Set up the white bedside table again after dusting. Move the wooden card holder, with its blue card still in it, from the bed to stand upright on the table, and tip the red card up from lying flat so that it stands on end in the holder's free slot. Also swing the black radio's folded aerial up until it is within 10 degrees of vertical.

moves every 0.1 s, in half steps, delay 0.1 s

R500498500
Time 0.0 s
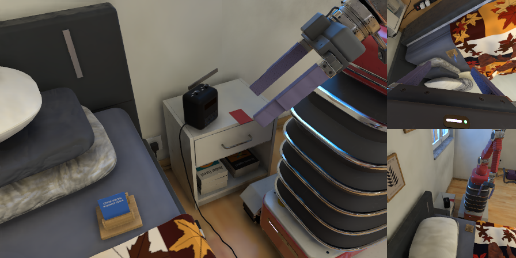C538 R524575371429570493490480403128

hold
R499500502500502500496
R493502502498508499500
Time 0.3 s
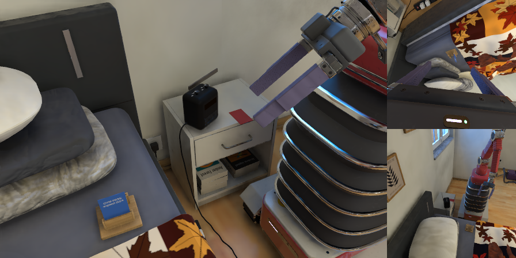C538 R524575371429570493489480403128

R485504503494516498494
R476508503493522496500
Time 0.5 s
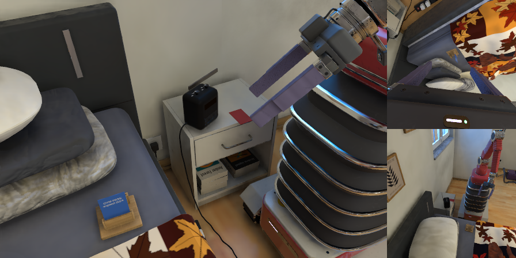C538 R523576371429570496485479403120

R471512506491528495494
R467512508490532494500
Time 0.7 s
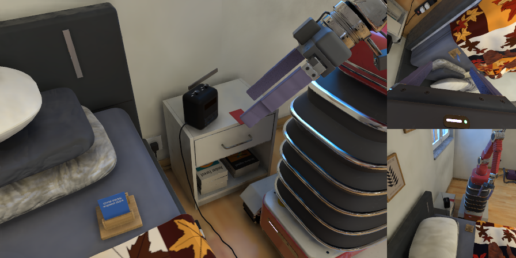C538 R519578372430572501473476407114

R465512507487534494496
R466512505485534495500
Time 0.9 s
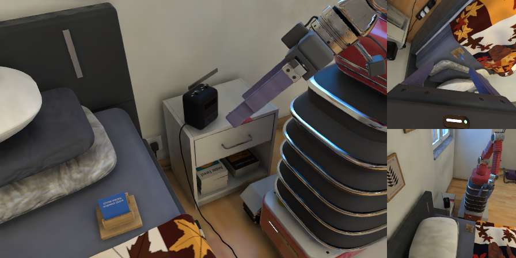C538 R516579373432573505464473411110

R468512507485534495495
R468510507485532495500
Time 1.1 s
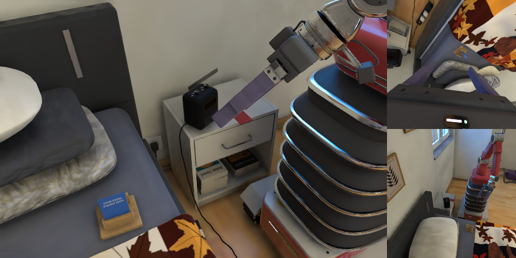C538 R511581373435575511449468420105

R469510505485532495495
R468508504484532494500
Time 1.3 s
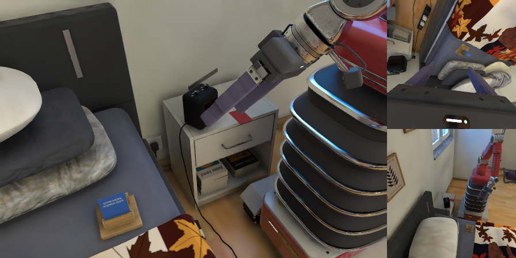C538 R509582374437577514442466426101

R468510504484532494496
R469508505483532496500
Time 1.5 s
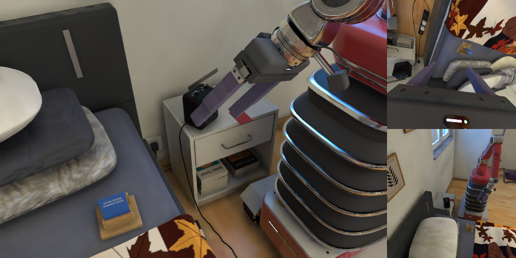C538 R505583374441579517432463437096

R470510504483532496495
R470510504483530496500
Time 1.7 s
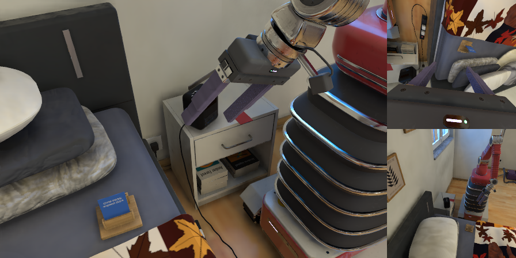C538 R502585375445581519424460448092

R469508502481530497495
R469508502481532497500
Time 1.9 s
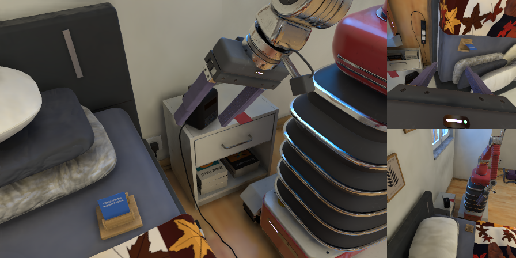C538 R498586375448583519418459460087

R469510502481530497496
R470508504481530497500
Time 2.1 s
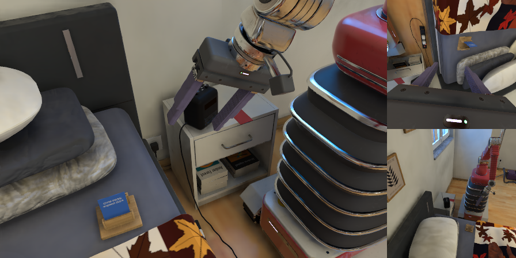C538 R494588375452586519413457476082

R470508504480530496495
R469508502479530497500
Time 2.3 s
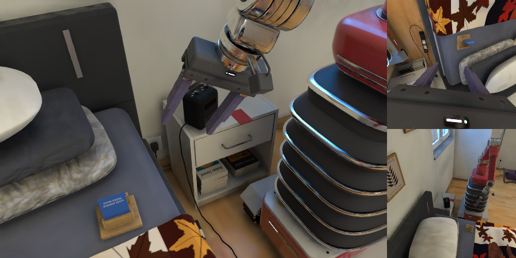C538 R492589375455587519411457487078

R470510501480530499496
R469510502481530497500
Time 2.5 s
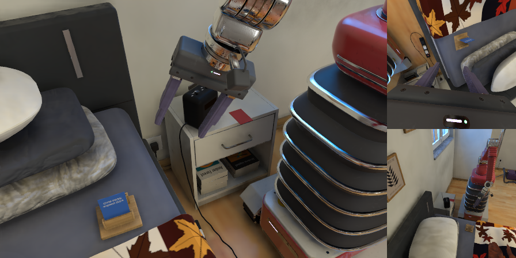C538 R488590376458589517410457501073

R469510500479530497495
R467510501479530497500
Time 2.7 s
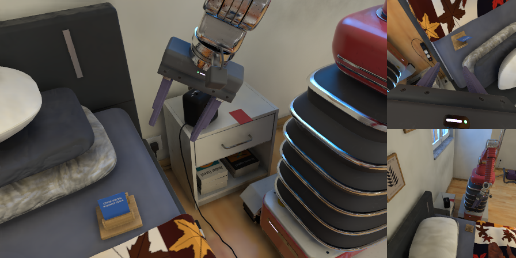C538 R484592376462591514410460518068

R467510501479528497495
R467510501480528499500
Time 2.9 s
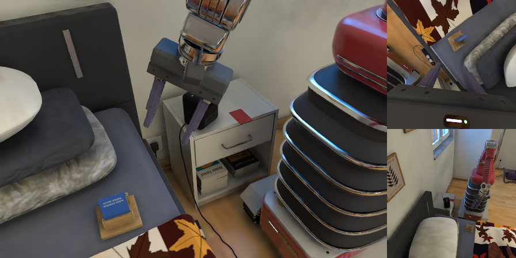C538 R481593376464592512412462528064

R469512500480530499495
R469512500477530499500
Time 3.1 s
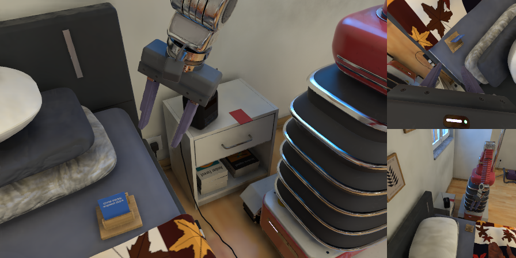C538 R477595376466594508417466543058

R469512500477528499495
R467512498480528499500
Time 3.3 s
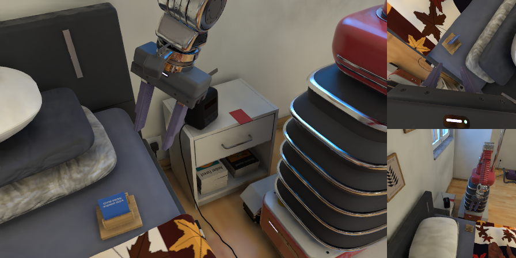C538 R473596376467594504422471555053

R467512498480530499495
R466516500479530500500
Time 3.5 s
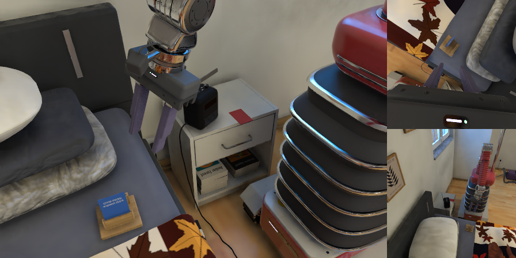C538 R470598375468595501427474563049

R467516498479530500495
R469520500477530499500
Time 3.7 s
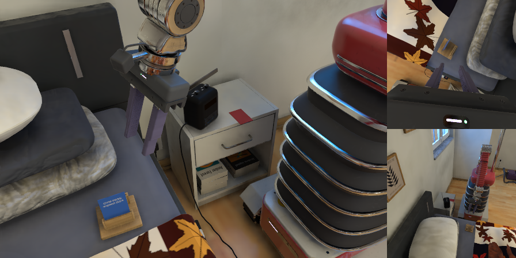C538 R467600375468595497435480573044

R469520497477528499495
R470524498480528499500
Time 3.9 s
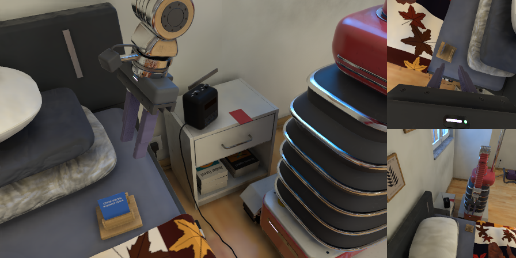C538 R462603375468594492446489583038

R470524495482528500500
R475528495484522500500
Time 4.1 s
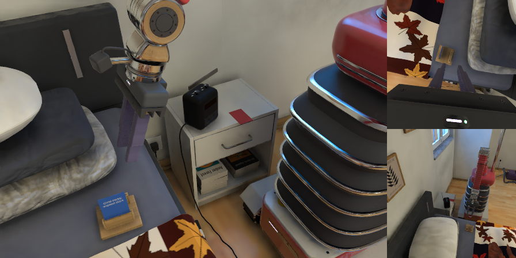C538 R460605375468594490453493588038

R480526496489514501500
R487520497494508500500
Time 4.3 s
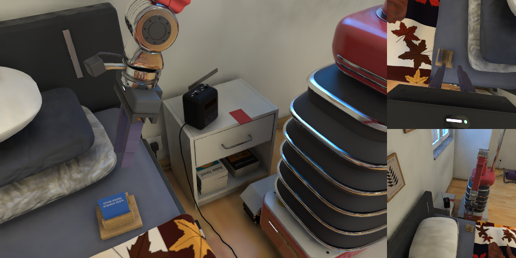C538 R457609374467593487461499592038

R494512498497504500500
hold
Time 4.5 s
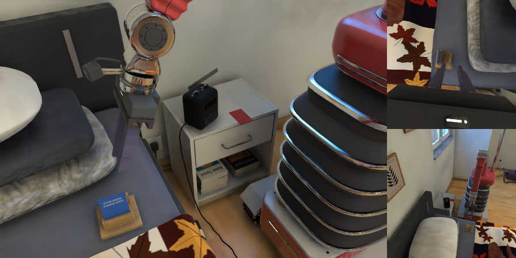C538 R456611374467593487462500593038

hold
hold
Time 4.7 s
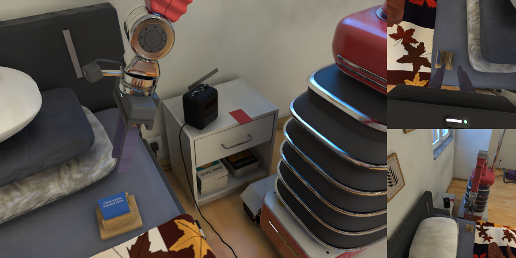C538 R456611374467593487462500593038

R500498500
hold
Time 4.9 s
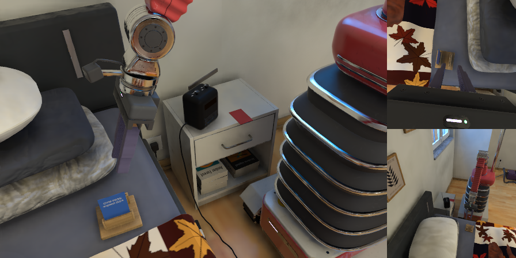C538 R456611374467593486462500593038

R500500500
R498506499
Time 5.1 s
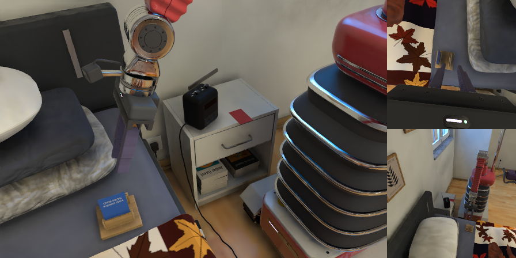C538 R456611374467593486462500593038

R498518496
R495530493500502500497
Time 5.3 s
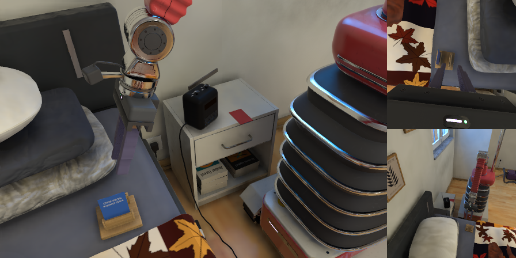C538 R455613373467593486462500593038

R492542491
R488554490
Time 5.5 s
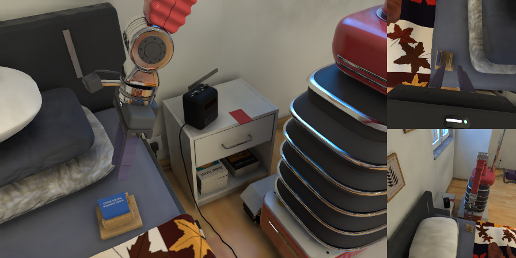C538 R455617372467593487463500593038

R484560488
R481558489
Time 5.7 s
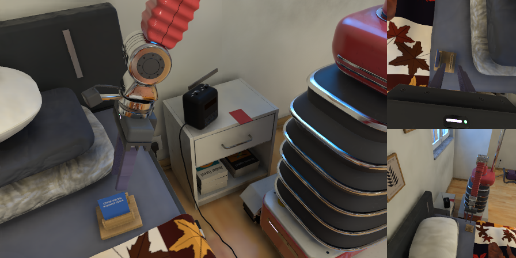C538 R453625371467594487463500593035

R481552492499500502492
R484544494499500502490
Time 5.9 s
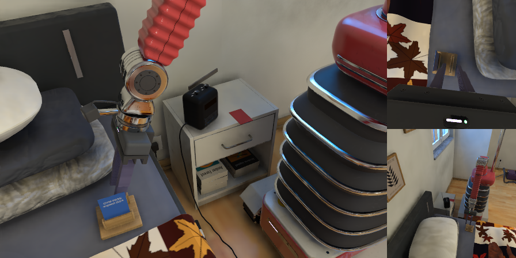C538 R451630370467594487463500593031

R490532497
R493518496
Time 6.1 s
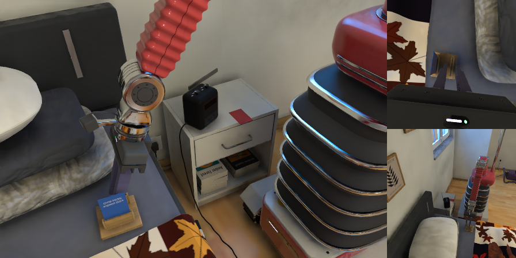C538 R449635369467593487463500593025

R494508498
hold
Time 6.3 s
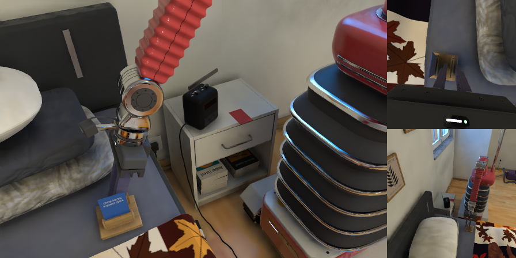C538 R449636369467593487463500593025

hold
R500496500500500500475
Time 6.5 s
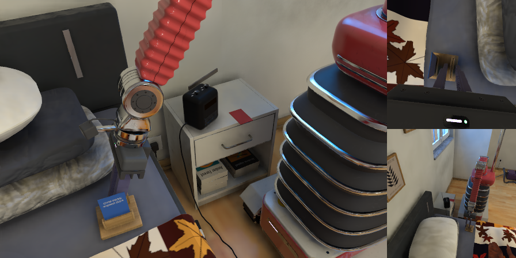C538 R449637369467593487463500593025

hold
hold
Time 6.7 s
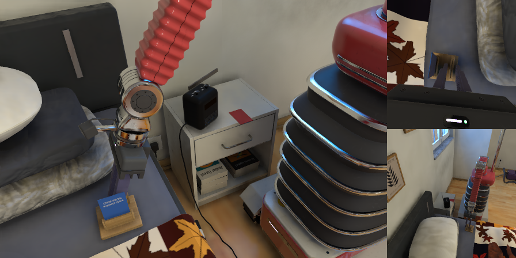C538 R448637369467593487463500593025

hold
hold
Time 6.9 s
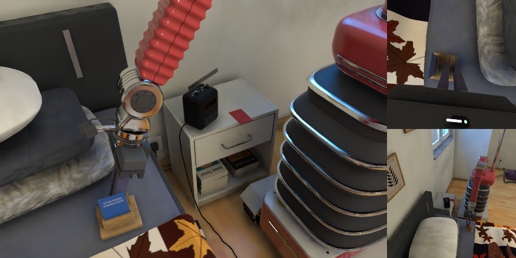C538 R448637369467593487463500593010

hold
hold
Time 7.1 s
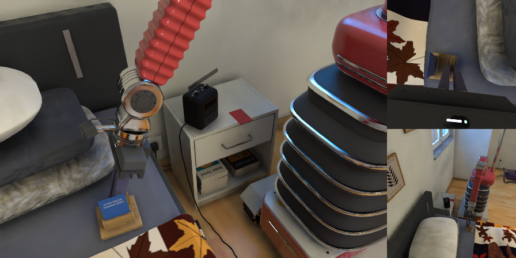C538 R448637369467593487463500593010

hold
hold
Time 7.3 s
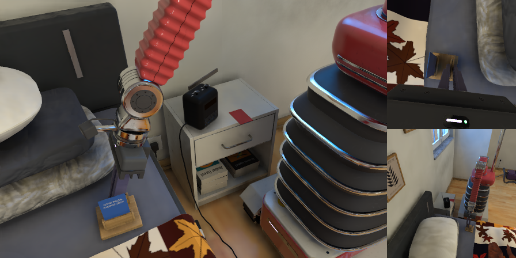C538 R448637369467593487463500593010

hold
R502496501
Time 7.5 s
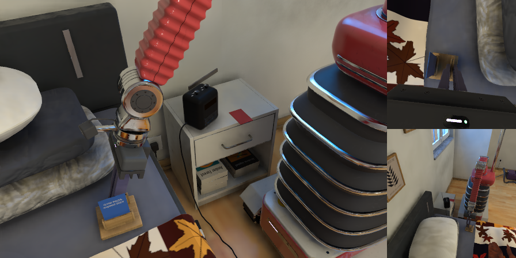C538 R448637369467593487463500593010

R502494501
hold
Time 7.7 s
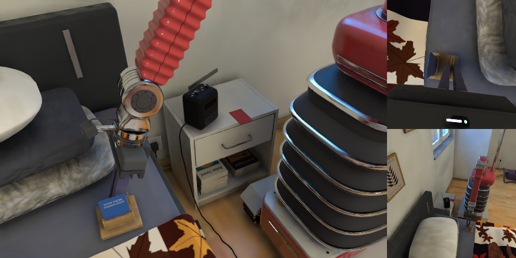C538 R449637369467593487463500593010

hold
hold
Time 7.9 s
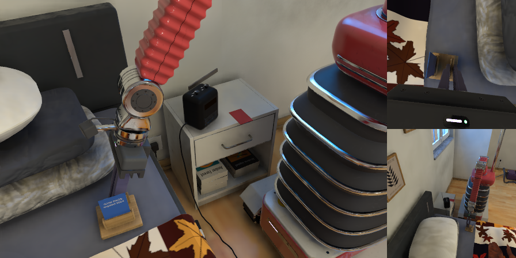C538 R449637369467593487463500593010

R500494500
R502488501
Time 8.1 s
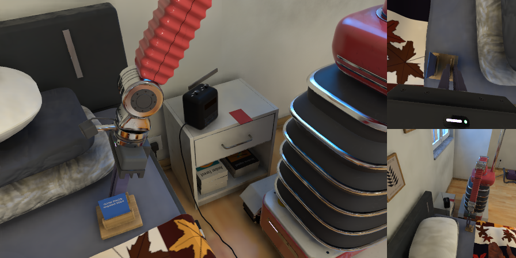C538 R449637369467593487463500593010

R505476504
R510464513500502500500
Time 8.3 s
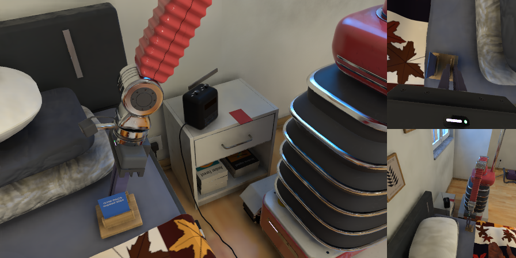C538 R449635369467593487463500593010

R522456532500504500500
R535456551500506500500
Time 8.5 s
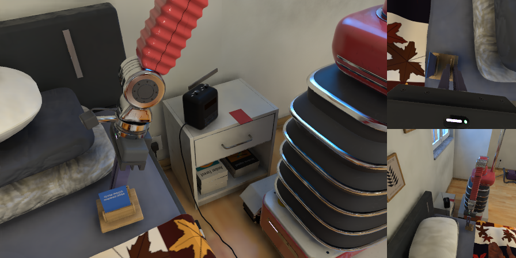C538 R450631371466593487464500593010

R548462567500510500500
R554468578500512497500
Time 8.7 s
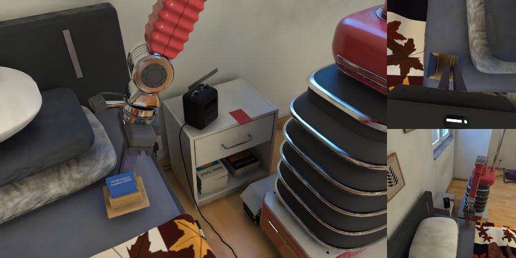C538 R454627378466593488466500594010

R559472585500512497500
R559476588500512500500
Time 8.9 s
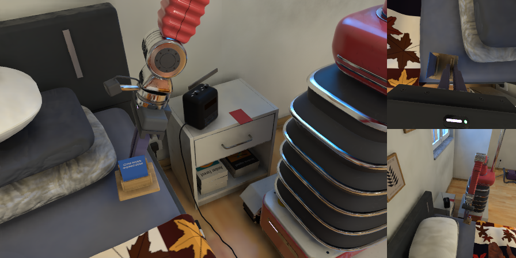C538 R460624387466593489471500596010

R561478589500514500500
R562480590501516498500
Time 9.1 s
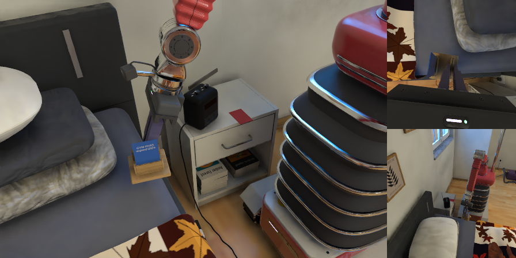C538 R469621398465593491477500597010

R562482590501518498500
R561484592500518500500
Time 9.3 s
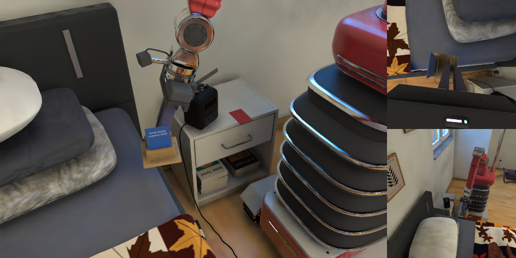C538 R474620406464593493482500598010

R560486593500520500500
R561488592501520498500
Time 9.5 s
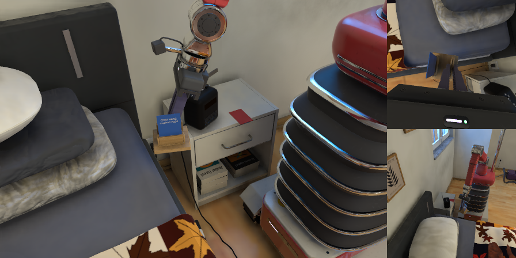C538 R482618418464593496491500600010

R562490593501522498500
R561490595500524500500
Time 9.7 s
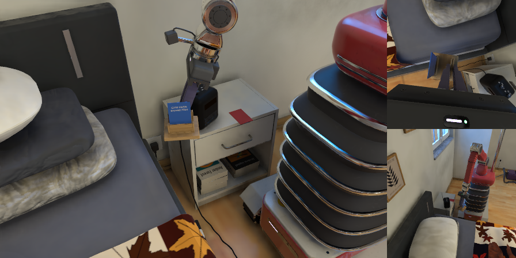C538 R487617425464593499496500600010

R561492595500524500500
R560494593501526498500
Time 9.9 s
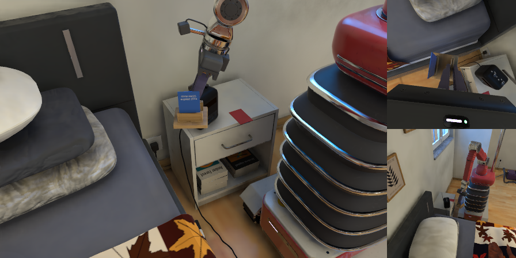C538 R493616436464593501506501600010

R560496593501526498500
R560496593503528500500
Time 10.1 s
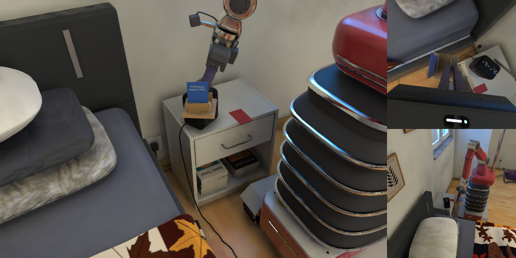C538 R500616446464593505515500599010

R560498593502530501500
R558502595500530500500
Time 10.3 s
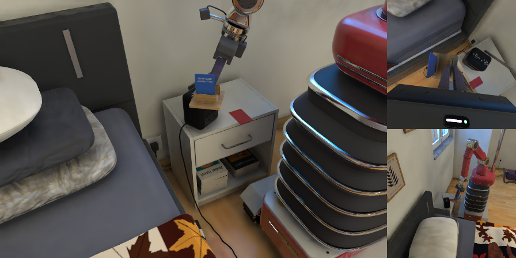C538 R506616456465593509526500597010

R557504594501530498500
R555506595501532498500
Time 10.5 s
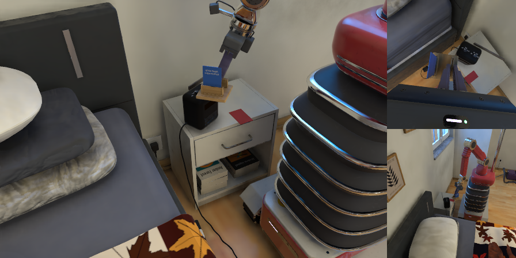C538 R513616466466593513536501593010

R557508596501532498500
R557510596501532498500
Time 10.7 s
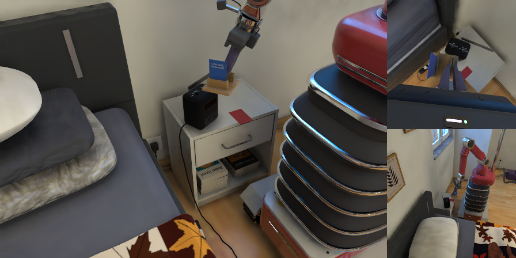C538 R519617477468593517547500588010

R554514597503532500500
R551518597502532501500
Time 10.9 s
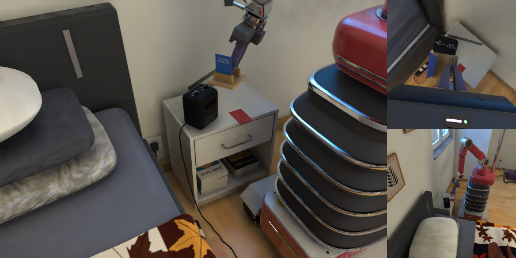C538 R525619487471593520557500582010

R548522597502532501500
R547526596501530498500
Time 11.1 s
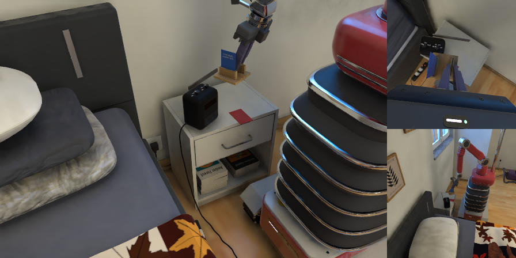C538 R530621498473593524567500575010

R543530595501528498500
R537536595500528500500
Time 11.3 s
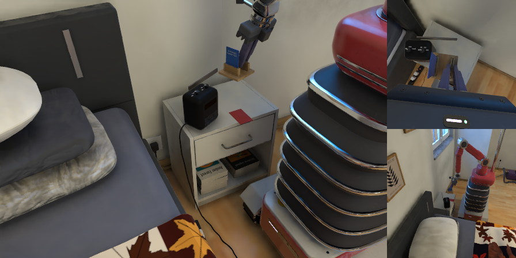C538 R535624508476593527574500567010

R531544593502526501500
R525550590503522500500
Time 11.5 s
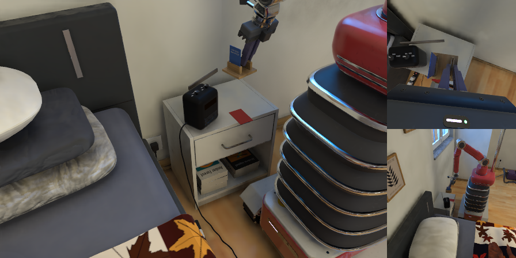C538 R540630521479593529582500557010

R516560585501518498500
R506568579500514500500
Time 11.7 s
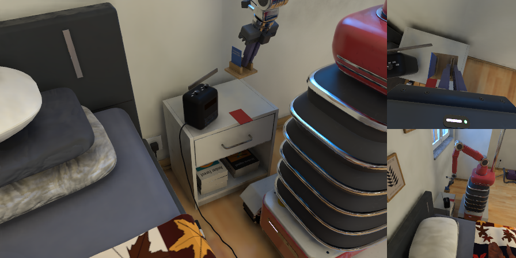C538 R542637530482593531586500551010

R492574567502510501500
R483578557502506501500
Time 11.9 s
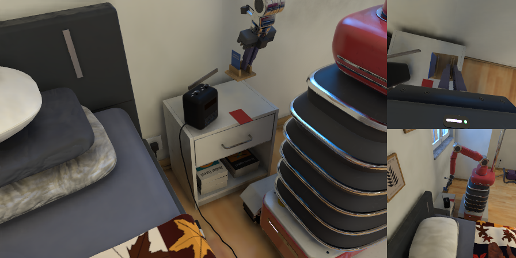C538 R542645538483593532588500547010

R479578543
R480572530
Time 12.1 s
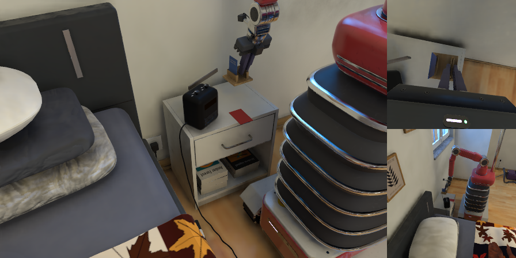C538 R540652542484593532589500546010

R483556517
R491540508
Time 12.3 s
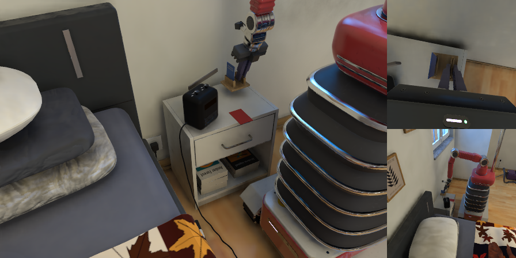C538 R538660544484593532589500546010

R496522502
R497508500
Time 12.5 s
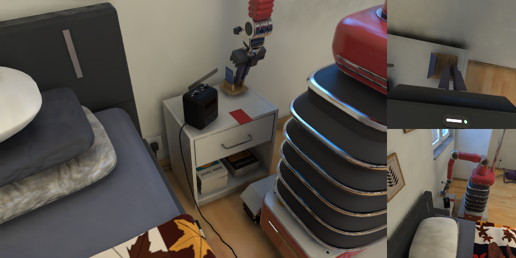C538 R538664545483593532589500546010

hold
R500498500
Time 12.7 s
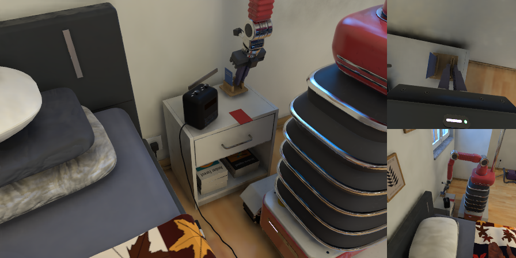C538 R538665545483593532589500546010

hold
hold
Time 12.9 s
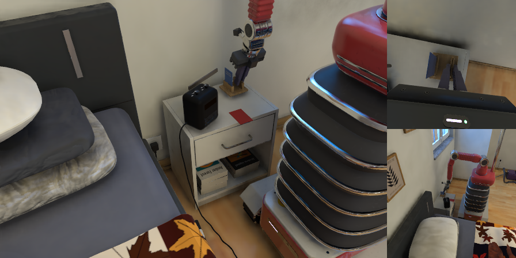C538 R538665545483593532589500547010

R500498500
R500502500
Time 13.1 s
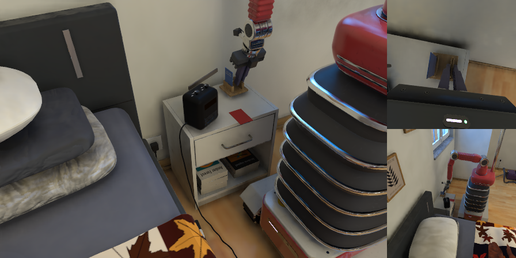C538 R538665545483593532588500547010

R500506500
R500508500
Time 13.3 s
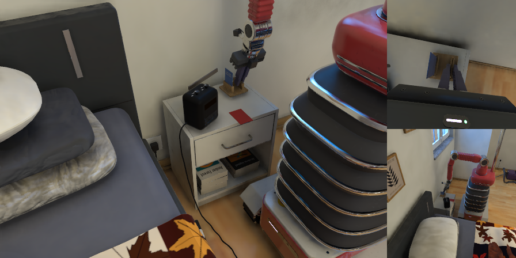C538 R538666545483593532588500547010

R500508500
R500508500
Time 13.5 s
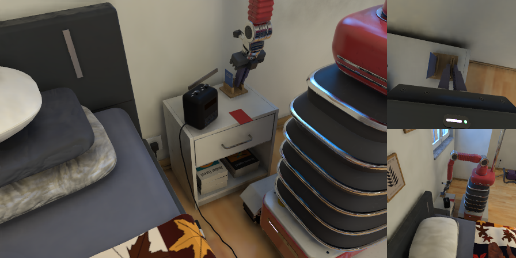C538 R538667545483593532588500547010

R500496500
hold
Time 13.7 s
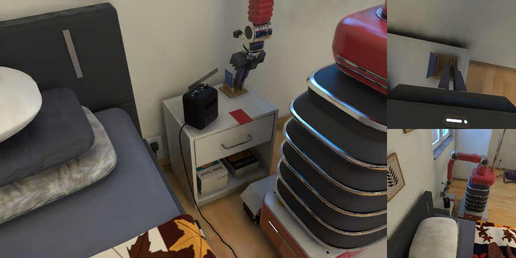C538 R538667545483593532588500547010

hold
hold
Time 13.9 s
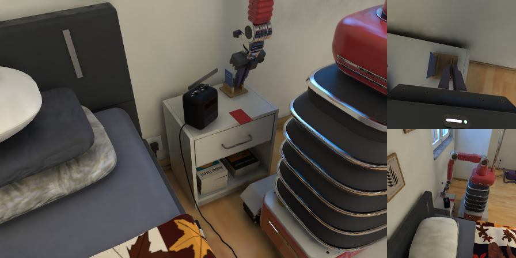C538 R538667545483593532589500547010

hold
hold
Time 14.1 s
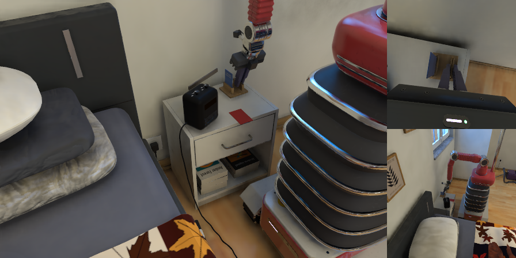C538 R538667545483593532588500547010

R500498500500500500514
hold
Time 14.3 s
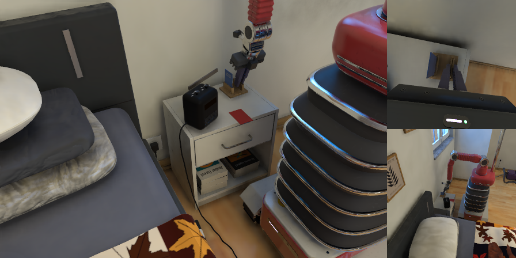C538 R538667545483593532588500547010

hold
hold
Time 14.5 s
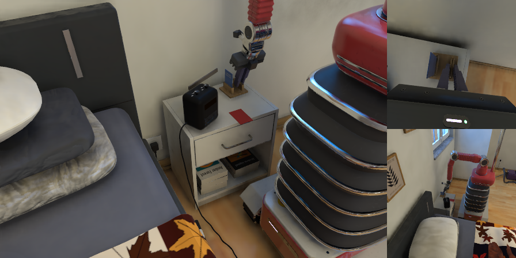C538 R538667545483593532588500547022

hold
hold
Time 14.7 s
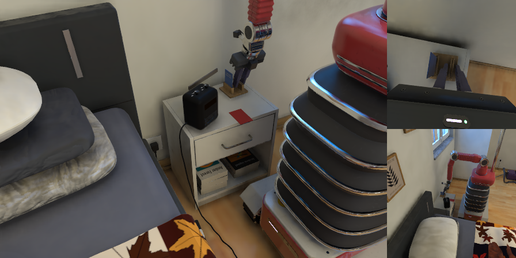C538 R538667545483593532588500547024

R501496498
R501494498
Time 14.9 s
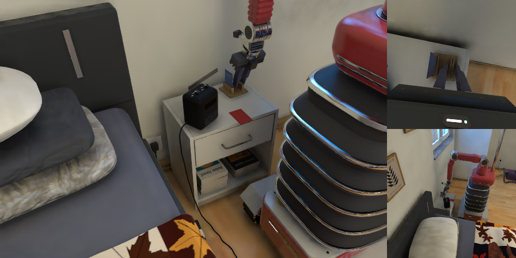C538 R538667545483593532588500547024

R501488496
R505476491500504503500
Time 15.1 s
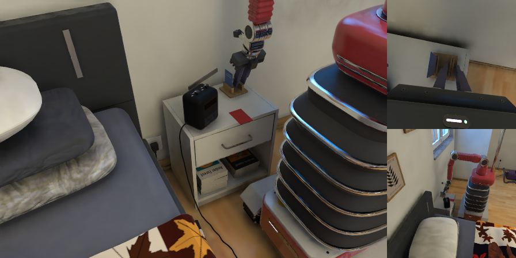C538 R538666545483593532588500547024

R510464485500510503500
R515456479500516503500
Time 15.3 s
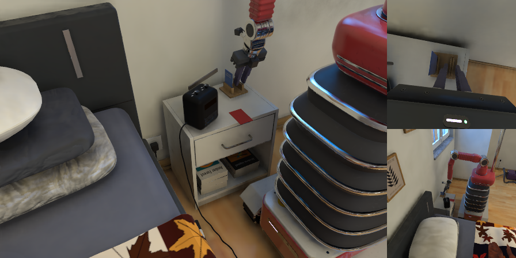C538 R538663544483593533589501545024

R518452473500524506503
R519452469502530507500
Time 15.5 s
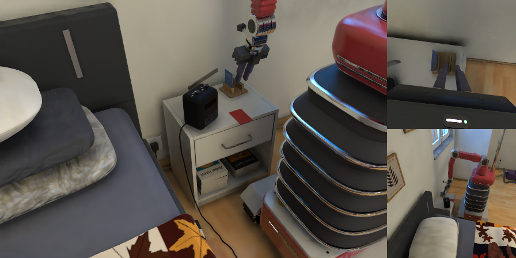C538 R540658541484593534592502538024

R517452462503534508506
R514452456505536510500
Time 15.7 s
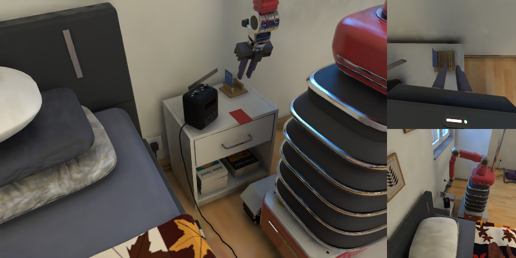C538 R542653537485592537596505527030

R508452451506536511500
R500450445506536511500
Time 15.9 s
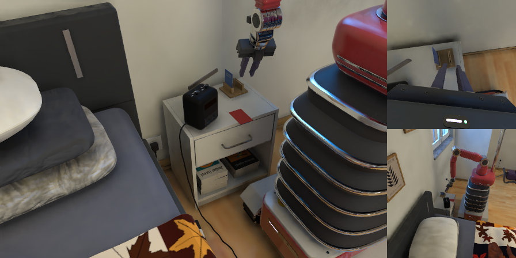C538 R544648532487590541599508513030

R494452437509534511505
R486454430512532513500
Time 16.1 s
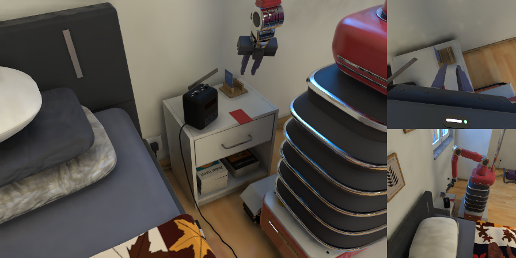C538 R543642526489589545599512500034

R479456424514530517504
R473460418516526519500
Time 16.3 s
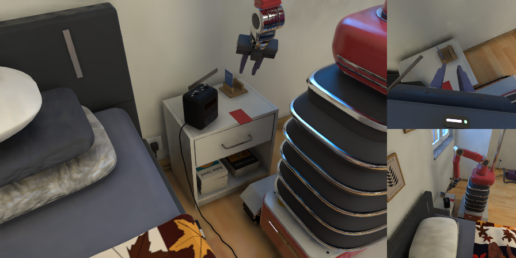C538 R542637518490586551598518489039

R465466418519524521503
R463474418519522524500
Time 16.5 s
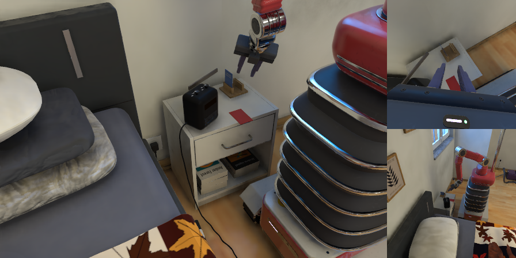C538 R538633509489581557595526481042

R461484416519518524503
R458496419519516527500
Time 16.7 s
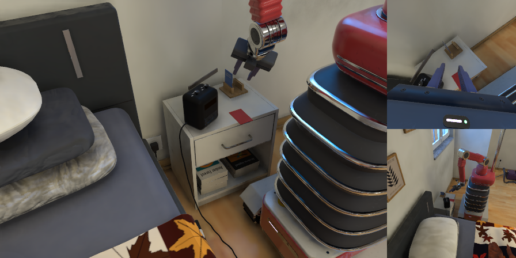C538 R534631500486576564590537476045

R462508425519516530500
R468520430518514528500
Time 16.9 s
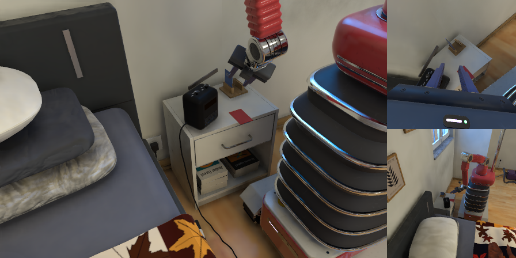C538 R529632489482567572582551473045

R474532441518514528505
R485544453516516530500
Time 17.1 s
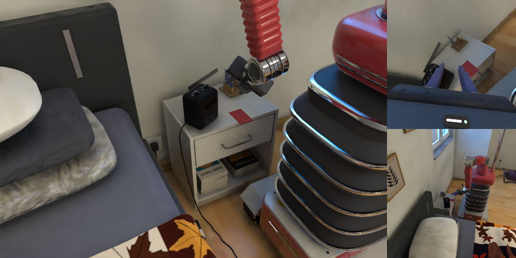C538 R527634484479562576576559473049

R497552466515518529500
R507556480515518529500
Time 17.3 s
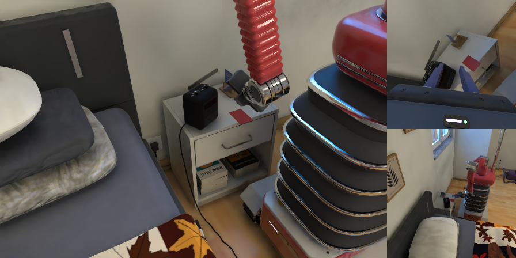C538 R525639479478555581567569472050

R513554490512518529504
R520552499512520529500
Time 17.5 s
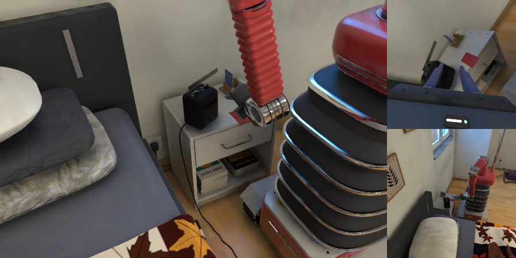C538 R527647478479546586554579471054

R523550504512520529500
R528546508512520529500
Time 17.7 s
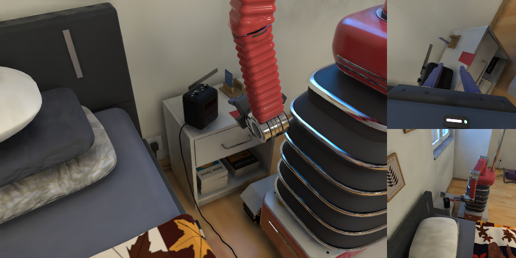C538 R529652478481541589546584471054

R528542511511522528504
R526540512511520528500
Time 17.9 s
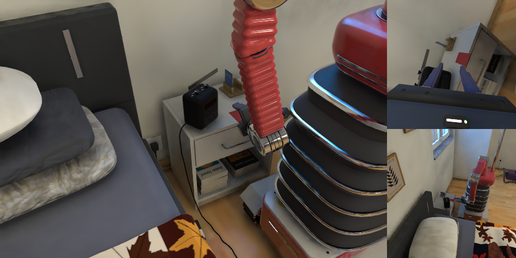C538 R532657479484534592534590472058

R526536512510518525500
R522528511509516521500
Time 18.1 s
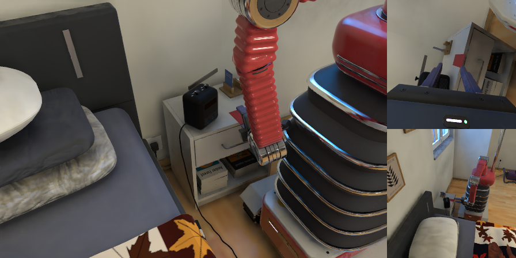C538 R535661480487529595522594474058

R516518509505512515500
R509510505502506510500
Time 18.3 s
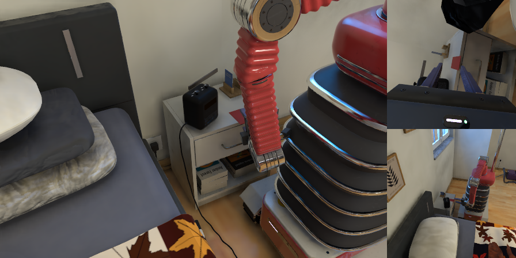C538 R537664481491525596514596476058

R504504501
hold
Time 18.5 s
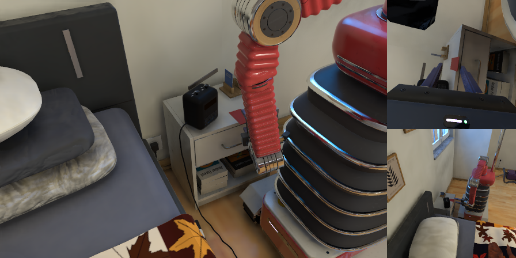C538 R538665482492524597511597477058

R500498500500500500500
hold
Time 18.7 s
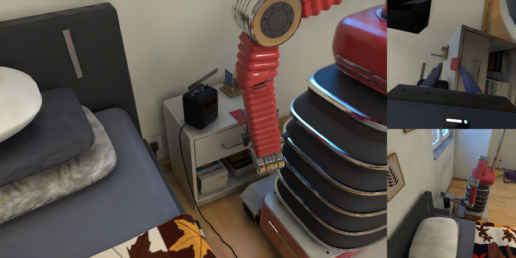C538 R538665482492524597511597477058

hold
R502498501
R502498507
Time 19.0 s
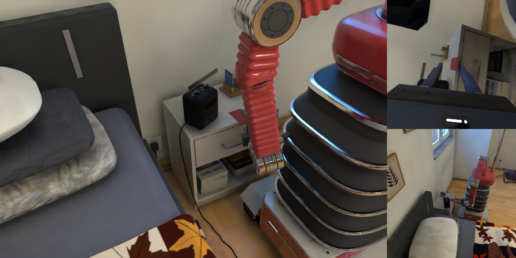C538 R538665482492524597510597477058

R502500513
R501502520
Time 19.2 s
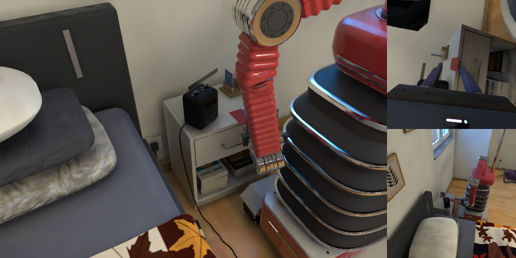C538 R538665482492524597511597477058

R502504525
R501504527
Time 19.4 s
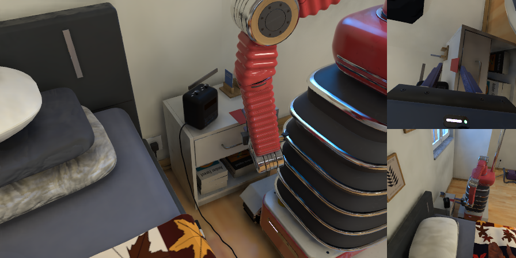C538 R538666484492524597511597477058

R500502524
R498502517
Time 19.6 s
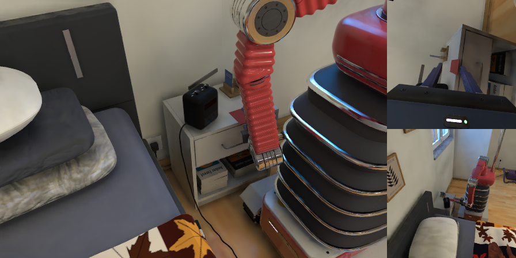C538 R538666487492524597511597477058

R499500510
R499498504
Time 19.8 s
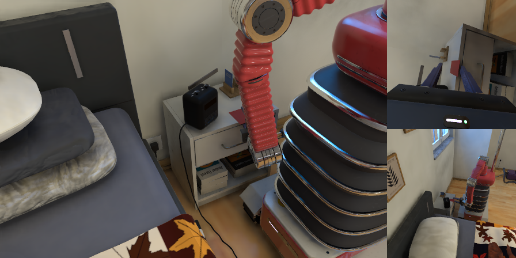C538 R538667489492524597511597477058

R500498503501500498500
hold
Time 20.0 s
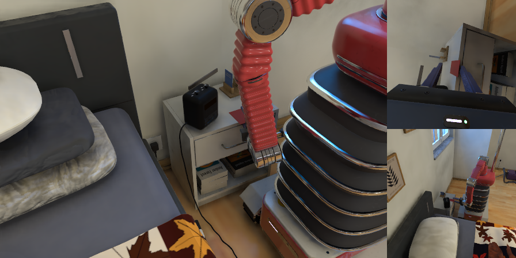C538 R538667490492524597511597477058

hold
R500498500500500500460
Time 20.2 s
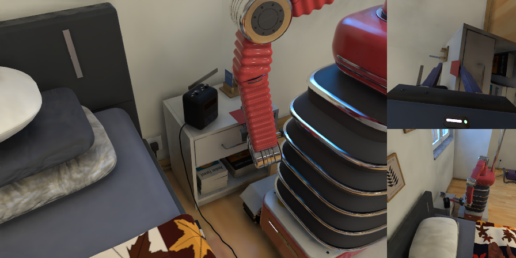C538 R538667490492524597511597477058

R500498500500500500460
R500498500500500500460
hold
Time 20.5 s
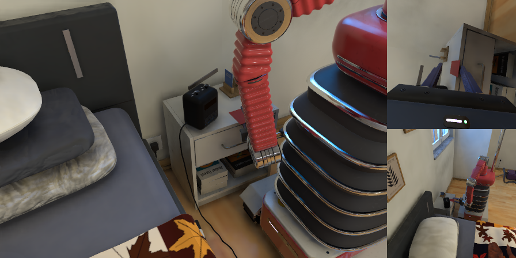C538 R538667490492524597511597477056

R500498500500500500460
R500498500500500500460
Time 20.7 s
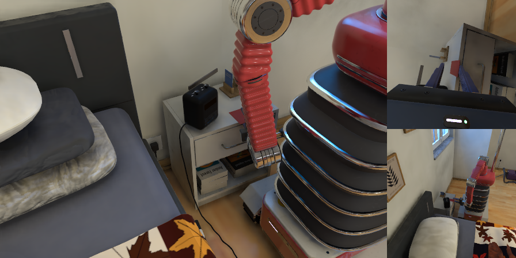C538 R538667490492524597511597477038

R500498500500500500462
hold
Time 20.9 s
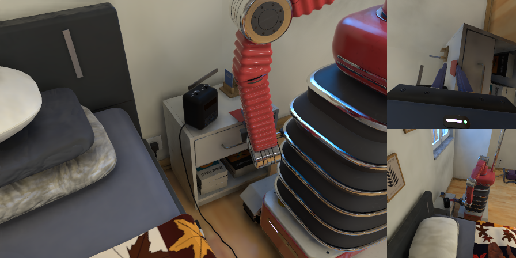C538 R538667490492524597511597477020

hold
hold
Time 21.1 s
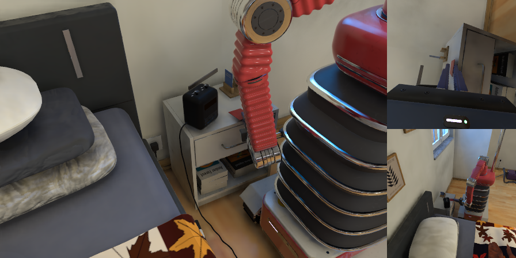C538 R538667490492524597511597477008

hold
hold
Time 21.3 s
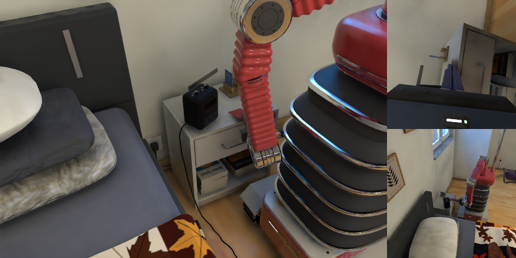C538 R538667490492524597511597477001

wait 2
R500494500
R500490500498500499500
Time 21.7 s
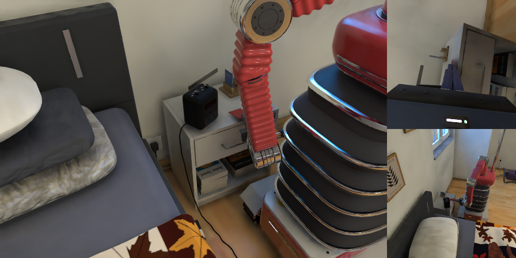C538 R538667490492524597511597477000

R496484505495498496500
R492474509494498492500
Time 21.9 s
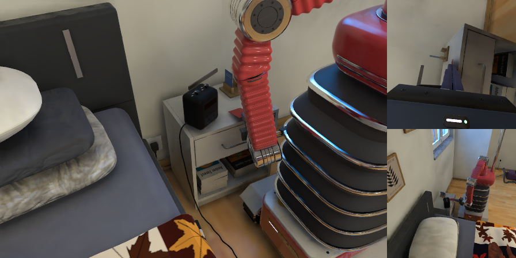C538 R538666490492525597512596476000

R487466515490496484500
R482460521487494478500
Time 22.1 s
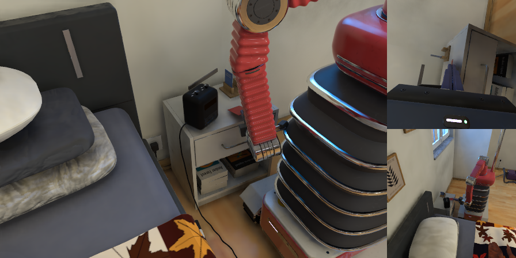C538 R536662492492529595519594473000

R481456526482492474500
R481456528482490472500
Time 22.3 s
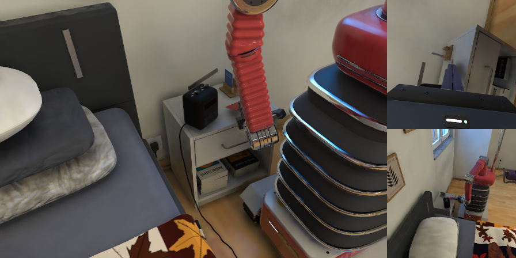C538 R534659494492534594526591469000

R484454531482488472500
R488450532479488472500
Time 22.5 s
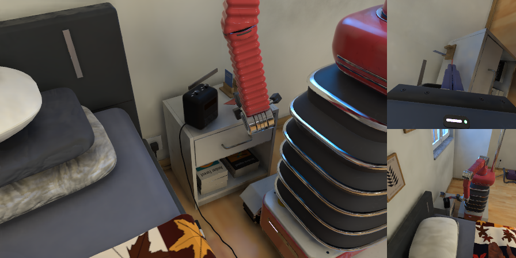C538 R532653498493543590540584463000

R491448532479488472500
R493446533480486475500
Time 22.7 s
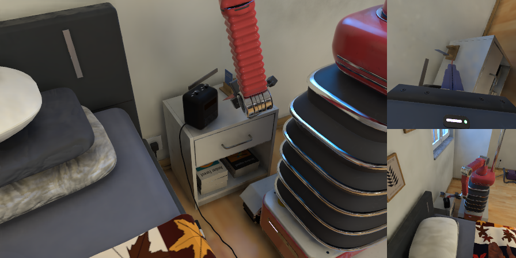C538 R531649500493550587548578459000

R494446534481482476500
R498444536481480476500
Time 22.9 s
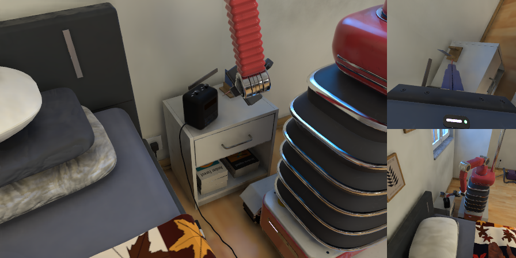C538 R530642505493558581560567457000

R501442538480480477500
R503440539481478479500
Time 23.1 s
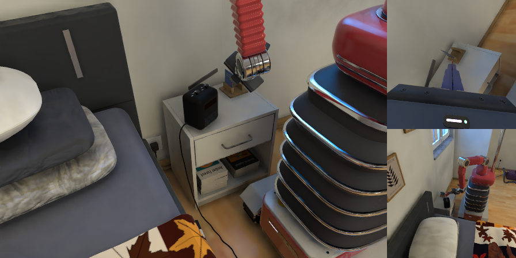C538 R530637508493563577567561457000

R506440542483476480500
R509440545483476480500
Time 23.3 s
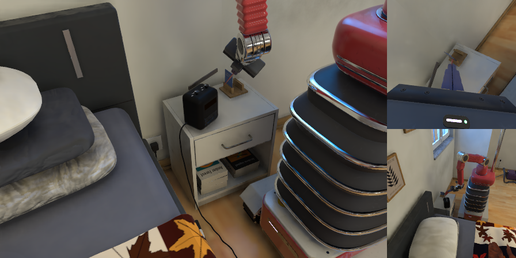C538 R531629513491570570577550460000

R512440547484474481500
R515442550486470483500
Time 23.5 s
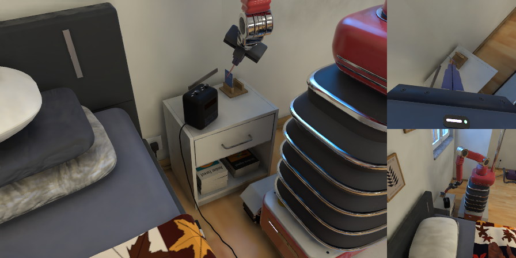C538 R532623518489575565584542465000

R517448557487470484500
R519456561490470484500
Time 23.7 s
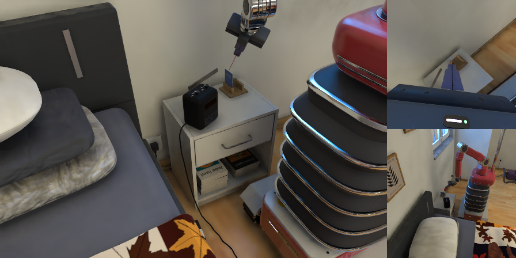C538 R533618523487578561589536472000

R520472562492468485500
R522492561493468484500
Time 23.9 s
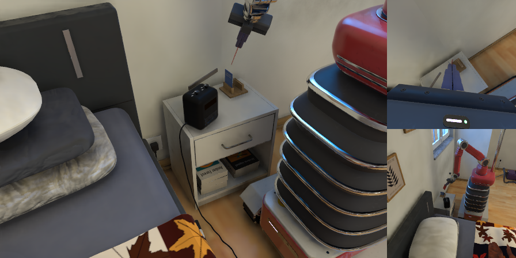C538 R535614530485581556594530481000

R518512553492470482500
R512528544492470482500
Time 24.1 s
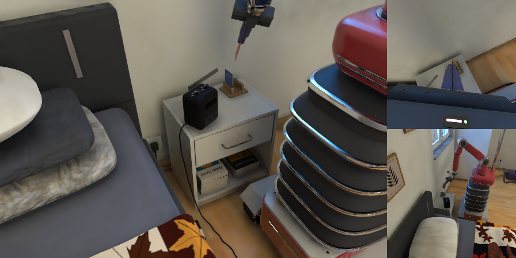C538 R537615536484584552597523492000

R508540533493468484500
R503546524492468485500
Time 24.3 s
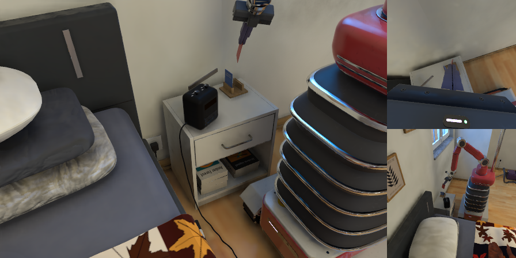C538 R538619540484587547599516503000

R501548517492468485500
R501548511492468485500
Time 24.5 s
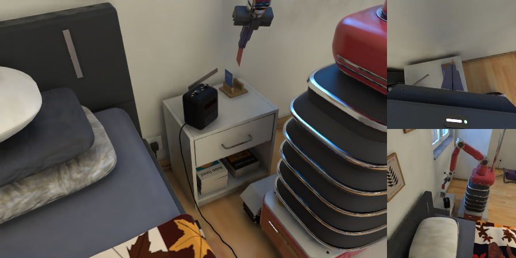C538 R539624543483589542598511515000

R499548507493468486500
R496546507495468488500
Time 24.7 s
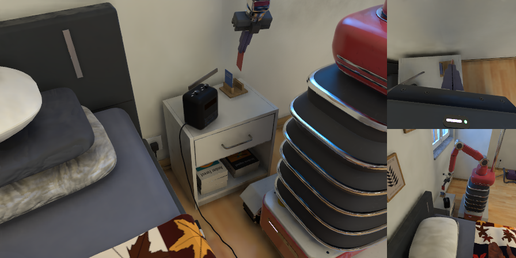C538 R539630544484591538596506527000

R496544505495472490500
R497540503495478493500
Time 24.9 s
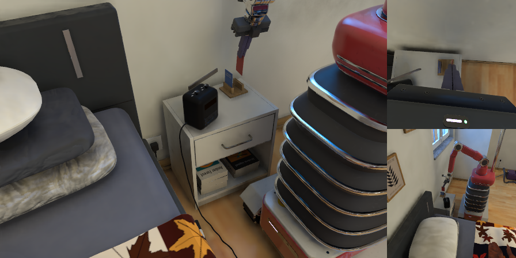C538 R538635545484593534592502538000

R499532502497486495500
R499522502
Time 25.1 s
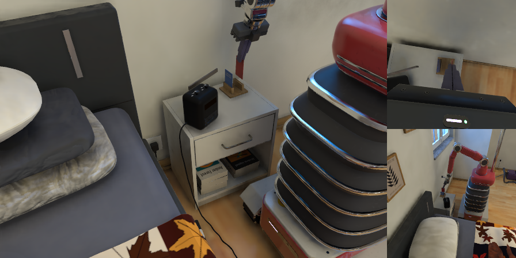C538 R538640545483594531589501545000

R499512502500498500500
R500504500
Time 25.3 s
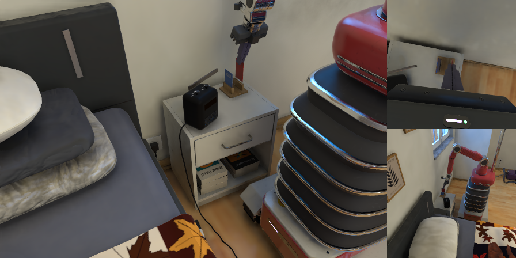C538 R538642545484594530589500546000

hold
hold
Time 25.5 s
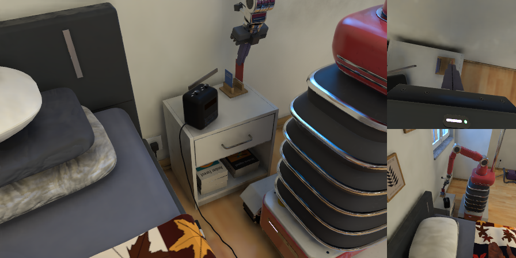C538 R538642545483594530589501546000

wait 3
R500500500
R500502500
R500504500
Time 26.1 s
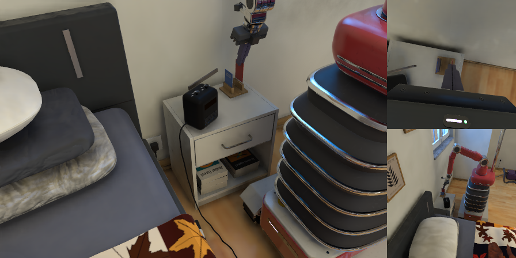C538 R538642545483594530589501546000

R500506500
R500508500
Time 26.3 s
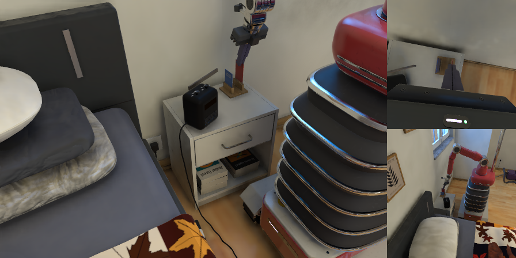C538 R538643545484594530589501546000

R500508500
R500508500
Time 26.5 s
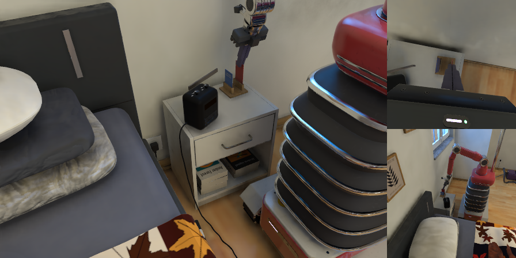C538 R538644545484594530589501546000

R500510500
R500510500
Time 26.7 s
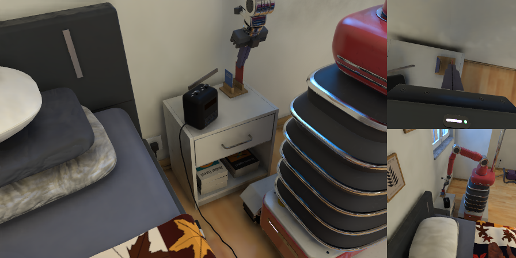C538 R538645545483594530589501546000

R500508500
R500508500
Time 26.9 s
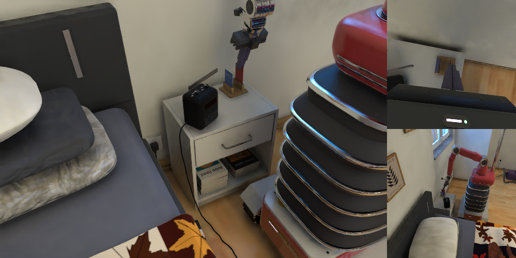C538 R538647545484594530589501546000

R500510500
R500510500
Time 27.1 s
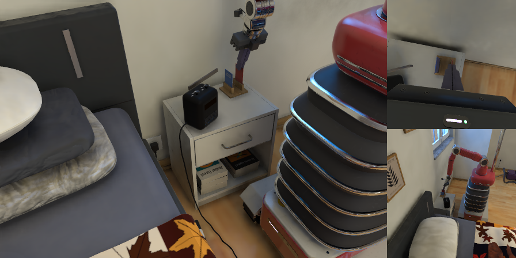C538 R538648545483594530589501546000

R500508500
R500508500
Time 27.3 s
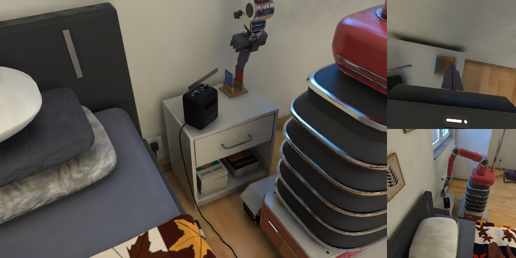C538 R538650545484594530589501546000

R500508500
R500498500
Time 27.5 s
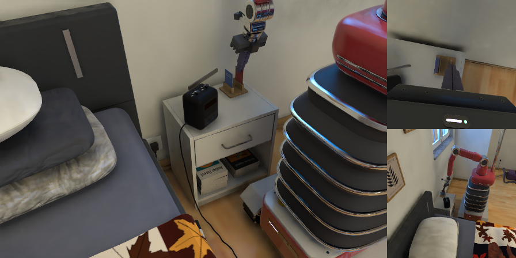C538 R538650545484594530589501546000

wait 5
R500498500500500500520
hold
hold
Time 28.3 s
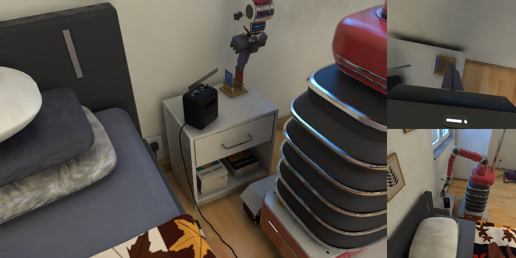C538 R538650545484594530589501546000

hold
hold
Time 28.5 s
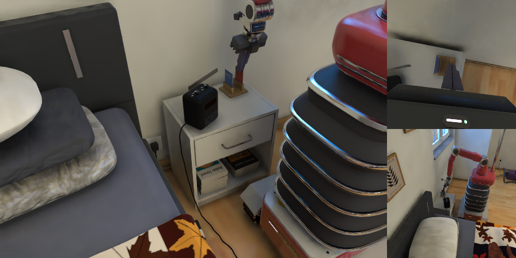C538 R538650545484594530589500546001

hold
hold
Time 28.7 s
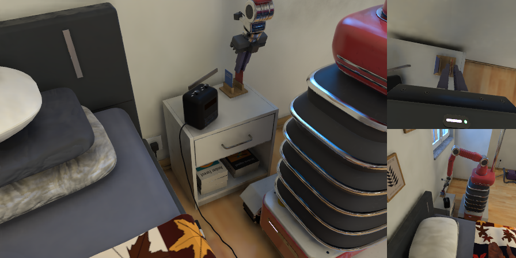C538 R538650545484594530589501546018

hold
hold
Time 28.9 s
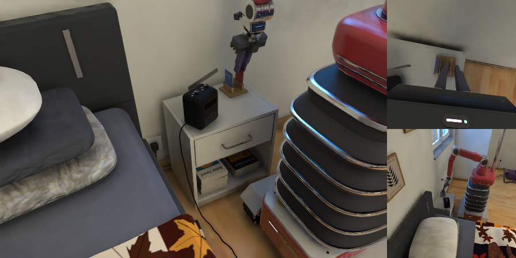C538 R538650545484594530589501546020

R500496500
R501494498
R501484496500502500500
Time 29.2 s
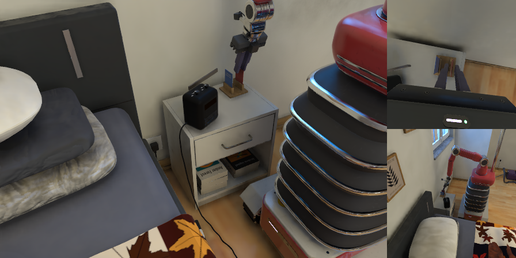C538 R538650545484594530589501546020

R501472493503506500500
R496464489504514501500
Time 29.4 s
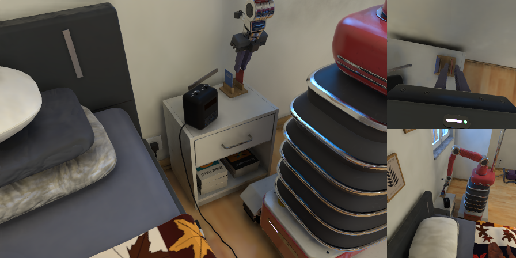C538 R538648544484594531589500545020

R490460487506522500500
R482458487508528499500
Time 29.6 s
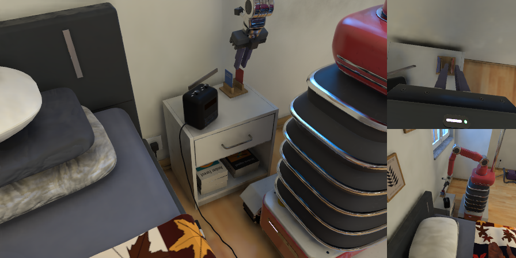C538 R537643542487593535593500537020

R475462486510532501503
R471468485510534501500
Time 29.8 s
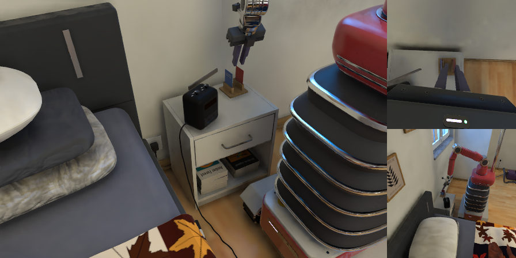C538 R535640541490592538596499529020

R466470484508534499500
R465474483508534499500
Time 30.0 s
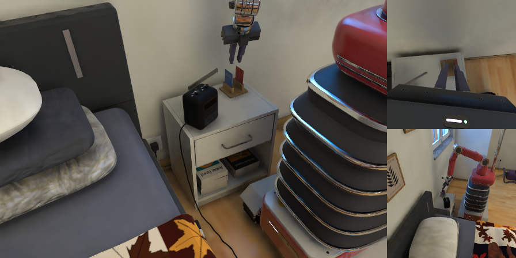C538 R531636539496590544599498513023

R465478483504536501500
R465482483503538503500
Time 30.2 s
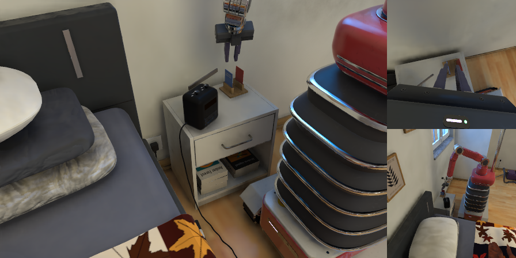C538 R528634538501589546600498503023

R466484481500538503500
R467490480497536503500
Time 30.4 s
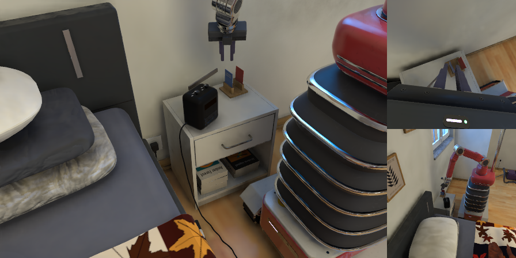C538 R523632535508589546599499485023

R467492480493536505500
R469496478492536506500
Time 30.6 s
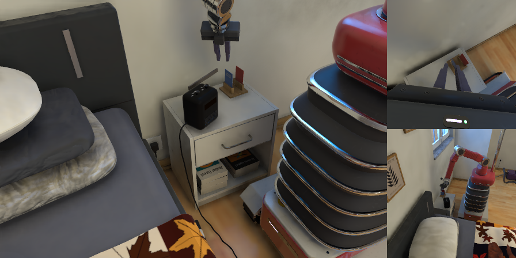C538 R519631533512590542596500472023

R470500477489536506500
R471504478488534508503
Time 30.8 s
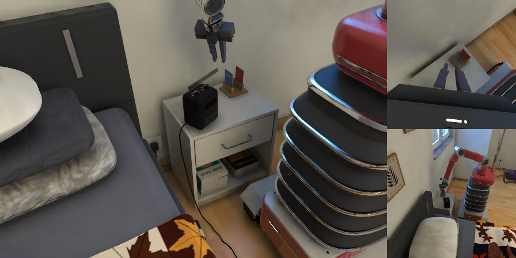C538 R517631531515591539593501462023

R473506479485534508500
R477508480486530507500
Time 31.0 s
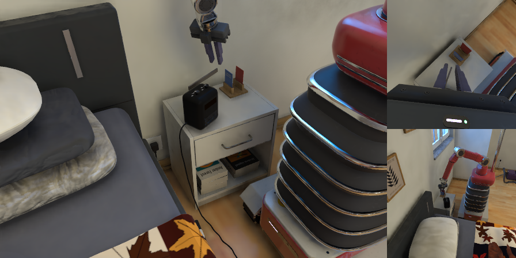C538 R514632529517593532587502450023

R483506483488524505500
R489504488490516505500
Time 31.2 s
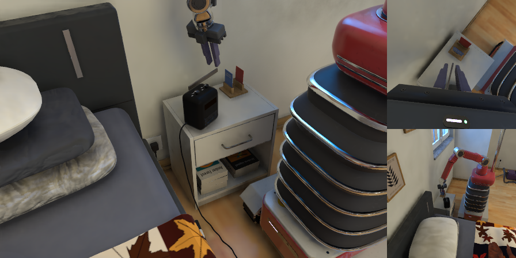C538 R511633527518595526581501441026

R494502495495508503500
R497500497
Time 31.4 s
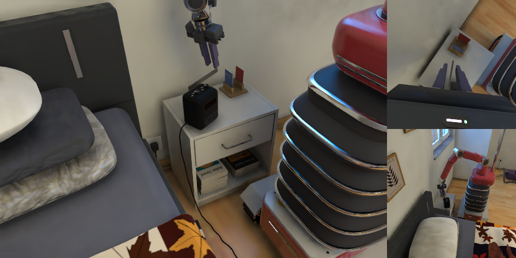C538 R510634526518596522578500437026

R498500499499502502500
hold
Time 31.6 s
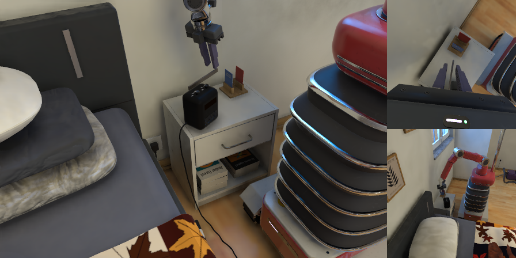C538 R510634525518596522577500437026

R502498501
hold
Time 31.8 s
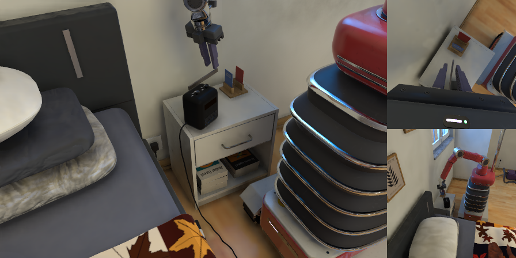C538 R510634525518596521577500436026

hold
R501500498
R503506500500500500497
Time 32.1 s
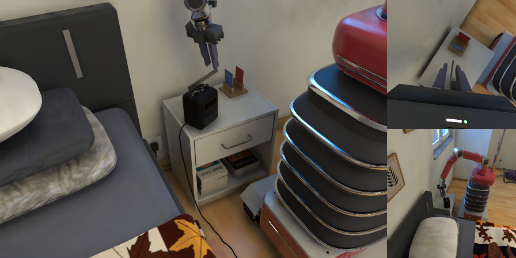C538 R510634526517596521577500436026

R506516502
R507524504
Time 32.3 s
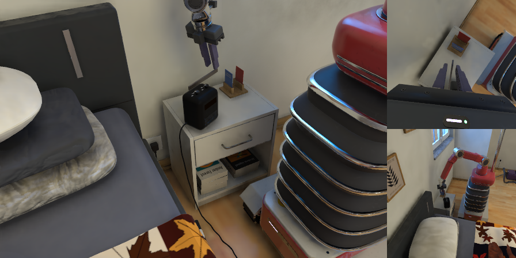C538 R510635525518596521577500436026

R509528505
R509528505500500500497
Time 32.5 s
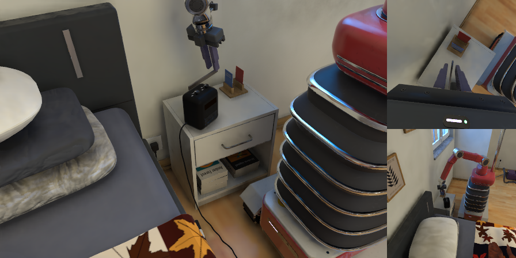C538 R511638526518596521577500436023

R506524505
R505516504500498500497
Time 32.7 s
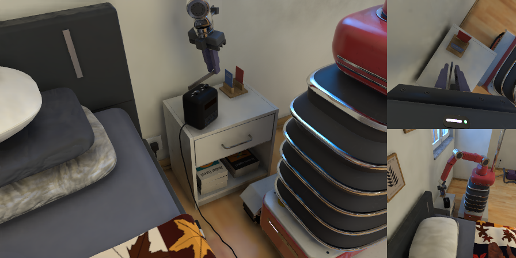C538 R512641526518596521577500436021

R503508503
R500500500502500501497
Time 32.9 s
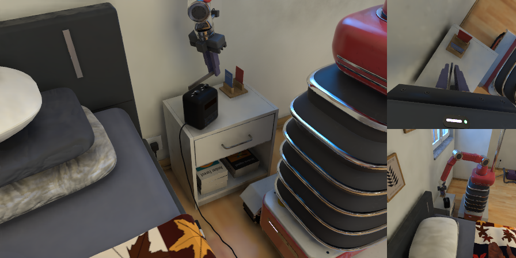C538 R513643527518596521577499436018

R500498500
hold
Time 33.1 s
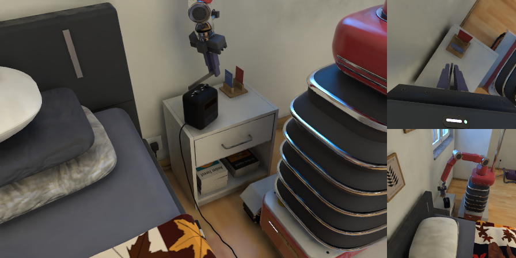C538 R513643527517596521577500437015

hold
R500498500500500500497
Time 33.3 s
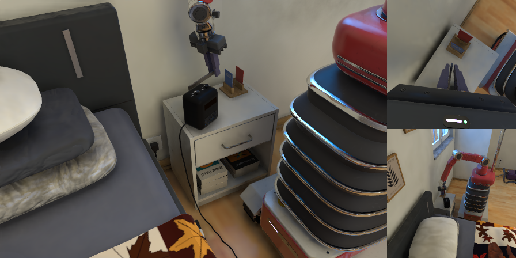C538 R513643527517596522577500436015

hold
R500498500500500500497
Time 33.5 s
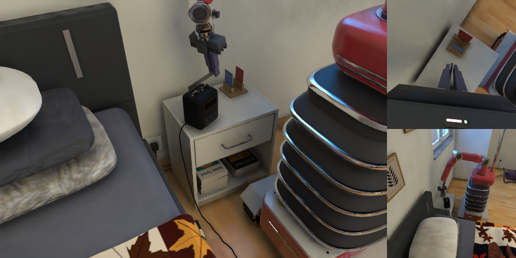C538 R513643527517596522577500436012

hold
R500498500500500500497
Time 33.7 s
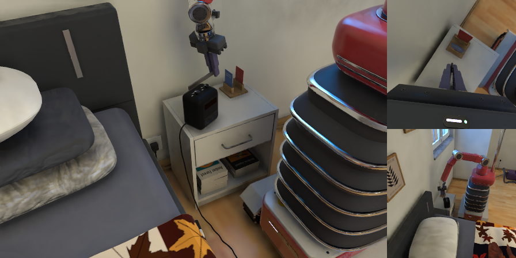C538 R513643527517596522577500436007

hold
hold
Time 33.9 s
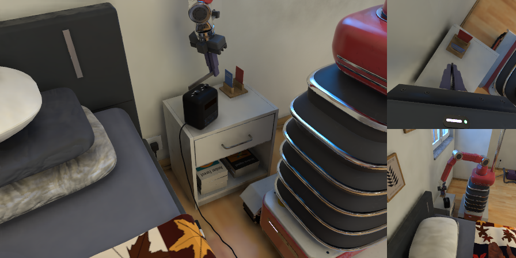C538 R513643527517596521577500436006

hold
hold
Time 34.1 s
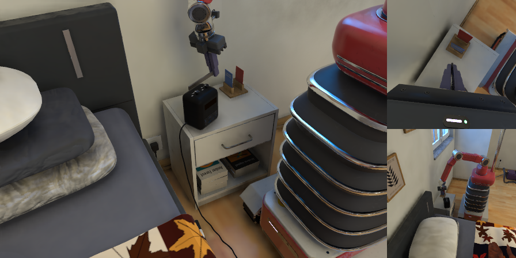C538 R513643527518596521577500436005

R502498501500498500508
hold
hold
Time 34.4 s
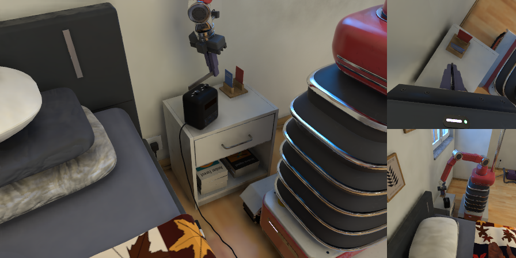C538 R513644527518596521577500436005

hold
hold
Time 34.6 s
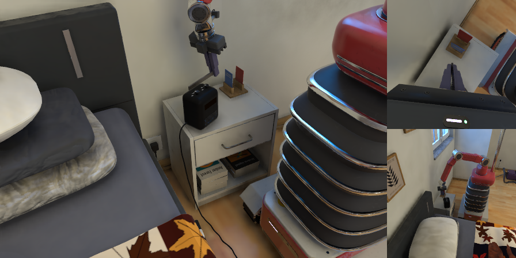C538 R513644527518596521577500436006

hold
R500494500500500500508
R500486500
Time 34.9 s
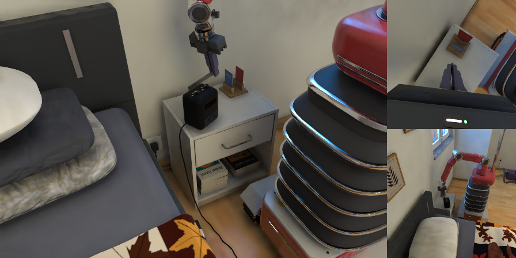C538 R513643527518596521577500436006

R497470497503500500500
R494454495
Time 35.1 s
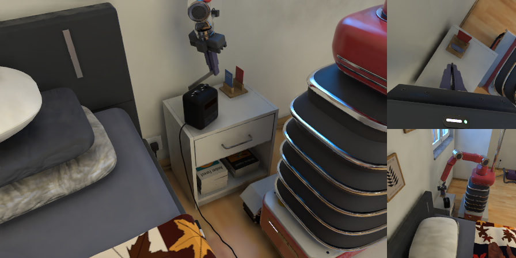C538 R513642527518596521577500436006

R491440489503498497500
R486428483504498495508
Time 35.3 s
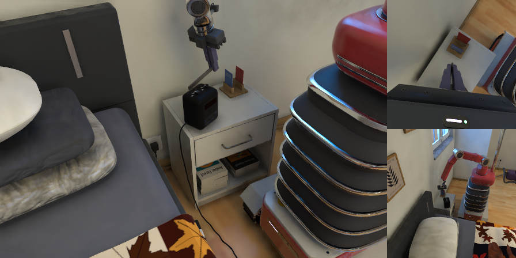C538 R512636526518596523577500436006

R480426475
R478428470503500497500
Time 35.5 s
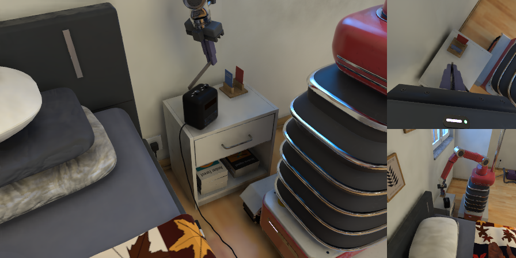C538 R510628524520595525577501436006

R472434465504500495500
R467440459504500495500
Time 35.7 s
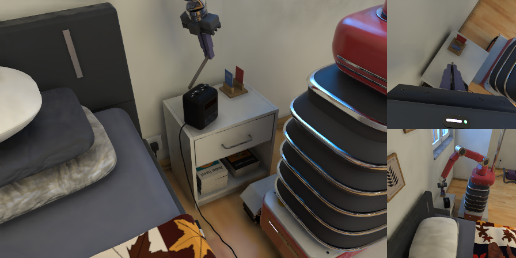C538 R506619520521594526577500436006

R461446453504500495500
R458454451503500497500
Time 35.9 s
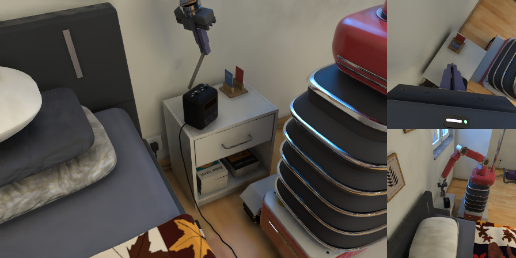C538 R503615516523593528577500436006

R459464449503500497500
R461472450503500497500
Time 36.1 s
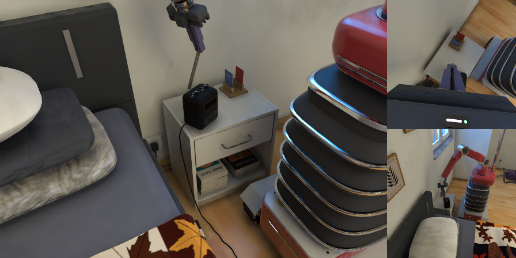C538 R498609509524592530577500436006

R464480456503500497500
R469486463
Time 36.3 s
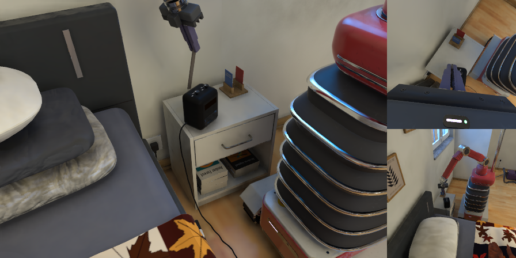C538 R494607504525592531577500437006

R476492469
R481492476500500500500
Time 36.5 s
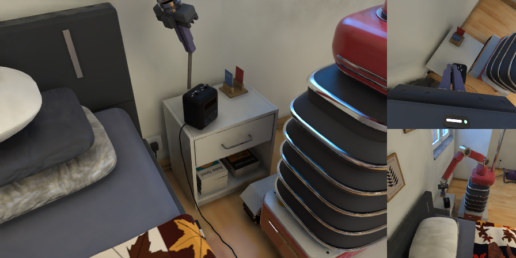C538 R491607501526592531577500437006

R489494485
R495496493
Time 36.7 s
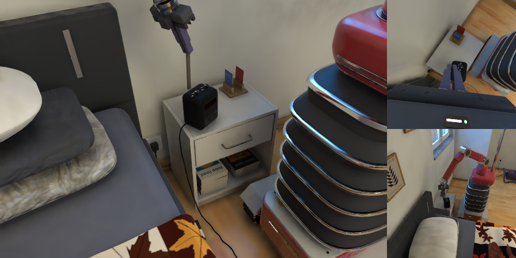C538 R489606499526591532577500437006

hold
hold
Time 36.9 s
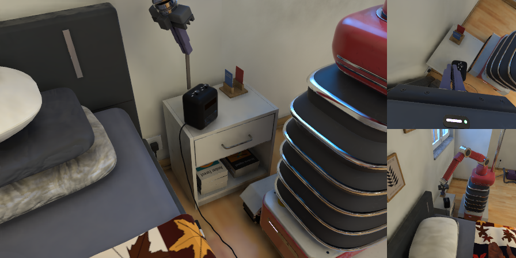C538 R489606499526591532577500437006

hold
R500498500500500500520
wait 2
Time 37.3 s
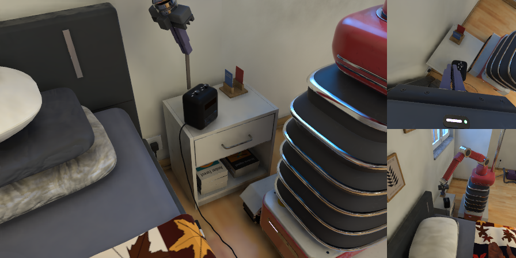C538 R489606499526591532577500437006

hold
hold
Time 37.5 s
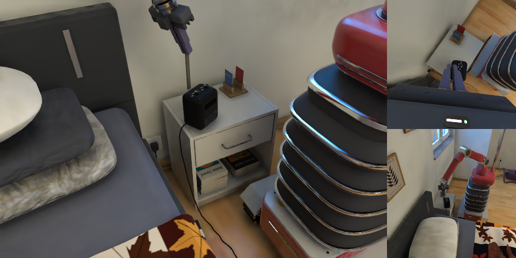C538 R489606499526591532577500437012

hold
hold
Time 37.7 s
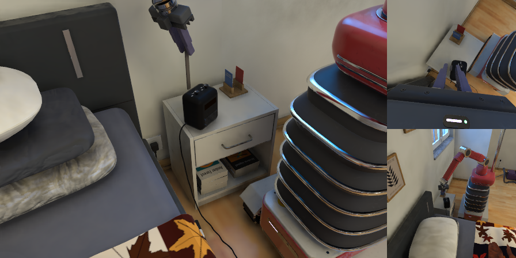C538 R489606499526591532577500437026

hold
R500496500
R500494500
R500484497
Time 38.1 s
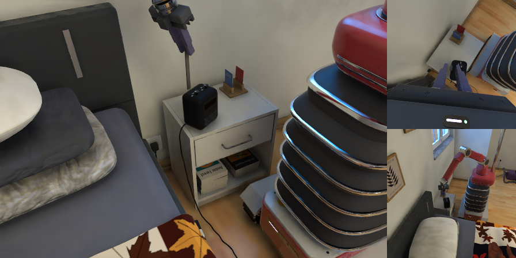C538 R489606499526591532577500437026

R500470494
R509458489500500500507
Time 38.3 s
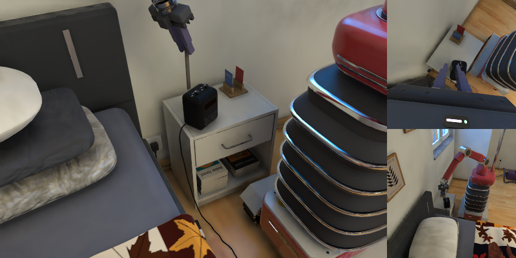C538 R489605498526591532577500437026

R524452484
R541450477500500500516
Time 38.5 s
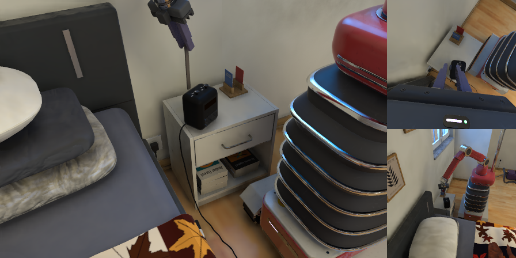C538 R490601497525591532577500437026

R558452473
R562458474500502497513
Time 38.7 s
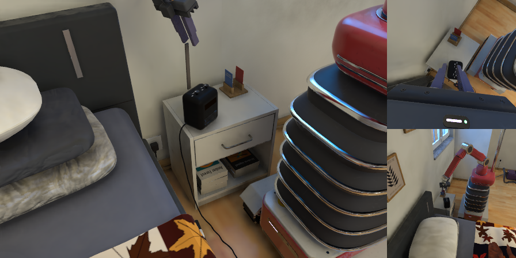C538 R494596495525591532577501437036

R556466477
R541476483
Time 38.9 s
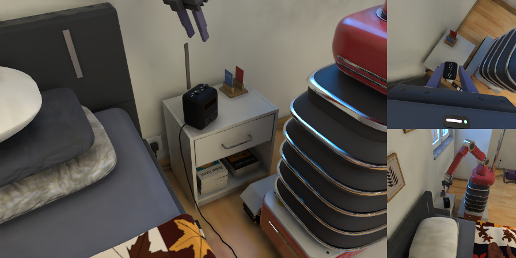C538 R501591492525591532577501437049

R523486491500500500500
R508494497
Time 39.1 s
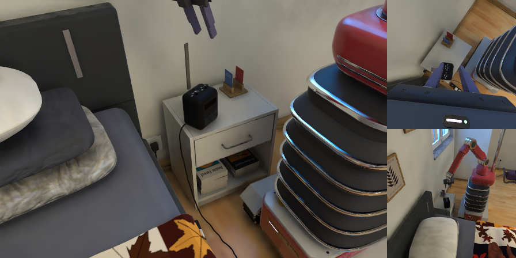C538 R505588490526591532577500436049

hold
hold
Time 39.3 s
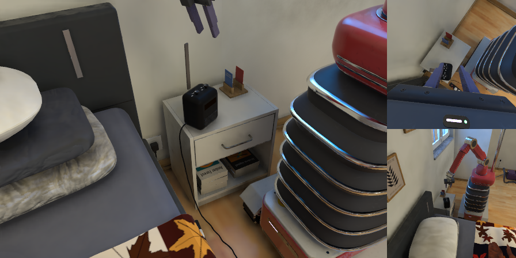C538 R506588490526591532577501436049

hold
hold
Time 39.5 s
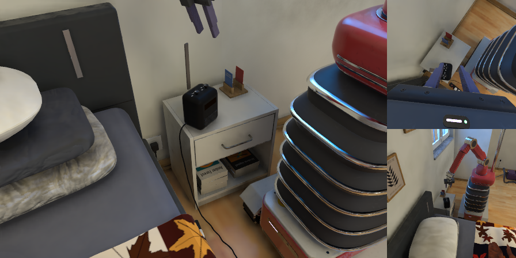C538 R506588490526591532577500436049

hold
hold
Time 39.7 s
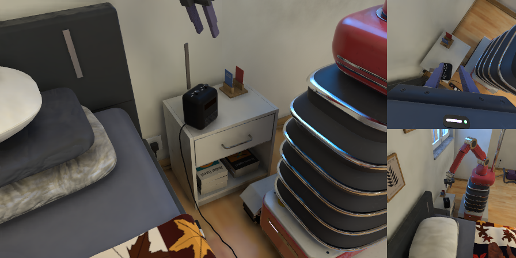C538 R506588490526591532577500436049

hold
hold
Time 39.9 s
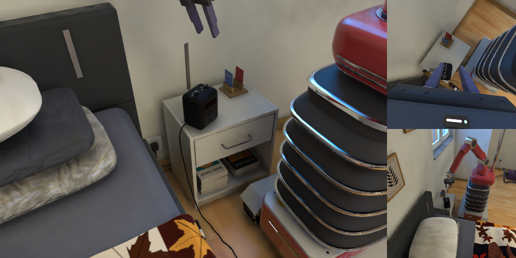C538 R506588490526591532577500436049

hold
hold
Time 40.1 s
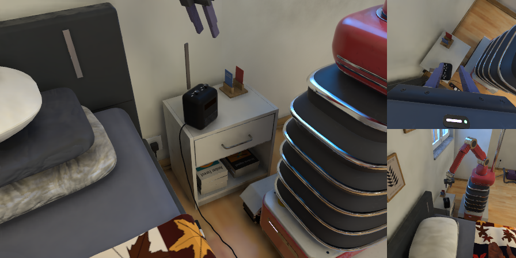C538 R506588490526591532577500436049

done
